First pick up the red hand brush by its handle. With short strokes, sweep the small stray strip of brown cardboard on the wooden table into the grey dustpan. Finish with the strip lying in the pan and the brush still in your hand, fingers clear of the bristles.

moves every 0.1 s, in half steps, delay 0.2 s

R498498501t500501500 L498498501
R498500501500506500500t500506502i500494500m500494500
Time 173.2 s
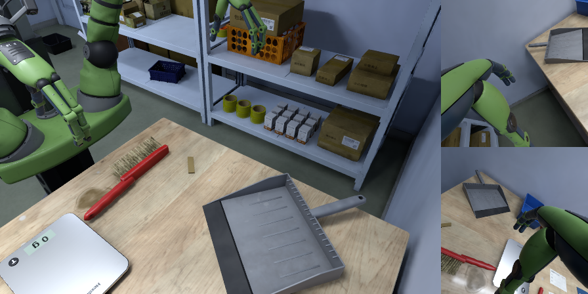C541 R422576359500600500581500441118t515472641i523610644m506610644e307518394 L503576443500600500419500559118t515527641i523390644m506390644e418521529

R499502503500514500500t500511502i500488500m500488500
R502508504500528500500t500511504i500488500m500488500
R502514506503544501500t500512501i500488500m500488500
R505518507503560501500t500510500i500488500m500488500
R505522507503572501500t500506498i500488500m500488500
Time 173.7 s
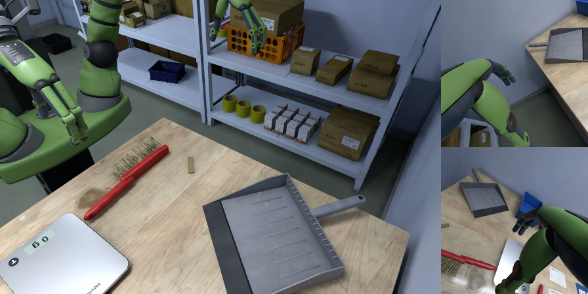C541 R422577359500600500577500437103t515482644i523599644m506600644e308518394 L503576443500600500419500559118t515527641i523390644m506390644e418521529

R506522508501578502500t500505499i500495500m500495500
R506524508501582502500t500506501i500495500m500495500
R508526508503582501500
R506528508503582501500t500502501i500498500m500499500
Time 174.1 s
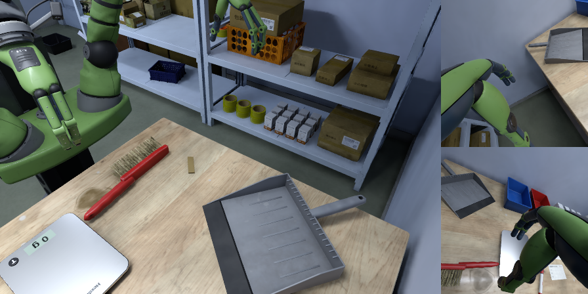C541 R423580360499600502552502415082t515490645i523586644m506587644e314518395 L503576443500600500419500559118t515527641i523390644m506390644e418521529

R506528508503582501500t500506501i499492499m500495499
R506530508503582501500t500497498i500499500m500499500
R506530508503582501500t500503498
R506532508503582501500t500502501i500497500m500498500
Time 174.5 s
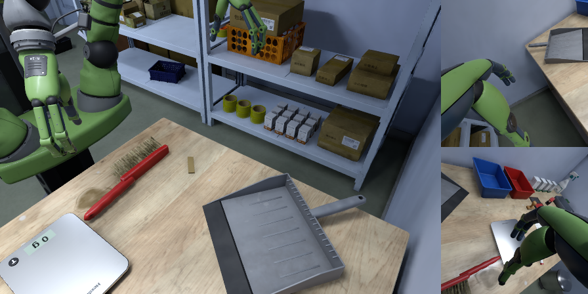C541 R424584361500600504512504401073t515495646i523583644m506584644e325519397 L503576443500600500419500559118t515527641i523390644m506390644e418521529

R506534508503582501500t500502500i500502500m500501500
R504534509504582498500t500501500
R505536511504580498500
R504538509504580498500
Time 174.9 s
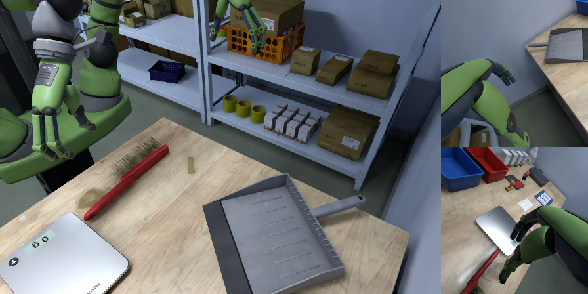C541 R426589362502600505469506405067t515498646i523580644m506582643e337521399 L503576443500600500419500559118t515527641i523390644m506390644e418521529

R504540509504580498500
R504542509502582499500
R504542509501582497500
R504544509501582497500
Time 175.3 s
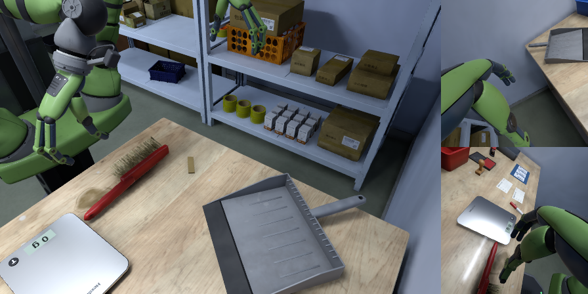C541 R427595364506600506433508427070t515498645i523583644m506584644e347524400 L503576443500600500419500559118t515527641i523390644m506390644e418521529

R506544508501582497500
R504546509503582497500
R506546508503580497500
R504548509501580497500e546524511
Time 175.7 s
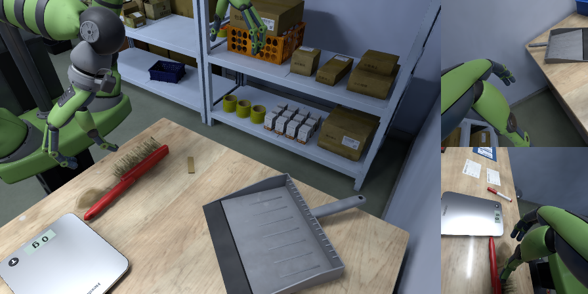C541 R428602365509600503408509462070t515498645i523583644m506584644e356528400 L503576443500600500419500559118t515527641i523390644m506390644e418521529

R505550511500580496500e550524531
R505550511500582496500e553522549
R505548511498580496500e555524559
R506546508498576496500e564530575
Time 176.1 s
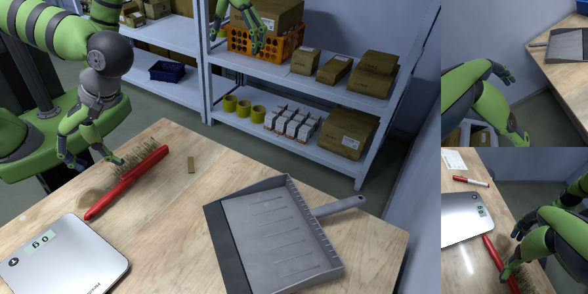C541 R429609366511599499401511503070t515498645i523583644m506584644e363532401 L503576443500600500419500559118t515527641i523390644m506390644e418521529

R504540509499564498500e567536580
R505530507498550496500e560536575
R502518504498534496500e543530556
Re527520532
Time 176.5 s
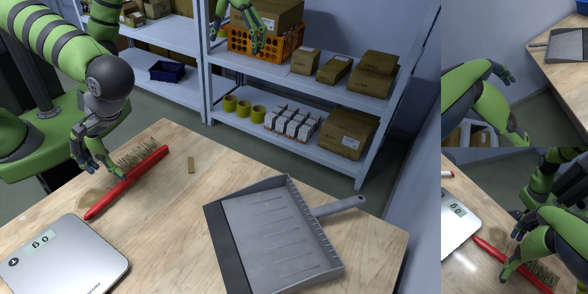C541 R430617367511599494410513542070t515498645i523584644m506584644e372536411 L503576443500600500419500559118t515527641i523390644m506390644e418521529

hold
hold
hold
R498498501
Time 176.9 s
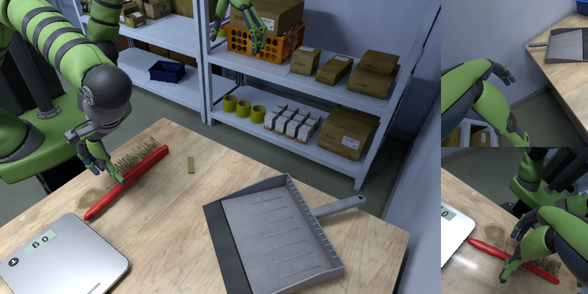C541 R431620368512599492417514555070t515498645i523584644m506584644e377539418 L503576444500600500419500559118t515527641i523390644m506390644e418522529

hold
hold
hold
R496498500
R496496500
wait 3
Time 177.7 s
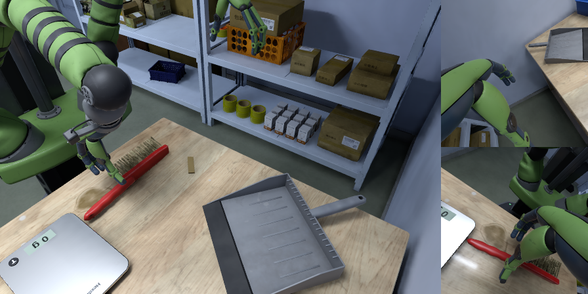C541 R431619368512599492418514555070t515498645i523584644m506584644e377540418 L503576444500600500419500559118t515527641i523390644m506390644e418522529

R496510502t500502500i500497500m500497500
R496524502t500505501i500495500m500495500
R495544504e520516511
R494558502t499505501i500495500m500495500e530526520
R494562502t499504500i500495500m500495500e533528521
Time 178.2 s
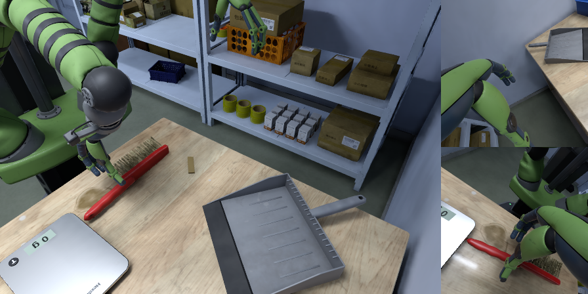C541 R430621368512599492418514555064t515501645i523580644m506580644e377540418 L503576443500600500419500559118t515527641i523390644m506390644e418522529

R494560502t500504500i500495500m500495500
R496548500t500504500i500495500m500495500
R496536502t500505500i500495500m500495500
R497522499t500505500i500495500m500495500
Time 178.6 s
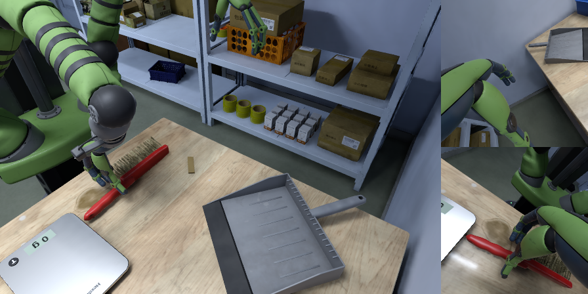C541 R430630368512599492418514555053t515507646i523574644m506574644e381543421 L503576443500600500419500559118t515527641i523390644m506390644e418521529

Rt500505500i500495500m500495500
Rt500505500i500495500m500495500
Rt499500500i500495500m500495500
Rt500499500i500495500m500495500
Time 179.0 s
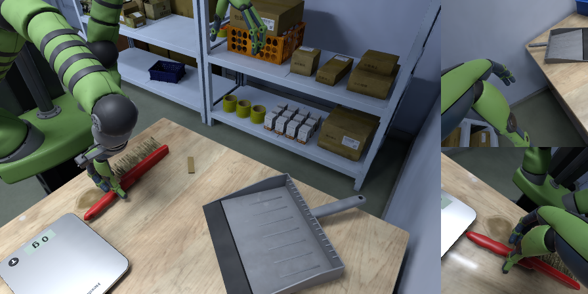C541 R430634368512599492418514555039t515514646i523568644m506568644e382544422 L503576444500600500419500559118t515527641i523390644m506390644e418521529

Ri500495500m500495500
Ri500495500m500495500
Ri500495500m500495500
Ri500495500m500495500
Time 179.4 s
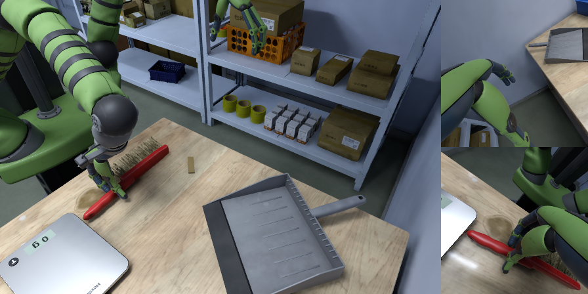C541 R430634368512599492418514555034t515514646i523563644m506563644e383544422 L503576444500600500419500559118t515527641i523390644m506390644e418521529

Ri500495500m500499500
Rt500501500i500499500
Rt500512501i499495497m500497498
Rt501523501i498489495m500493497
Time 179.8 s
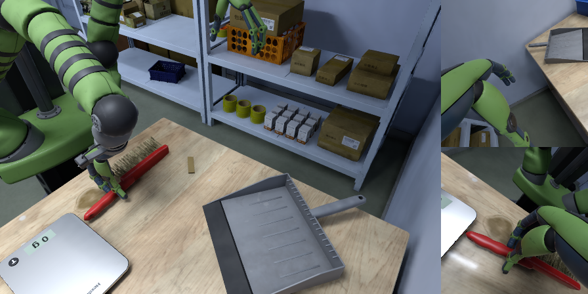C541 R430634368512599492418514555030t515513646i523557644m506558644e383544422 L503576444500600500419500559118t515527641i523390644m506390644e418521529

Rt501531500i498484493m500491496
Rt502528500
Rt502527499i497482493m499489496
Rt502525499
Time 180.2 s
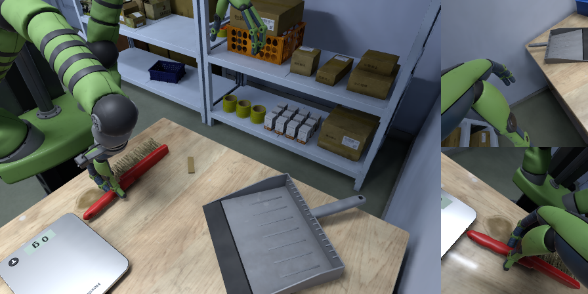C541 R430634368512599492418514555023t514519647i523557644m506558643e382544422 L503576444500600500419500559118t515527641i523390644m506390644e418521529

Ri497481492
Rm500488495
hold
R498502501 Lt500498501i500503500m500503500
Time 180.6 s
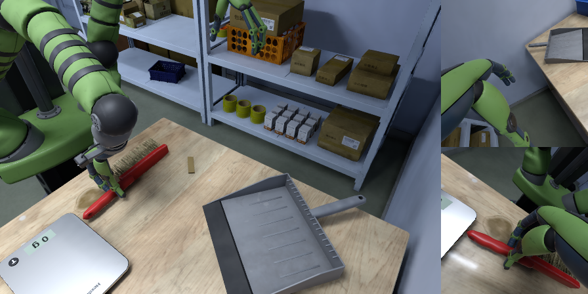C541 R430634368512599492418514555022t514520648i523557644m505558644e382544422 L503576444500600500419500559118t515527641i523390644m506390644e418521529

R496498502498502496500e500498511 Lt500493502i500508500m500508500
R496492502494502492500e493492525 Lt500489502i500512500m500512500
R493480503488500481500e483482546 Lt500490501i500512500m500512500
R493468503482500473500e470472567 L497498499t500492503i500512500m500512500
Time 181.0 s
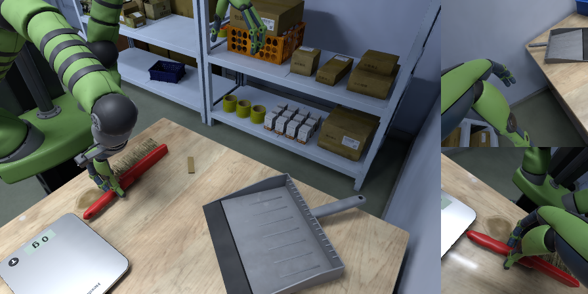C541 R430634368512599492418515555022t514520648i524557644m506558644e382544422 L503576443500600500419500559113t515523642i523395644m506395644e418521529

R489456505479498466500e456464582 L499500492502502499500t500490500i500512500m500512500
R489448505475496463500e442454579 L500502480501506497500t500491500i500512500m500512500
R489442505477490460500t504524499e428446570 L507510456505512496500t500489499i500512500m500512500
R489440505477488460500e415442556 L515516433506518493500t500495500i500512500m500512500
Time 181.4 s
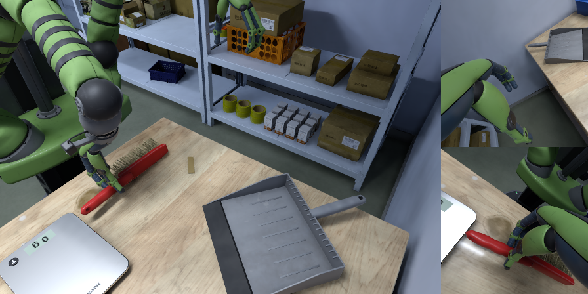C541 R430629368525595483421530553022t513521648i524557644m506559645e379541430 L504576443500600500420500560084t515510645i523411644m506411644e418521529

R490440502477484460500 L520526409509522492500i500510500m500510500
R494442501477484460500 L523532397511526489500t500494499i500505500m500505500
R508450499479480461500t506523499 L525536390511528489500t500494501i500503500m500503500
R529462496484478463500 L524540388510530487500t500490501
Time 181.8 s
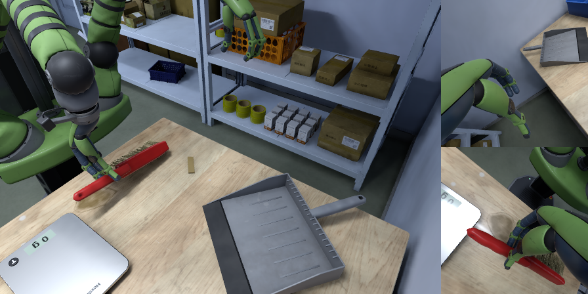C541 R430620368545585474426552543021t513521648i524557644m506559645e367533440 L506579433503600504425500566064t515504645i523425644m506425644e422523523

R560480494489474468500 L525546390510530487500t500498501i500503500
R585496490492472471500 L525550390510530487500t500490502i499508498m500505499
R601504488495470474500t507523499m499487493 L525556394508528488500t500498500i500499500m500501500
R601510488498472475500 L523558395508528488500i500497500m500499500
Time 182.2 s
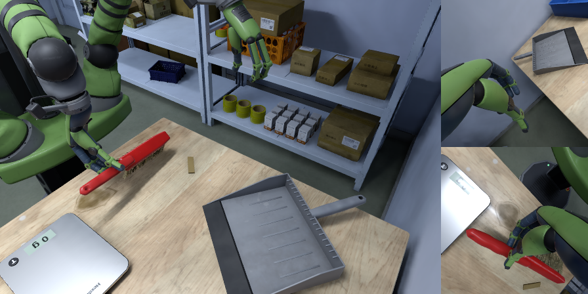C541 R436615368563573474433569529021t513522648i524557644m506559645e357527442 L511585417510599509436500577055t515497646i523428644m506426644e431528510

R586508487500476480500 L522562399505526487500t500501499i500497500m500498500
R564506492500482485500 L521566400505526487500t500498500i500499500
R539504494501488491500 L522570404505526487500
R519500498 L521572406505526487500
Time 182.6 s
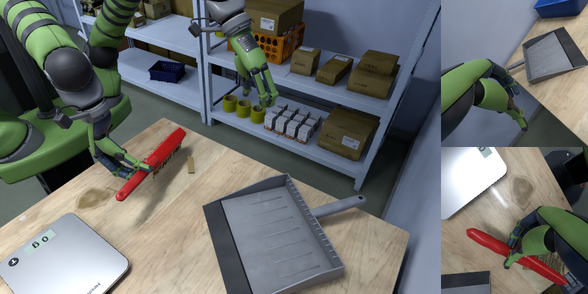C541 R452616366575564482438577519021t514522648i524557644m506559645e361528436 L515594401517598511448500586052t515494646i523428643m506427643e438535497

L521574406505526487500
Rt507523499 L520576409505524487500
R498496501503500497500 L520574413503524488500
L518570420503522488500
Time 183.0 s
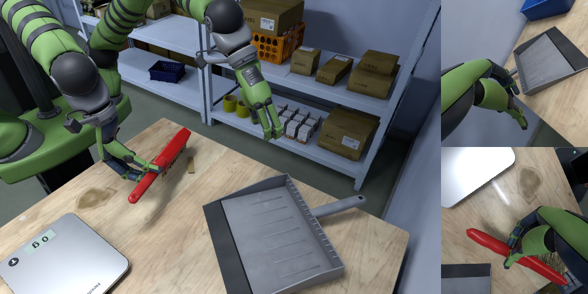C541 R456616366577562485440578516021t514522648i524557644m506559645e363529433 L519605387525596511460500592050t515492646i523427643m506427643e443545485

R496498502 L514558435502518490500
L510544452501514493500
L505526472
hold
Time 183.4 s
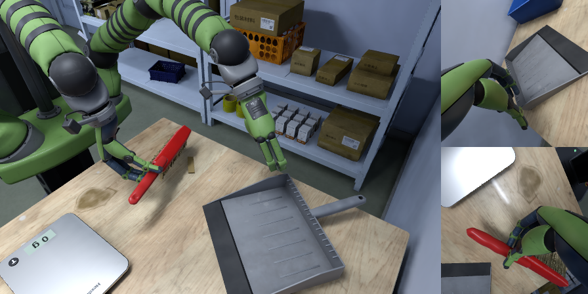C541 R456616366577562485441579517021t515521648i524557644m506558644e363529432 L523615375531594510470499596050t515492646i523427643m506427643e447556474

hold
L497498499499500498500
hold
hold
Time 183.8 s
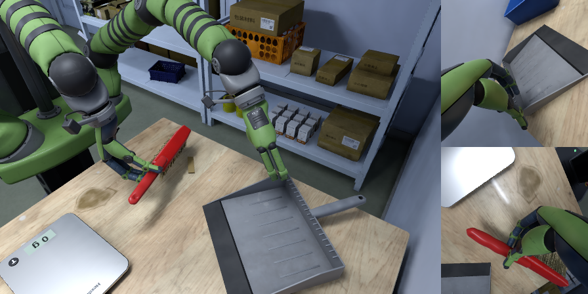C541 R456616366577562485441579517021t515521648i524557644m506558644e362529432 L523618372533594509473500596050t515492646i523427643m506427643e448559471

Rm500492499
Rm500486493
hold
hold
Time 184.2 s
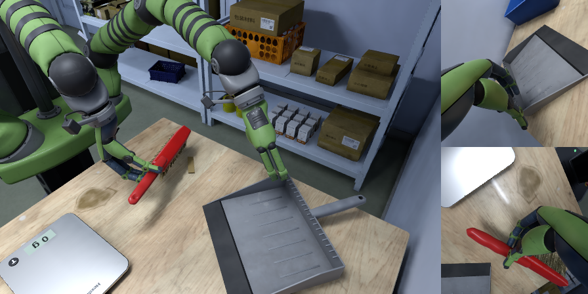C541 R456616366577562485441579517021t515522648i524557644m506559646e363529432 L523618372533594509473500596050t515492646i523427643m506427643e448559471

hold
hold
hold
hold
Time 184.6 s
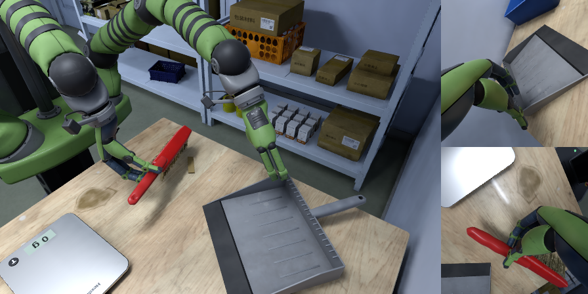C541 R456616366577562485441579517021t516522648i524557644m507558645e363529432 L523618372533594509473500596050t515492646i523427643m506427643e448559471

hold
L498508501t500495500i500504500m500504500
L498520501
L498540501t499495500i500504500m500504500
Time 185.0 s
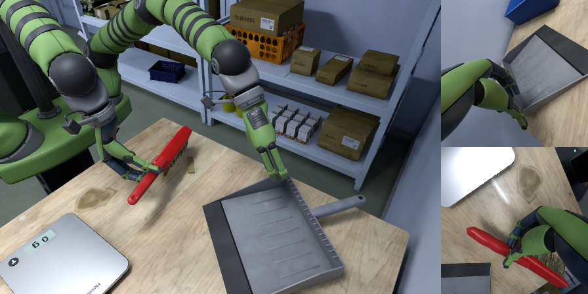C541 R456616366577562485441579517021t516522648i524557644m507558645e363529432 L523618372533594509473500596050t515492646i523427643m506427643e448559471

L498552501t499495500i500504500m500504500
L498558501t499495500i500504500m500504500
L498556501t500495500i500504500m500504500
L498544501t500495500i500504500m500504500
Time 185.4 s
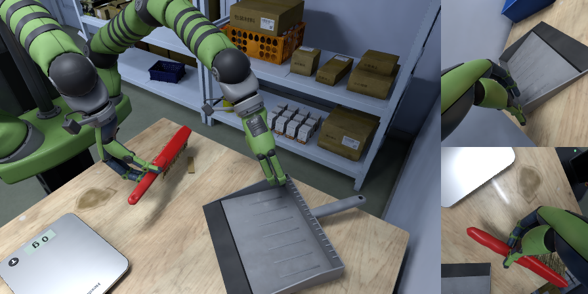C541 R456616366577562485441579517021t516522648i524557644m507558645e363529432 L523624372533594509473500596036t515484646i523433643m506433643e448560471

L498534501t500495500i500504500m500504500
Lt500495500i500504500m500504500
Lt500495500i500504501m500504501
Lt500495500i500504501m500504501
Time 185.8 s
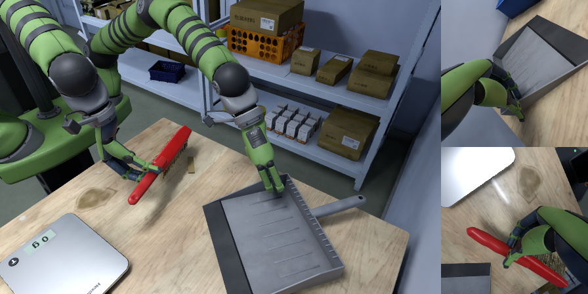C541 R456616366577562485441579517021t516522648i524557644m507558645e363529432 L524631372533594509473500596025t515478647i523438643m506438643e449561471

Lt500501500i500505500m500505500
Lt500502500i500506500m500506500
Li500506500m500506500
Li500505500m500505500
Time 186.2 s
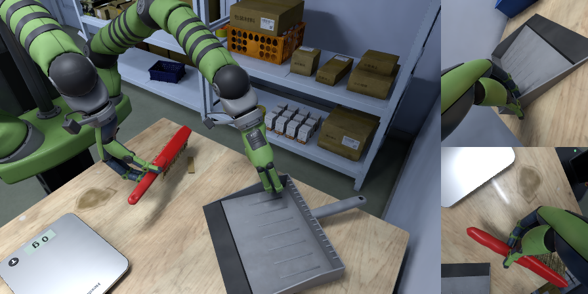C541 R456616366577562485441579517021t516522648i524557644m507558645e363529432 L524632372533594509473500596017t515475647i523443644m506443644e449562471

Li500506500m500506500
Li500506499m500500499
Lt501495500i500503498m500501499
Lt501486500i499505497m500502498
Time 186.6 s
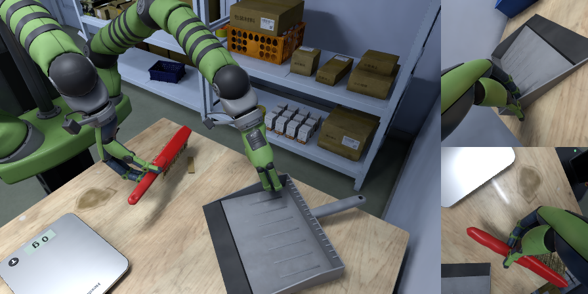C541 R456616366577562485441579517021t516522648i524557644m507558645e363529432 L523632372533594509473500596013t515477647i523449645m506449644e449562471

Lt501479500i498509495m500506498
Lt501480499i497511495m500506497
Lt501482498i497513494m500508496
Lt501485498i497514494
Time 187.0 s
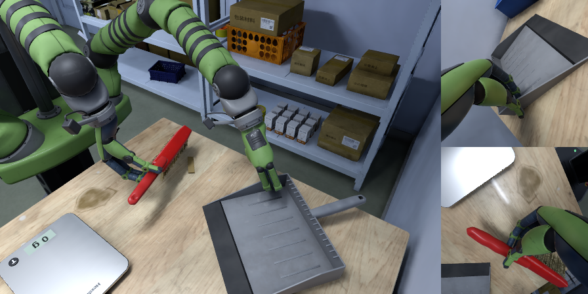C541 R456616366577562485441579517021t516522648i524557644m507558645e363529432 L523632372533594509473500596006t515471647i523449644m506449644e449562471

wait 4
L497498503
hold
hold
L496496502
hold
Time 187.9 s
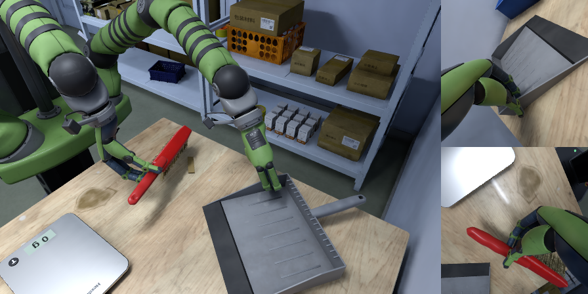C541 R456616366577562485441579517021t516522648i524557644m507558645e363529432 L523632372533594508473501596006t515471647i523449644m506449643e450561471

hold
L501498508503504501500
L504498516503508501500
L512498529502518499500
L518498542502526499500
L524498553502534499500
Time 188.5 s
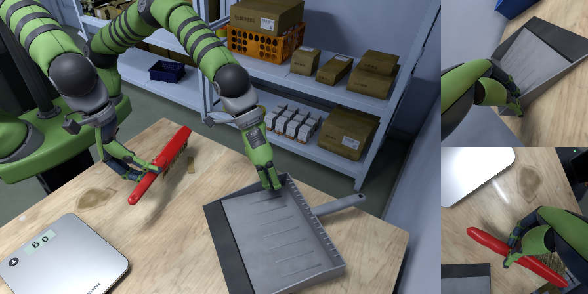C541 R456616366577562485441579517021t516522648i524557644m507558645e363529432 L524631373534594508476501597006t515471647i523449644m506449643e450561472

L527498558502538499500
L530500561502542499500
L530498561502542499500m499505498
L530498561502542499500
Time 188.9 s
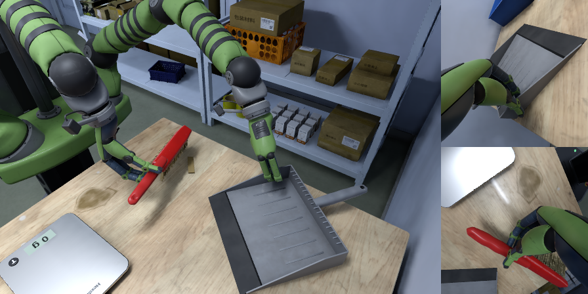C541 R456616366577562485441579517021t516522648i524557644m507558645e363529432 L528632380535594502493501600005t515470647i523449644m506451643e456562481

L530498561502542499500
L529496559502540499500
L529496557502538499500
L522498547502532499500t499485498m500501499
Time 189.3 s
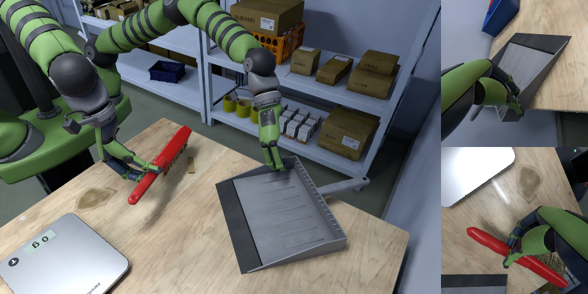C541 R456616366577562485441579517021t516522648i524557644m507558645e363529432 L532631388536593494515501599003t516469647i523449644m505453642e463566492

L517498536502524499500
L509498520502516499500
Lt498486499i497513494m500501500
hold
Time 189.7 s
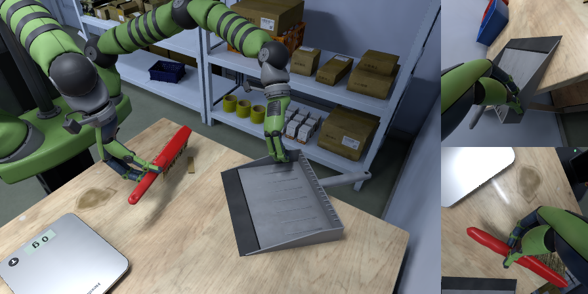C541 R456616366577562485441579517021t516522648i524557644m507558645e363529432 L536631395535593488531501595002t516468647i523448644m505454642e468572498

L496498502i497515493
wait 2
R491498508499506498500
R483498520498514496500
R470498541497528493500
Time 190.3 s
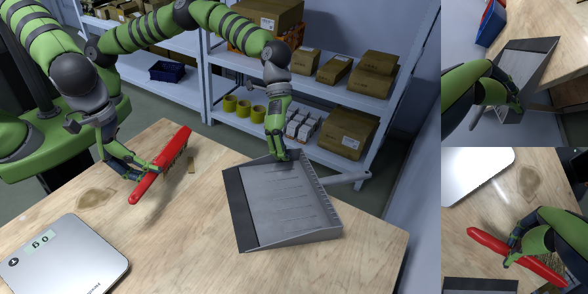C541 R456616366577562485441579517021t516522648i524557644m507558645e363529432 L537631396534593487533501594001t516467647i522448645m505454642e469573499

R460498558495542489500 L498496501502500499500t498488498i498516492m501500500
R451500573495554487500
R446500582494560485500e467524653 Li498514493
R444502583492562486500e479552681 Li497513494
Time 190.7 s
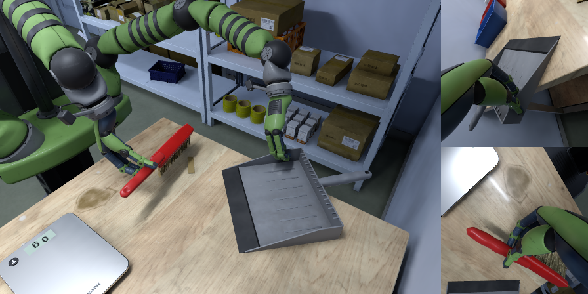C541 R452616371576558473446581523021t516522648i524557644m507558645e359527439 L537631396534593487533501594002t516468647i523448644m506454642e469573499

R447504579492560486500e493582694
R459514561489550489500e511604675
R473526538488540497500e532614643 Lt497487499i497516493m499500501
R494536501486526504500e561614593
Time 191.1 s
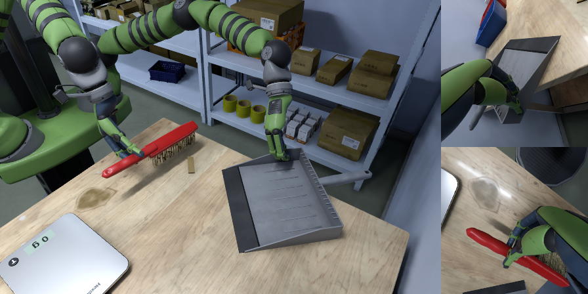C541 R443617382567552447461585534020t516522648i524557644m507558645e355533464 L537631396535593487533501594002t516468647i523448644m506453642e469573499

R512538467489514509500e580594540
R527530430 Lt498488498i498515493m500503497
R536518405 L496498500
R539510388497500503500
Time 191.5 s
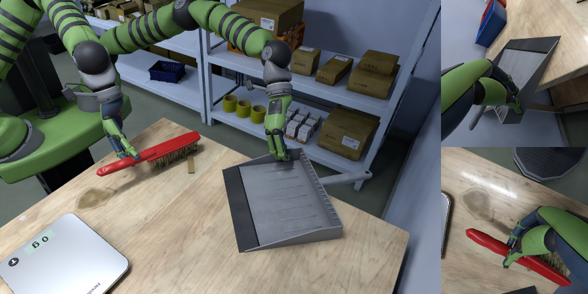C541 R442622382558549435464587533017t517524648i524554643m507556644e362550483 L537631396535593487533501594002t515467647i522448644m506453643e469573499

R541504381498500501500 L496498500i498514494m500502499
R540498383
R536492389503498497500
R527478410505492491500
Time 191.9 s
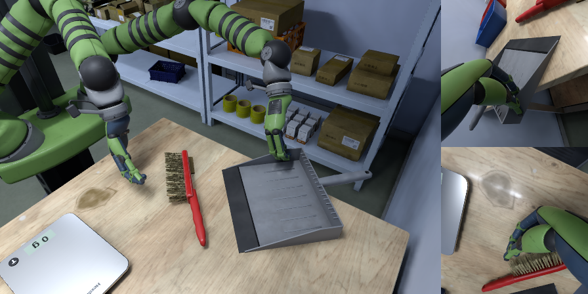C541 R448624366557549434463587532000t519534648i522546640m506545638e374553473 L537631396535593487533501594002t515468647i523448644m506454641e469573499

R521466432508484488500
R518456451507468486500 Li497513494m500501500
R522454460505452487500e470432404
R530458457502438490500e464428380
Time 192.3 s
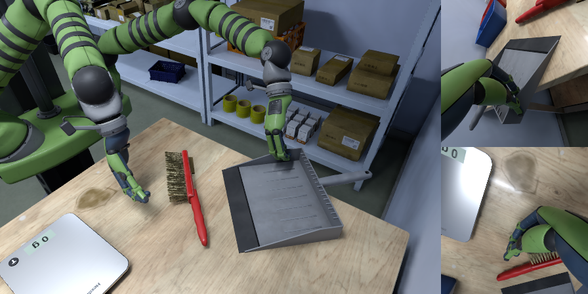C541 R454621352561549438464587533000t519535648i522546640m506545638e380550458 L537631396535593487533501594002t515469647i524448644m506454642e469573499

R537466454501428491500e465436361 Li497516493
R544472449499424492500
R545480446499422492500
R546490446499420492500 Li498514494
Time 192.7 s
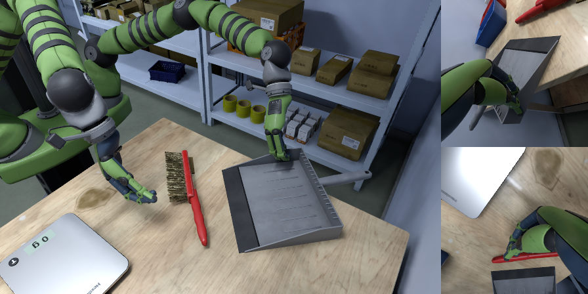C541 R460615347580546461460589523000t519535648i522546640m506545638e375539442 L537631396535593487533501594002t515468647i523448644m506454642e469573499

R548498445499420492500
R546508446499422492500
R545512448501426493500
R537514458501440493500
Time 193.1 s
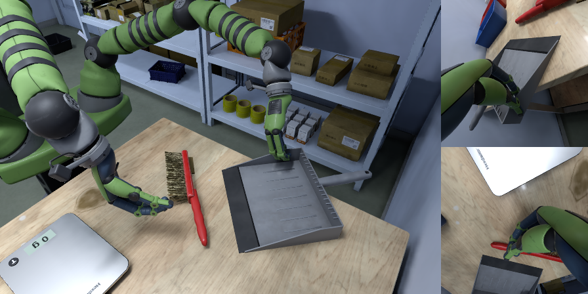C541 R468614341590543496457590505000t519535648i522546640m506545638e373536419 L537631396535593487533501594002t515468647i524448644m506454642e469573499

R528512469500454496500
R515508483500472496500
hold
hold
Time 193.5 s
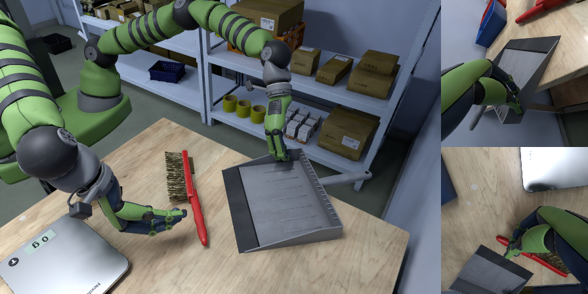C541 R474616336588540525460591492000t519535648i522546640m506545638e377543400 L537631396535593487533501594002t515468647i524448645m506454642e469573499

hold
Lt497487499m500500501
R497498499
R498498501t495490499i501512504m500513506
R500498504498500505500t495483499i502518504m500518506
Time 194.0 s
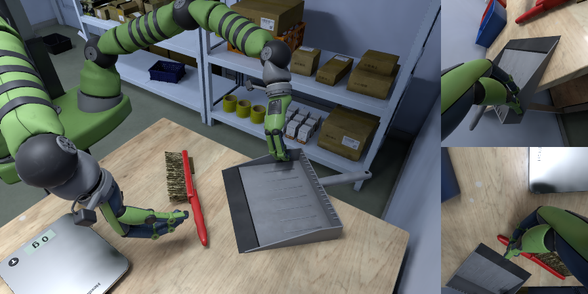C541 R474616336587540528461592491000t519535648i522546640m506545638e377545397 L537631396535593487533501594002t515468647i524448645m506454643e469573499

R503498512497502512500t496478499i502517503m500521505
R506498524492502523500i500514501m500514501
R510498533488504533500
R511500541486504543500t500498499m500503500
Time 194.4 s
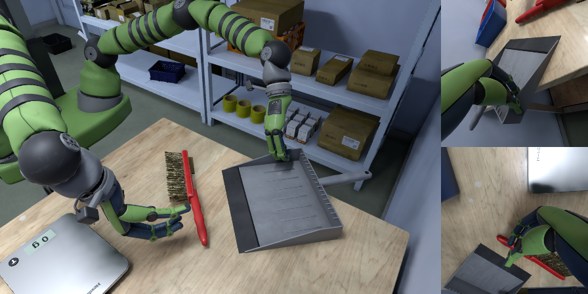C541 R475616337586543528458590490032t515517647i524563643m506564644e378545398 L537631396535593487533501594002t515468647i524448645m506453643e469573499

R512502545484504548500e561552552
R514504548483504553500e564562544
R516506548483504553500
R517510549483504553500t500499500
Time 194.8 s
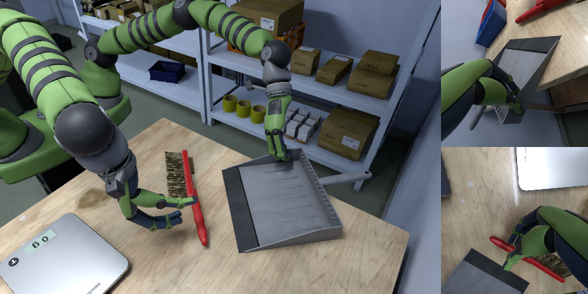C541 R476618342575562523440579485041t515513646i523569644m506569644e384549404 L537631396535593487533501594002t515468647i524448645m506453643e469573499

R517514549483506553500
R518516547484504550500
R517516545485504547500
R513516536489504540500
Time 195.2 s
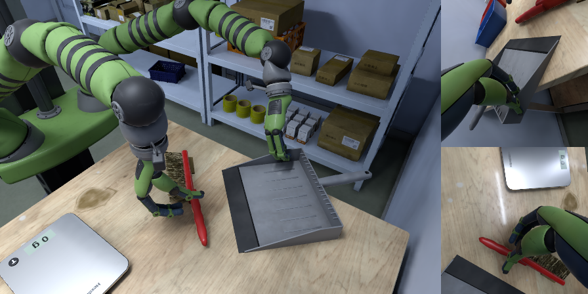C541 R478620349555582515420557481041t515513646i523569644m506569644e393560409 L537631396535593487533501594002t515468647i524448645m506453643e469572499

R507514527493502529500
R501508517497502519500
hold
hold
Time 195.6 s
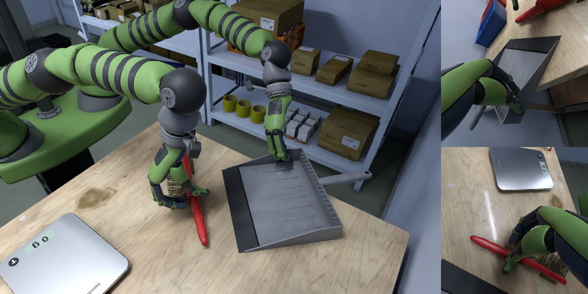C541 R479623354537592508410538479041t515513646i523569644m506569644e400574404 L537631396535593487533501594002t515468647i524448645m506453643e469572499

R496500502500500500500
hold
hold
hold
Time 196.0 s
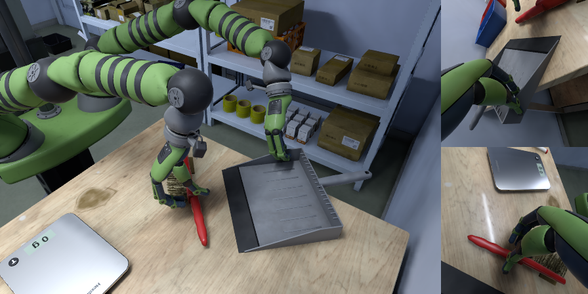C541 R479624355535593508409536480041t515513646i523569644m506569644e400578401 L537631396535593487533501594002t515468647i524448645m506453643e469572499

hold
hold
R494498501
hold
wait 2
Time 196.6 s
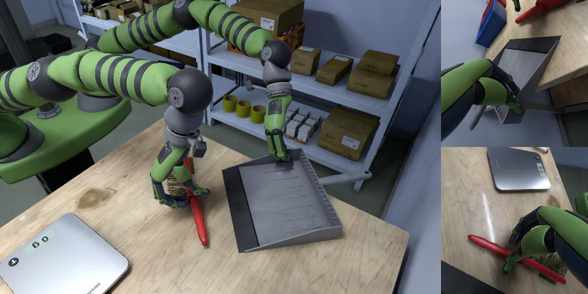C541 R479624355535593508409536480041t515513646i523569644m506569644e400577402 L537631396535593487533501594002t515468647i524448645m506453643e469572499

hold
R496504500
R496512500499500503500
R496526502500500504500
R496536502499500507500
R494542501499502507500
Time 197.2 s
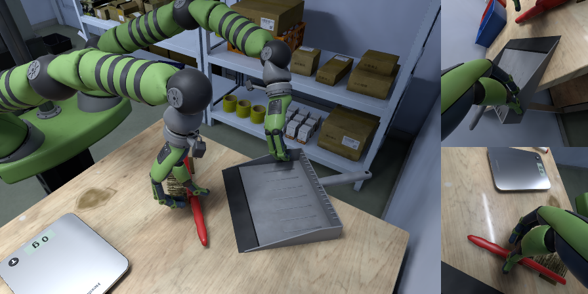C541 R479624355535593508409536479041t515513646i523569644m506569644e400577403 L537631396535593487533501594002t515468647i524448645m506453643e469572499

R489542500497504508500
R476536499498510512500
R464526498497516514500
R451516497499524518500
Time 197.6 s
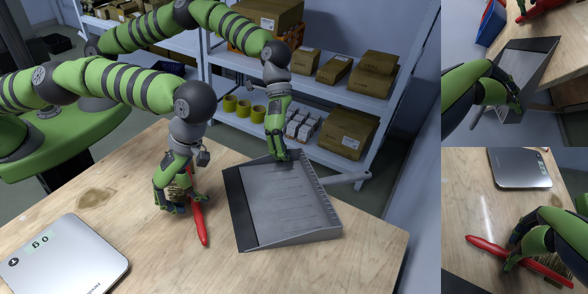C541 R478630355531595507407532480041t515513646i523569644m506569644e402580402 L537631396535593487533501594002t515468647i524448645m506453643e469572499

R445510497498532520500
R439508500499538522500t500502500
R436508503500542520500t500503500
R435502506500542515500
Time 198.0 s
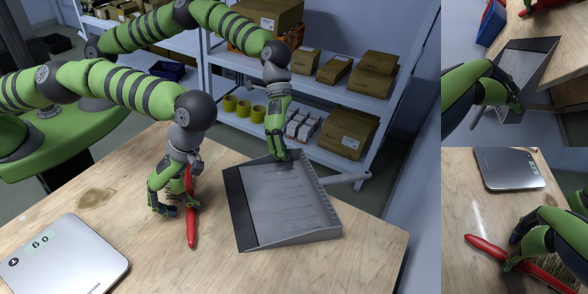C541 R473633354524597503404525489044t515510646i523569644m506569644e402580404 L537631396535593487533501594002t515468647i524448645m506453643e469572499

R439498509500540511500
R449498508501532506500
R462498507500524504500t500499500
R476500506
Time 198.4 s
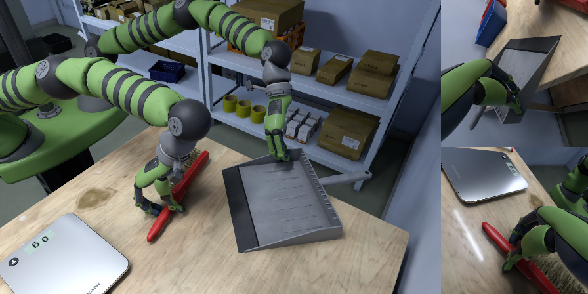C541 R463635354516599498402516510040t515514646i523569644m506569644e402578407 L537631396535593487533501594002t515468647i524448645m506453643e469572499

hold
hold
hold
hold
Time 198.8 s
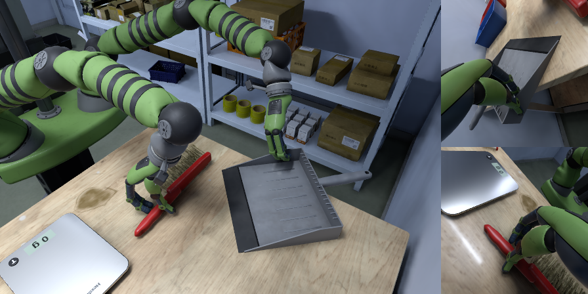C541 R459635355514599497403514520041t515513646i523569644m506569644e401575410 L537631396535593487533501594002t515468647i524448645m506453643e469572499

R499498503502508499500e503514492
R501498506502518499500
R503500512499534498500
R503500518499546498500
R503502518499546498500
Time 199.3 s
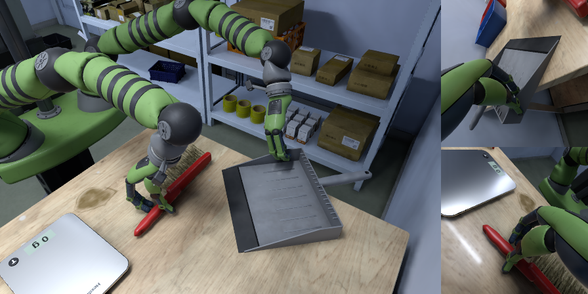C541 R459635356513599497404514525042t515512646i523569644m506569644e401576410 L537631396535593487533501594002t515468647i524448645m506453643e469572499

R503500516500540500500
R501500508500526500500
hold
hold
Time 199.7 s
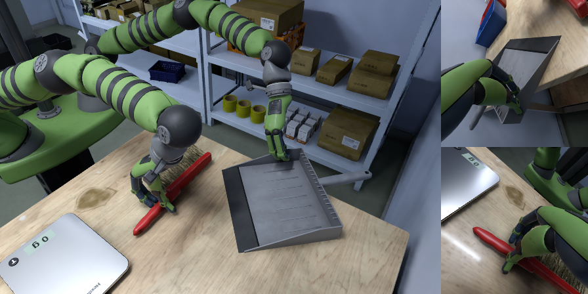C541 R460635358513599493413515546042t515512646i523569644m506569644e401576408 L537631396535593487533501594002t515468647i524448645m506453643e469572499

R496498502
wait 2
Ri500498500m500497500
Ri500496500m500495500
Ri500496500
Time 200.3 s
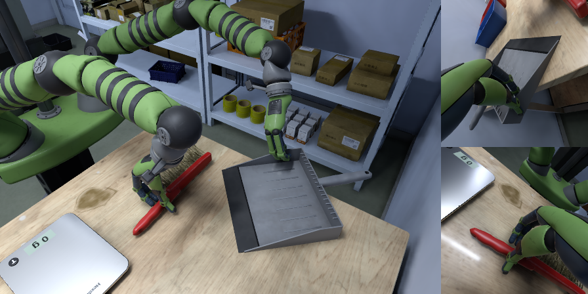C541 R460635358512599492414515550042t515512646i523569644m506569644e401576408 L537631396535593487533501594002t515468647i524448645m506453643e469572499

Ri500496500m500495500
Ri500496500m500495500
Ri500496500m500495500
Ri500496500m500495500
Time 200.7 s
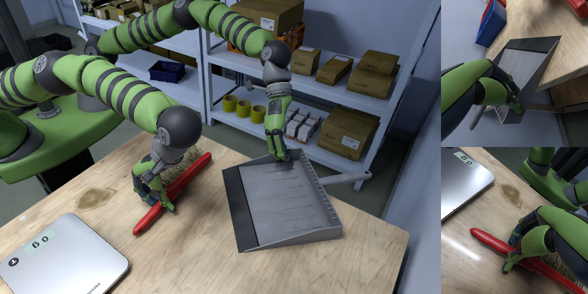C541 R460635358512599492414515550037t515512646i523565644m506564644e401576408 L537631396535593487533501594002t515468647i524448645m506453643e469572499

Ri500496500m500495500
Ri500496500m501500500
Ri500496500m500501500
Ri500501500m500499500
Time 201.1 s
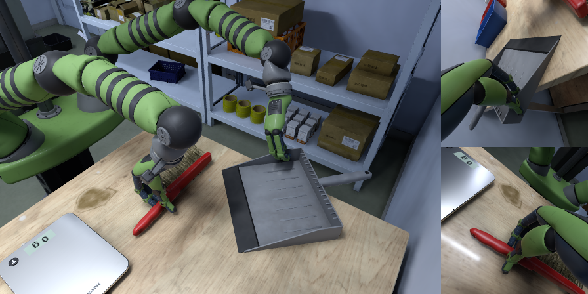C541 R460635358512599492414514550032t515512646i523560644m506558644e401576408 L537631396535593487533501594002t515468647i524448645m506453643e469572499

Rt500511501i499495498m499495498
Rt501522501i498488495m500492497
Rt501530500i498483493m500490495
hold
Rt501526499i497481492m499487495
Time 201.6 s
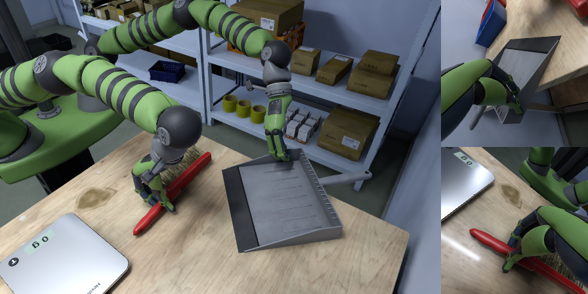C541 R460635358512599492414514550027t515515647i523558643m506558644e401576408 L537631396535593487533501594002t515468647i524448645m506453643e469572499

hold
hold
hold
hold
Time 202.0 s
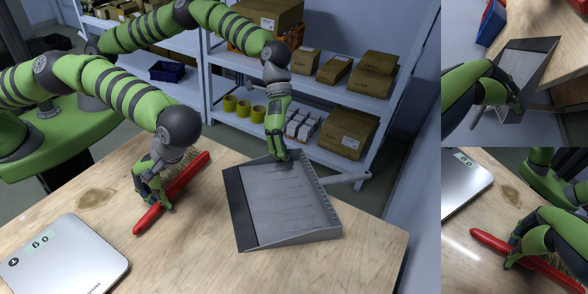C541 R460634358512599492414514550023t514520647i523558644m506558645e401576407 L537631396535593487533501594002t515468647i524448645m506453643e469572499

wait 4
R498498501498500494500
R496490502495500487500
R494478502489500479500 Lm500499500
R491464504483500470500t503523500m500486493
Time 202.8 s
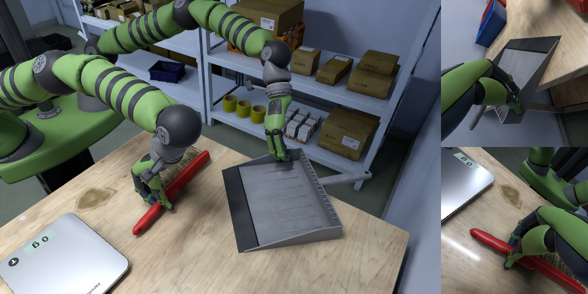C541 R460634358513599492414515550023t514520647i522558644m506558645e401576407 L537631396535593487533501594002t515468647i524448645m506453643e469573499

R486450508478500464500 Lt499487498i497513494m500503497
R481442510476500458500
R476436515474500454500e442406614 Lt498486498i497514494m500502499
R470434517474500454500 Li497515493
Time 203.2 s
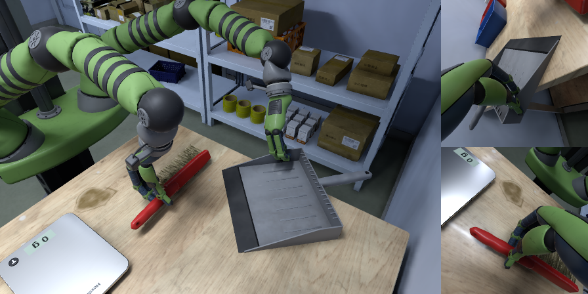C541 R460630359527595484418532548021t513522648i523558644m507558645e398566418 L537631396535593487533501594002t515468647i523448645m506454642e469572499

R466434523475502456500
R462438529476506458500t506520499m499485493
R454450546478514464500
R448464561482522468500
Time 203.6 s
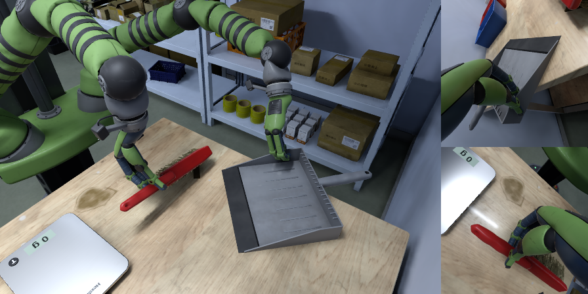C541 R457620361548583472428556542019t512524648i523558644m507558645e389552435 L537631396535593487533501594002t515468647i523448645m506454642e469573499

R440478578487530475500
R437486587491534478500
R437492592491536480500e429500624
R440494589492534482500e441522627
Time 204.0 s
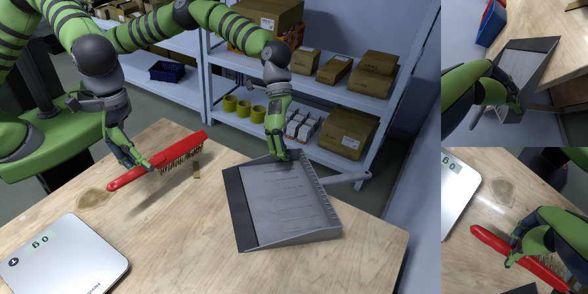C541 R451614369557571458443571542019t513523648i523557644m507558645e377544452 L537631396535593487533501594002t515468647i523448644m506454642e469573499

R449496574494528485500t507520499m499485492e458536611
R462496553495522489500e476540586
R475496532e488528553
hold
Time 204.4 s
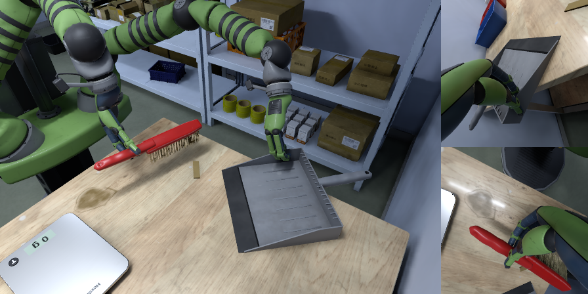C541 R442613381555563446458577547019t514523648i523557644m507558645e366545472 L537631396535593487533501594002t515468647i523448644m506454642e469573499

hold
hold
hold
hold
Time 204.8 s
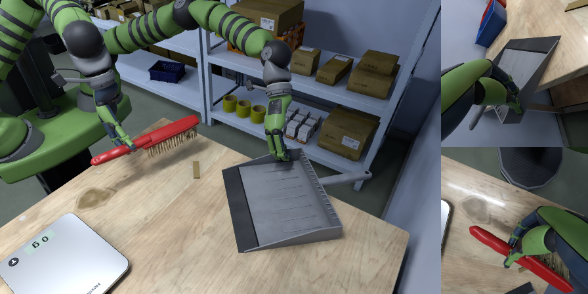C541 R440613384554562443461578548019t514523648i523557644m507557645e365549479 L537631396535593487533501594002t515468647i523448644m506454642e469573499

hold
hold
R499498498
hold
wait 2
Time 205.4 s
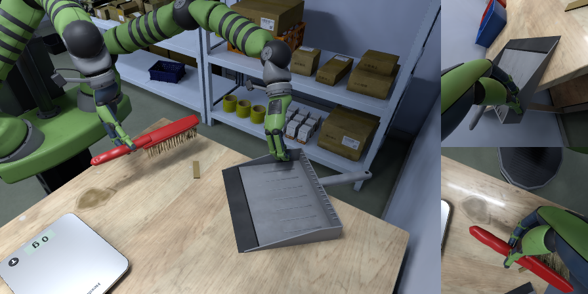C541 R440613384554562443461578548020t514523648i523557644m507558645e365549479 L537631396535593487533501594002t515468647i523448644m506454642e469573499

R498496501 Lm500501500
hold
hold
Ri498482493m499486493
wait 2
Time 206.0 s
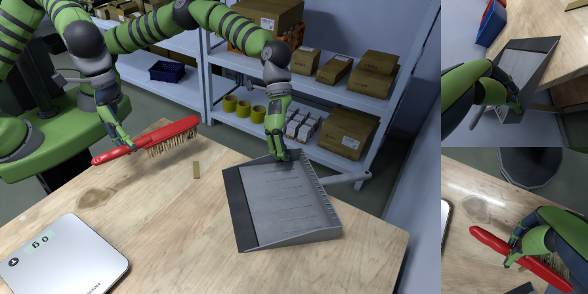C541 R440613384554562443461578548020t514523648i523557644m507558645e365549479 L537631396535593487533501594002t515468647i523448644m506453643e469573499

hold
hold
hold
hold
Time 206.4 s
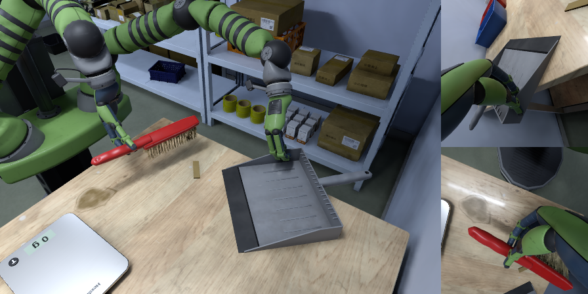C541 R440613384554562443461578548019t515523648i524557644m507558645e365549479 L537631396535593487533501594002t515468647i523448644m506453643e469573499

hold
Lt497487498m500500499
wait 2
R498504494496500495500
R501512487491498493500 Li498514494m500501500
R503528477484496494500
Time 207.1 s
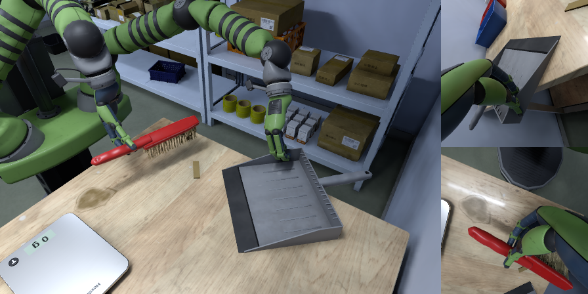C541 R440613384554562443461578548019t515523648i524557644m507558645e365549479 L537631396535593487533501594003t515468647i523448645m506453642e469573499

R507540471480496493500
R512550467480496500500
R516552465482498503500
R520544455487498505500
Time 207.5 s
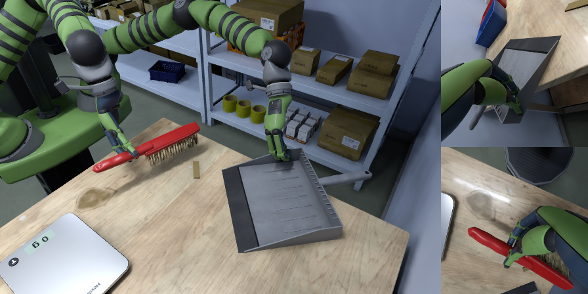C541 R442616380556556439462583541019t515523648i524557644m507558645e366551480 L537631396535593487533501594003t515468647i523448645m506453643e469573499

R524532444492500506500
R528518427
R534508416
R535502409
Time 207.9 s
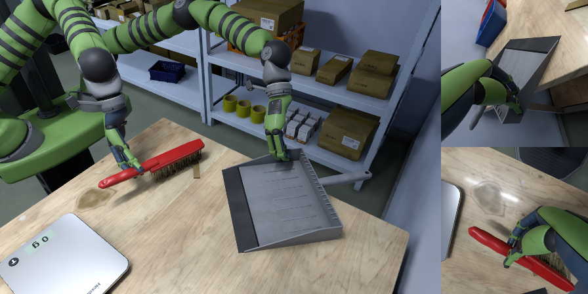C541 R445623373555553435459585535019t515523648i524557645m507557645e372556479 L537631396535593487533501594003t515468647i523448645m506453643e469573499

R536498406
R533494410501500497500e553508419
R531490415e543506423
R524480433503494492500e525492431
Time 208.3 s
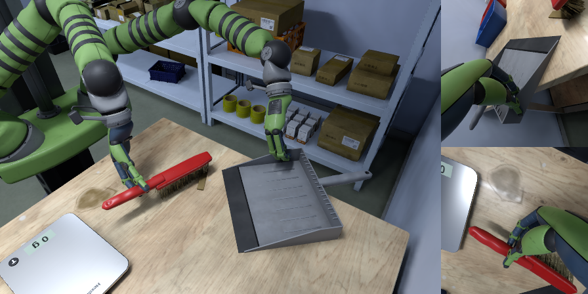C541 R451624360555553435459584534019t516523648i524557645m507557645e381557468 L537631396535593487533501594003t515468647i523448645m506453643e469573499

R518470449506488489500e504472438
R516460465508474488500e487452438
R519458472506462489500e478442433
R528462473503450492500
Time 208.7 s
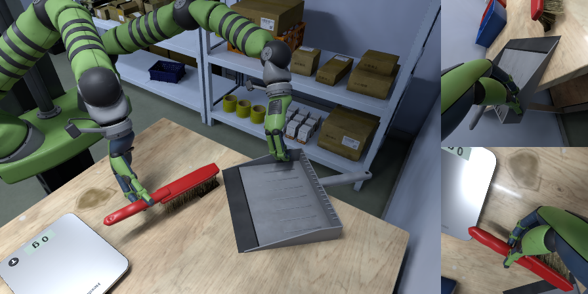C541 R455622350558553438460585535019t515523648i524557645m507557645e386556457 L537631396535593487533501594003t515468647i523448645m506453643e469573499

R532470469501442493500
R539474464500438496500
R541480463500436496500
R543484462500434496500
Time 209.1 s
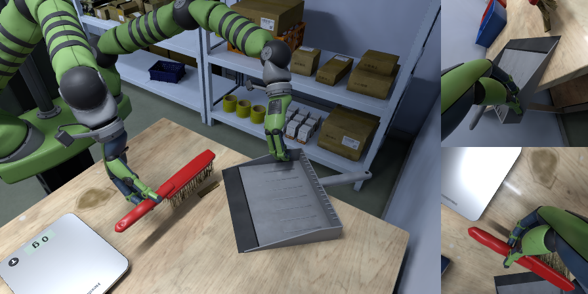C541 R461616346574551456456586526019t515523648i524557645m507557645e383548447 L537631396535593487533501594003t515468647i523448645m506453643e469573499

R545490462501434493500
R544496460501434493500
R546500459502436495500
R545504462502438495500e521534385
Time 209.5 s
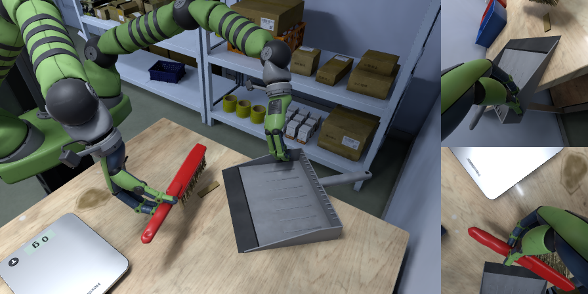C541 R469615342585550483451587509019t515523648i524557645m507557645e381543430 L537631396535593487533501594003t515468647i523448645m506453643e469573499

R543506464500442496500e523542390
R535508470500452496500
R526506478501462497500
R514502487
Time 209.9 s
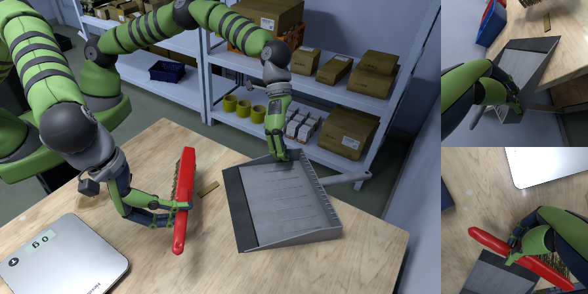C541 R476615338587548511452588494019t515523648i524557645m507557645e383546413 L537631396535593487533501594003t515468647i523448645m506453643e469573499

hold
hold
hold
R497498499502500499500
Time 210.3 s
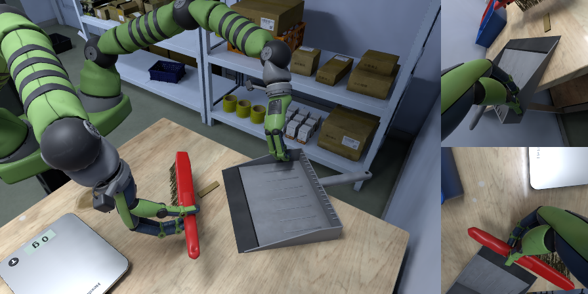C541 R479616337585548522454588488019t515523648i524557645m507557645e385550404 L537631396535593487533501594003t515468647i523448645m506453643e469573499

hold
R496500502
R492506517497508503500
R488516533492516506500
R485526546485522506500
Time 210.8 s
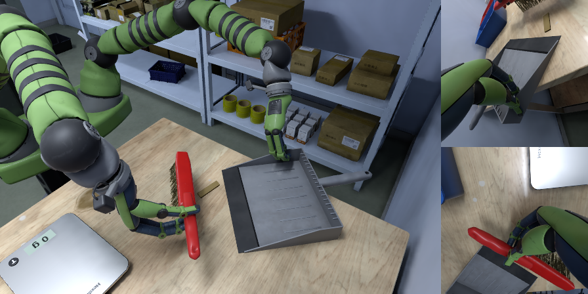C541 R479616336585547523454588488019t515523648i524557645m507557645e385551404 L537631396535593487533501594003t515468647i523448645m506453643e469573499

R485532546484524504500
R495532535488520503500 Lt499487498i497515493m500500501
R509528520494512501500
R534518503498502501500
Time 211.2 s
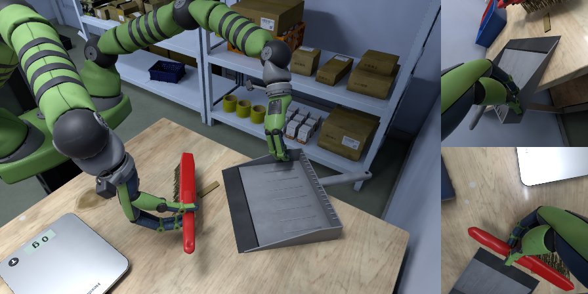C541 R477620341585550512451586487019t515523648i524557645m507557645e385548414 L537631396535593487533501594002t515468647i523448645m506453643e469573499

R554510490500494500500
R574502480500488500500
R583500476500484500500e543572436
R580498479500482500500e539574433
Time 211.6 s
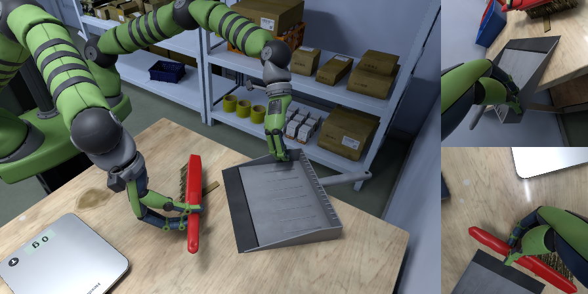C541 R481624343586551507450585486019t516523648i524557645m507557645e388551417 L537631396535593487533501594003t515468646i523447645m506452644e469573499

R568496482502484499500e532570437
R545482488506488499500e515550439
R518466490511494500500
R483456492515498500500 Lt498487499m500501499
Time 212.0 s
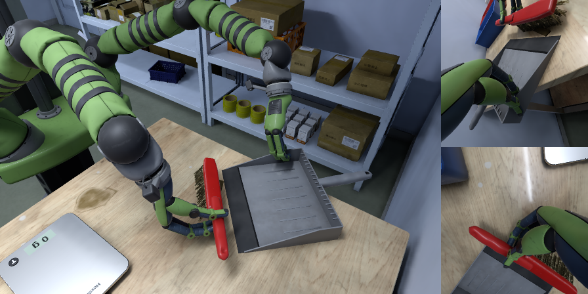C541 R494624340584552514451585482019t516523648i524557645m507557645e394561408 L537631396535593487533501594003t515468646i523447645m506452644e469572499

R455458491515500500500
R440468491514500496500
R435480491508500494500
R429488491506500489500
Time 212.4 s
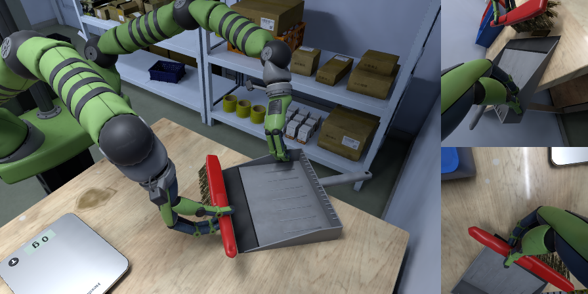C541 R494619339584551519451586485019t515523648i524557645m507557645e393562402 L537631396535593487533501594002t515468646i523447645m506453643e469573499

R422494490503500488500
R419496489503500486500
R429496491503500488500e464454507
R450496495
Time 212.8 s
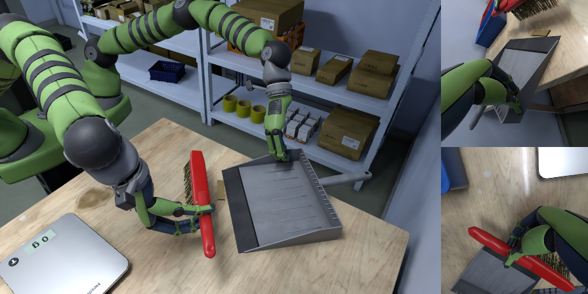C541 R484617337586547521455589489019t515523648i524557645m507557645e387553403 L537631396535593487533501594002t515467647i523447645m506453643e469573499

R472498496
hold
hold
R496498500
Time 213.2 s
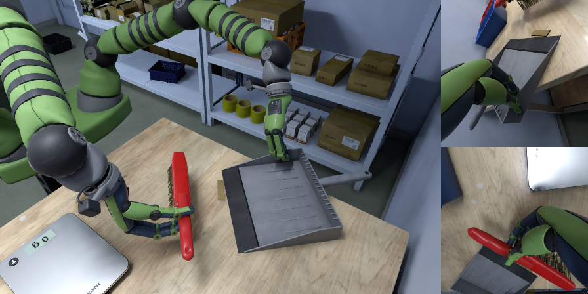C541 R476616336588542521460591489019t515523648i524557645m507557645e382547405 L537631396535593487533501594002t515467647i523447645m506453643e469572499

hold
hold
R497500503500502500500 L500498500
R498508505497504499500 L503498501
R504520509492506501500 L504498500
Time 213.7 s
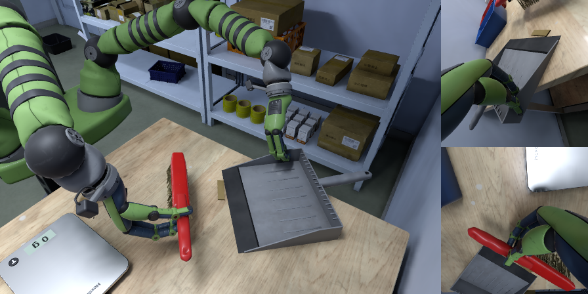C541 R476617336588542521460591489019t515523648i524557645m507557645e382547405 L537631396535593487533501594002t515467647i523447645m506453643e469572499

R507534510489508500500 L505498502
R510538509487506501500
R517534508488504498500
R559522510
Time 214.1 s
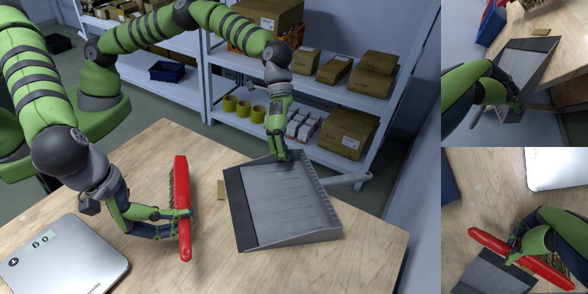C541 R476619336589542518459590487019t515523648i524557645m507557645e383547407 L538631396535593487533501594002t515467647i523447645m506453643e469573499

R610510519
R654502524
R656498525503500501500
R598488517511500500500e542582460
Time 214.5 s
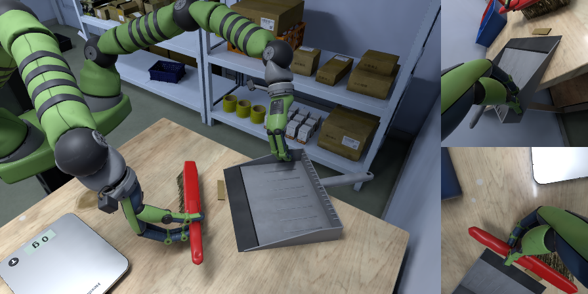C541 R483623338589543514460590483019t516523648i524557645m507557645e387551409 L538631396535593487533501594002t515467647i523447645m506453643e469573499

R529480507518500501500
R479472496517500499500
R460468493
R452462494506500499500
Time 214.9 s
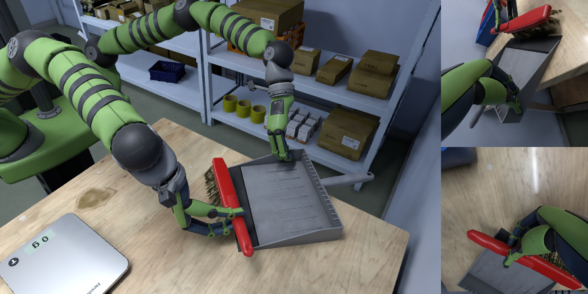C541 R502623341589543516459590486019t516522648i524557645m507557645e395564404 L538631396535593487533501594002t515467647i523448645m506453643e469573499

R446458495
R447458492
R454466494
R470478495
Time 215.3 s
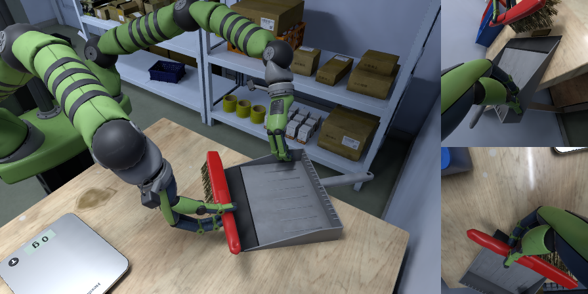C541 R496618340589542518459591490019t515523648i524557645m507557645e391559404 L538631396535593487533501594002t515467647i523447645m506453643e469573499

hold
hold
R496496500
hold
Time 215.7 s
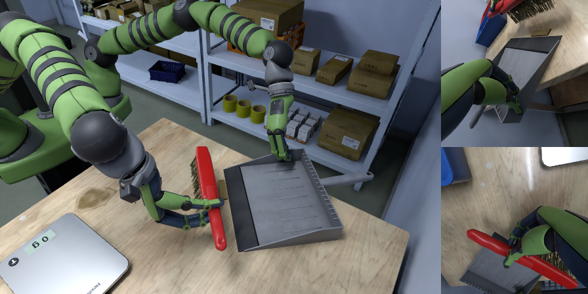C541 R490614339589542518459591490019t515523648i524557645m507557645e388554405 L538631396535593487533501594002t515467647i523447645m506453643e469574499

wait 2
R496498500
R487498499 L498498501
R473500498 L501498502
R451504497501502502500 L503498501
R433508496502504504500 L503498503
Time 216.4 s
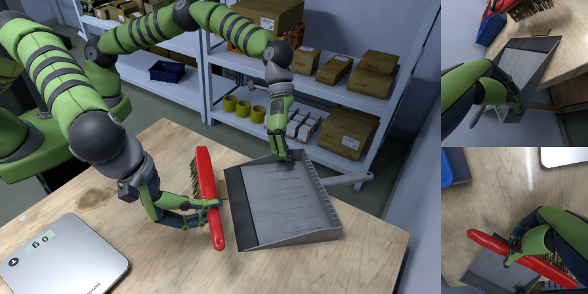C541 R489614339589543518459590490019t515523648i524557645m507557645e388554405 L538631396535593487533501594002t515467647i523447645m506453643e469574499

R425516497497504503500 L503498501
R429524497494504502500e482472529 Lt499487499i497516493m500502499
R448534500490504502500e494486531
R470540502487502501500
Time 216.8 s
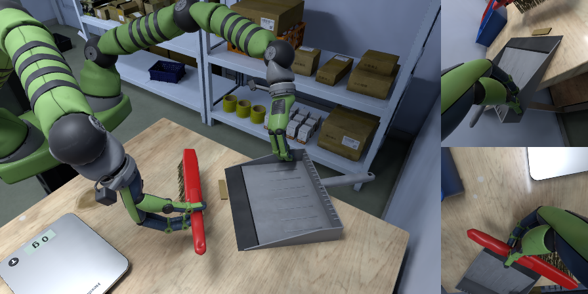C541 R482615338589543516458590491019t516523648i524557645m507557645e385549407 L539631396535593487533501594002t515467647i523447645m506453643e469574498

R488538503489502500500 Li497517492
R506530504491500499500
R549518508
R595506514
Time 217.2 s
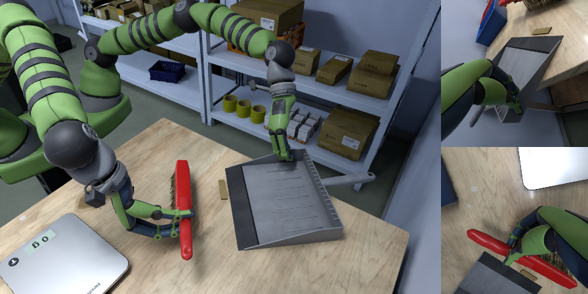C541 R476622338589545512457589485019t516523648i524557645m507557645e384547412 L539631396535593487533501594002t515467647i523448645m506453643e469574498

R636502518498500501500
R654500519
R648498522502502499500
R593488515511502500500
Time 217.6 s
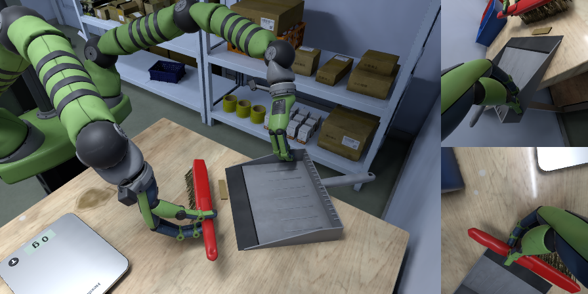C541 R490624340588545511457589483019t517522648i524557645m506557645e389554411 L539631396535593487533501594002t515467647i523448645m506453643e469574498

R527480506520502500500
R479472496520500500500
R458468494
R452462494e482468503
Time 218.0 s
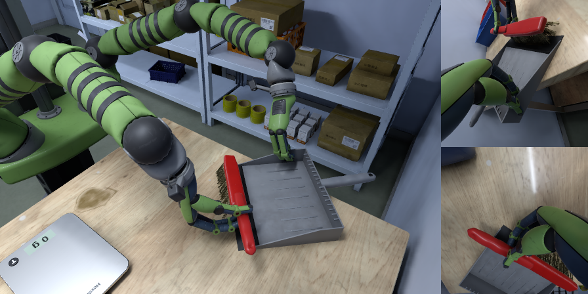C541 R504623342588546513456589488019t516522648i524557645m507557645e396566405 L539631396535593487533501594002t515467647i523448645m506453643e469574498

R446458495
R445458493
R454464494 Li497516493
R468476496
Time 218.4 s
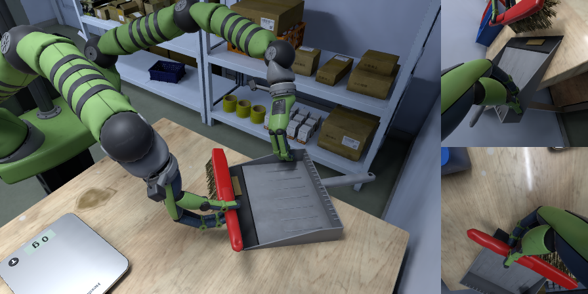C541 R497617341588545515456589491019t516523648i524557645m507557645e393561405 L539631396535593487533501594002t515467647i523448645m506453643e469574498

R482486499
hold
hold
hold
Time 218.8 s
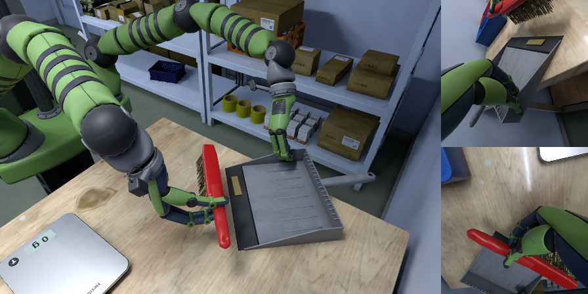C541 R493614340588545515456589492019t516523648i524557645m507557645e390556406 L539631396535593487533501594001t515467647i522448645m506453643e469574498

hold
hold
hold
L496498500
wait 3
R498500501502506499500
R501504502500510500500
R503516503497516499500
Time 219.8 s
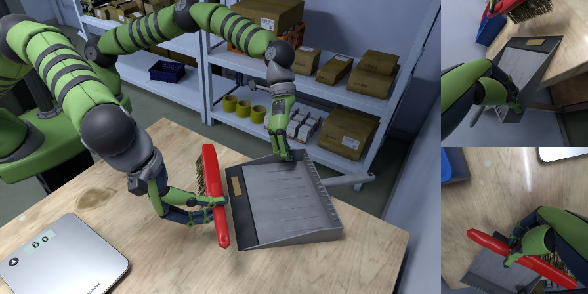C541 R493614340588545515456589492019t516523648i524557645m507557645e390556406 L539631396535593487533501594001t515467647i522448645m506453643e469574498

R509528505496520500500
R518540507491518499500
R531544506488514498500
R551538509489508500500
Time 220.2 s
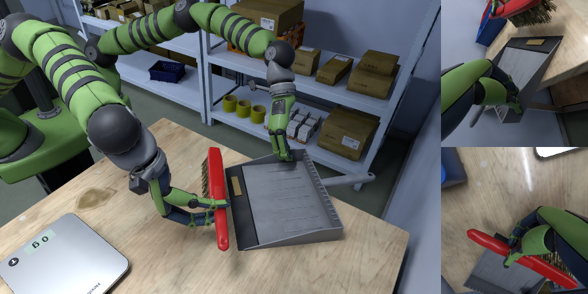C541 R494617340589545507456589493019t516523648i524557645m507557645e391556409 L539631396535593487533501594001t515467647i522448645m506453643e469574498

R569524510491504499500 Lt498488498m500502498
R586510509
R596500511
R596496511
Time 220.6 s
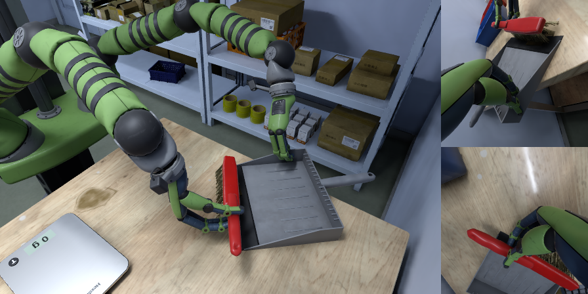C541 R502622341589545500455589490019t516522648i524557645m507557645e395562412 L539632396535593487533501594002t514467647i522448645m506453643e469574498

R585494512502500499500
R556484509506500499500
R524472505510500498500
R484456498514498498500
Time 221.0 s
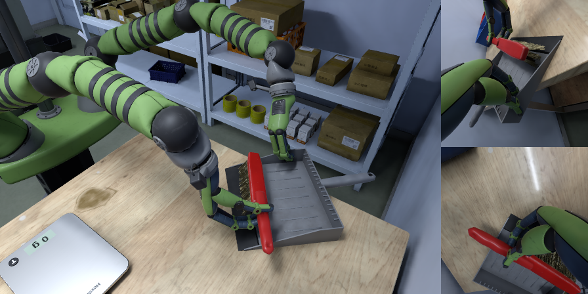C541 R516622342589546500455589490019t517522648i524557645m506557645e400575404 L539632396535593487533501594002t514468647i522448645m506453642e469574498

R452446494514498498500
R419446489e473412544
R396452490508500499500
R379462491
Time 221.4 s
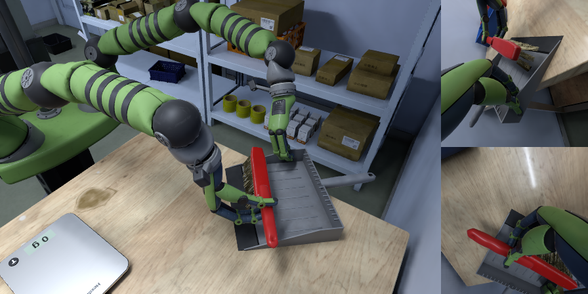C541 R515617342589545503455589495019t516522648i524557645m507557645e399578397 L539632396535593487533501594002t514468647i522448645m506453642e469574498

R369468488
R369472488
R375474488
R396478490
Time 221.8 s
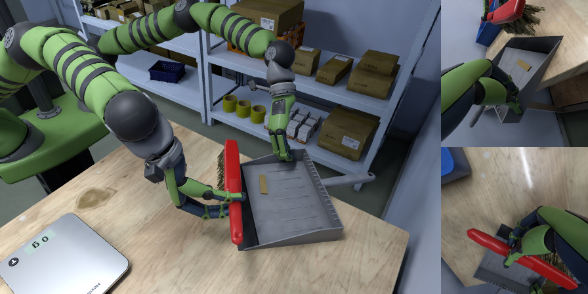C541 R498611340590544504456590497019t516522648i524557645m507557645e393560408 L539631396535593487533501594002t514468647i522448645m506453642e469574498

R421482492
R451488497
hold
hold
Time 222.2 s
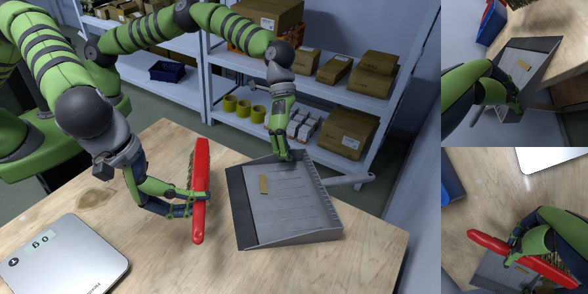C541 R483608339590544504456590497019t516522648i524557645m507557645e385548413 L539631396535593487533501594002t514468647i522448645m506453642e469574498

hold
hold
R485498500e502502504
R472498501 L496496500
R449498502 L494496496502496499500
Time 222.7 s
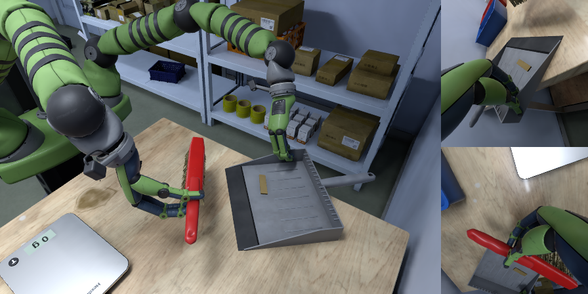C541 R481608339589545504455589497019t516522648i524557645m507557645e383546413 L539632396535593487533501594002t514468647i522448645m506453642e469574498

R430496504 L489496489502492499500
R413496504 L482498479503486501500
R402496505 L476498469503478501500
R400498505 L471498458503472501500
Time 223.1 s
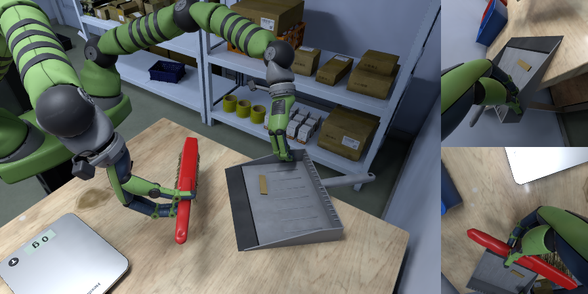C541 R476608339589545504455589497019t516523648i524557645m507557645e381543416 L539631396535593487532501595002t514468647i522448645m506453642e469574498

R405498506 L469496452503466501500
R421498503e462470512 L466496449503464501500
R441498503 L465496448503462501500
R464498502 L465498448503462501500
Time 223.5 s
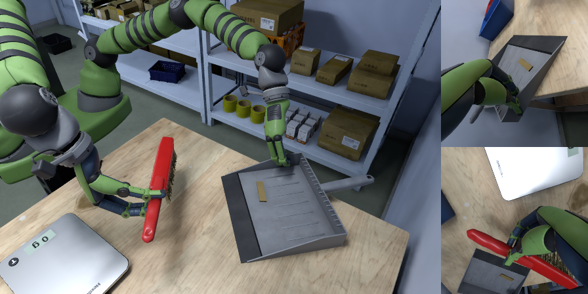C541 R462607340590544504456590497019t516523648i524557645m507557645e372535418 L535631390535593492520501598003t514468647i522448645m506452643e466570494

L465498448503464501500
L465498448503464501500
R496498502 L465496448503464501500
R496498502 L466496449501464502500
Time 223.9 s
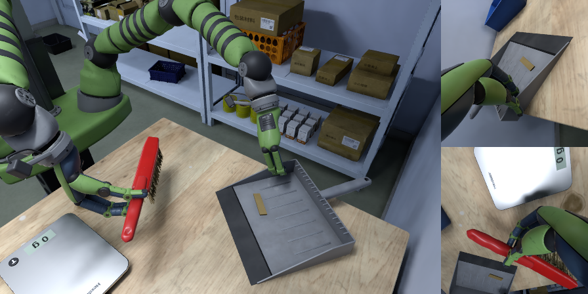C541 R454607340589545504456590497019t515523648i524556645m507557645e369533420 L530631383535594499500501600003t514468647i522448645m506452643e460565486

L467496453501466502500
L474496463500472500500
L479498472502480499500
L487498484502488499500
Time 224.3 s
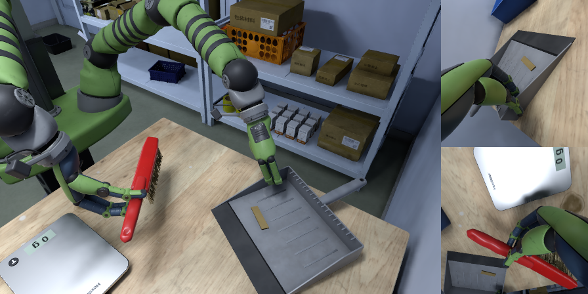C541 R454608340589545504455589497019t515523648i524556645m507557645e369533420 L525631375534594506482501598003t514468647i522448645m506451643e453561476

L492498492
hold
hold
hold
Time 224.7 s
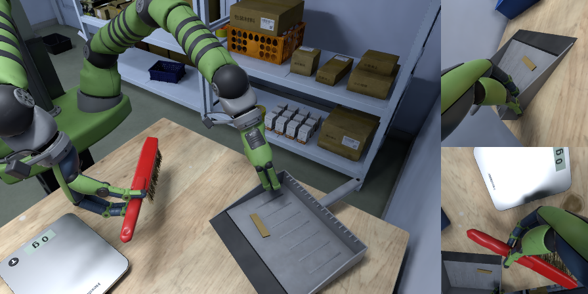C541 R454608340589545504455589497019t515523648i524556645m507557645e369532420 L523631372534594508473501596003t514468647i522448645m506451643e449561471

hold
hold
L499500503t500487499i498515493m499504499
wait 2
Lt500493499i499508497m500502499
Lt499500500i499500500m501500500
Lt500501500i499499500m501499500
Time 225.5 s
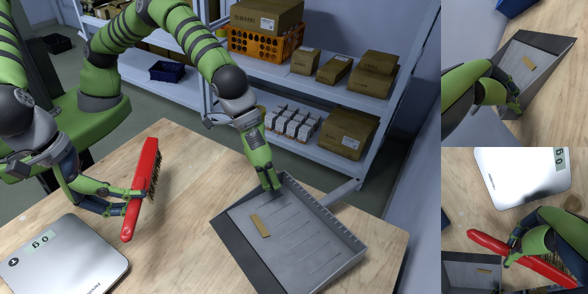C541 R454608340589545504455589497019t515523648i524556645m507557645e369533420 L523631372534594508473501596004t514469647i523448645m506451644e449561471

Lt499501500i499499500m500498500
L499498503t500502500i500498499m500498499
Lt500503500i500498499m500497499
Lt500510500i500491499m500490500
Lt500514500i501491500m500488501
Lt500509500i501493500
Lt501503500
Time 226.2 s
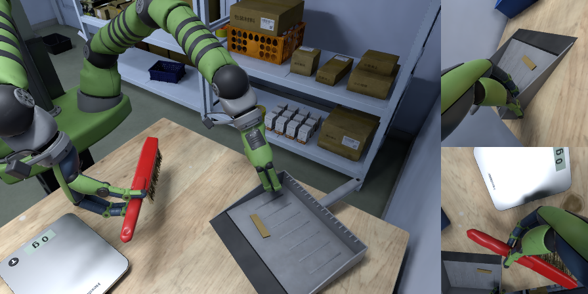C541 R454608340589545504455589497019t515523648i524556645m507557645e369533420 L523631372533594509473500596014t514474647i522443644m506446643e449561471

hold
hold
L496498500499498503500
L491498499
L482498494498494510500
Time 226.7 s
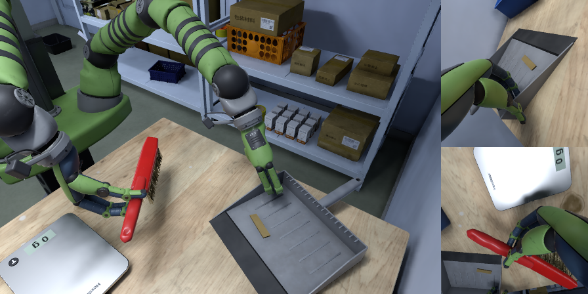C541 R454608340589545504455589497019t515523648i524556645m507557645e369532420 L523631372533594509473500596031t515482647i523436644m506436644e449561471

L469500489495492515500e506508498
L458500483492488523500i500501500
L449502478491486525500
L443504474490482528500
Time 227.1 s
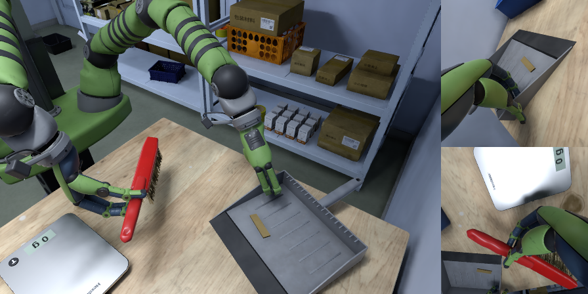C541 R454608340589545504455589497019t515523648i524556645m507557645e369532420 L521632371530595509471500596031t515482647i523436644m506436644e449561470

L440506471488482527500
L439506469488482527500
L443508472489482524500
L449506476490484522500
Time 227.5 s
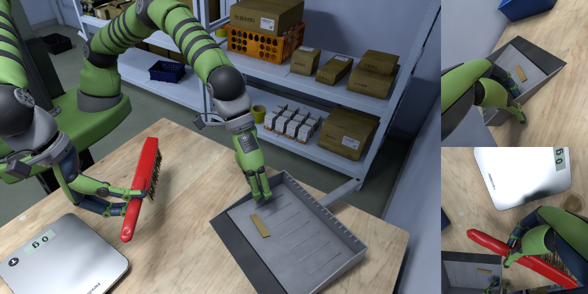C541 R454608340589545504455589497019t515523648i524556645m507557645e369532420 L513633367516599506463500593030t515482647i523437644m506436644e449562470

L455506486493488518500
L461502499
L464500513497498508500
L466498523499502503500
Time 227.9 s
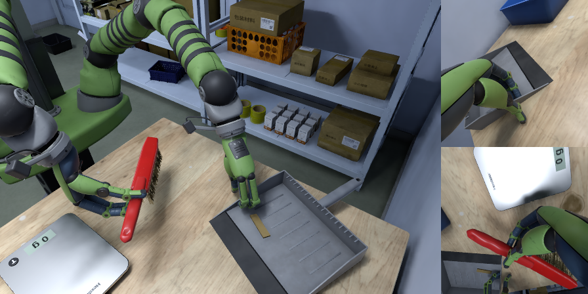C541 R454608340589545504455589497019t515523648i524556645m507557645e369532420 L504634363503600501455500589030t515482647i523437644m506436644e447561469

L469498530
L471498530500504500500
L478498525i500500499
L483498516
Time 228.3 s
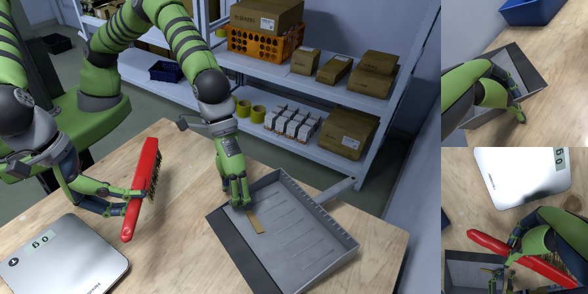C541 R454608340589545504455589497019t515523648i524556645m507557645e369532420 L499634365500600500455500589030t515482647i523436644m506436644e447557472

hold
hold
hold
Li500501500
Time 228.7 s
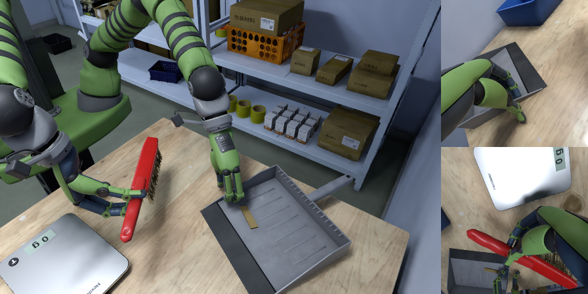C541 R454608340589545504455589497019t515523648i524556645m507557645e369532420 L496634368500600500456500590031t515482647i523436643m506436644e446554475

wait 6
L498488501t500506499i500494500m500494499
L500478500t500512499i499487500m500488500
L500458500t500514499i499484500m500486500
L504444505t500510499i500490500
L507430521i501497500
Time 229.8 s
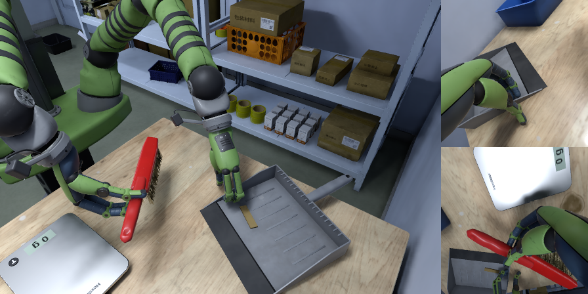C541 R454608340589545504455589497019t515523648i524556645m507557645e369532420 L496633368500600500456500590041t515487646i523431644m506431643e446553475

L513422540
L519418566i500501500
L524420583
L529420599
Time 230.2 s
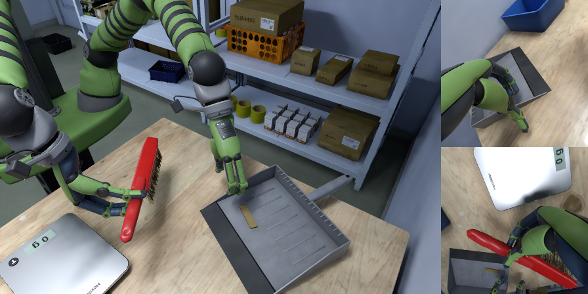C541 R454608340589545504455589497019t515523648i524556645m507557645e369532420 L497625370500600500456500590060t515496645i523421644m506421644e445551477

L529422603
L529424603
L525428596
L521442580
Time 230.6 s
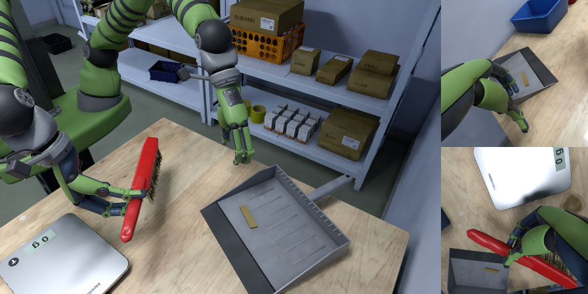C541 R454608340589545504455589497019t515523648i524556645m507557645e369532420 L501613383501600500456500590060t515497645i523422644m506421644e444544489

L514456559
L507472536
hold
hold
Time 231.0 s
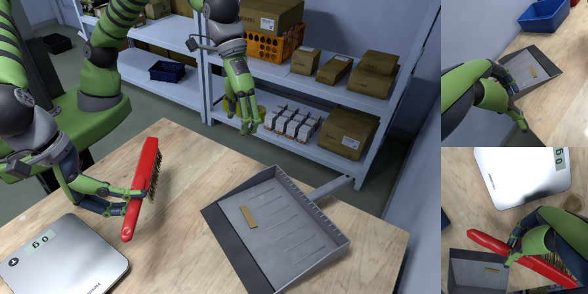C541 R454608340589545504455589497019t515523648i524556645m507557645e369532420 L505603396500600500456500590060t515497645i523422644m506421644e443539499

hold
hold
hold
hold
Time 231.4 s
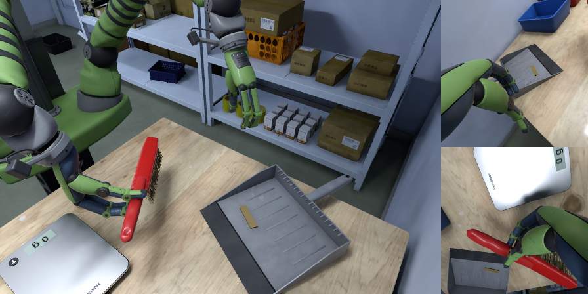C541 R454608340589545504455589497019t515523648i524556645m507557645e369532420 L506602398500600500456500590060t515497645i523422644m506421644e443538501

hold
hold
L498498501
hold
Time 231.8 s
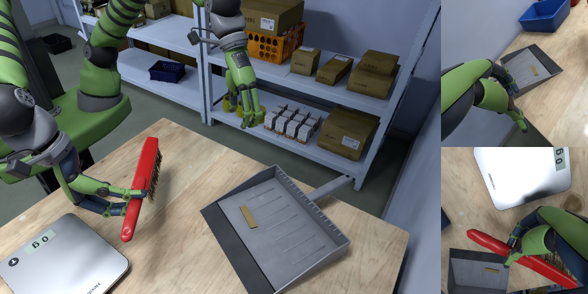C541 R454608340589545504455589497019t515523648i524556645m507557645e369532420 L506602398500600500456500590060t515497645i523422644m506421644e443538501

hold
hold
hold
hold
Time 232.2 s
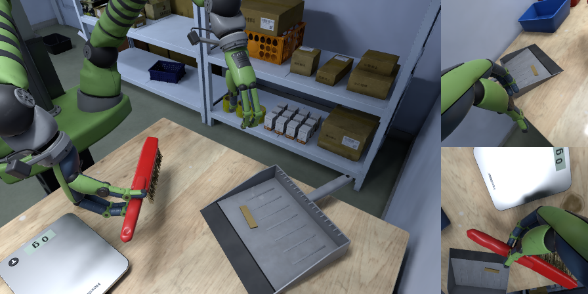C541 R454608340589545504455589497019t515523648i524556645m507557645e369532420 L506602398500600500456500590060t515497645i523422644m506421644e443538501

done
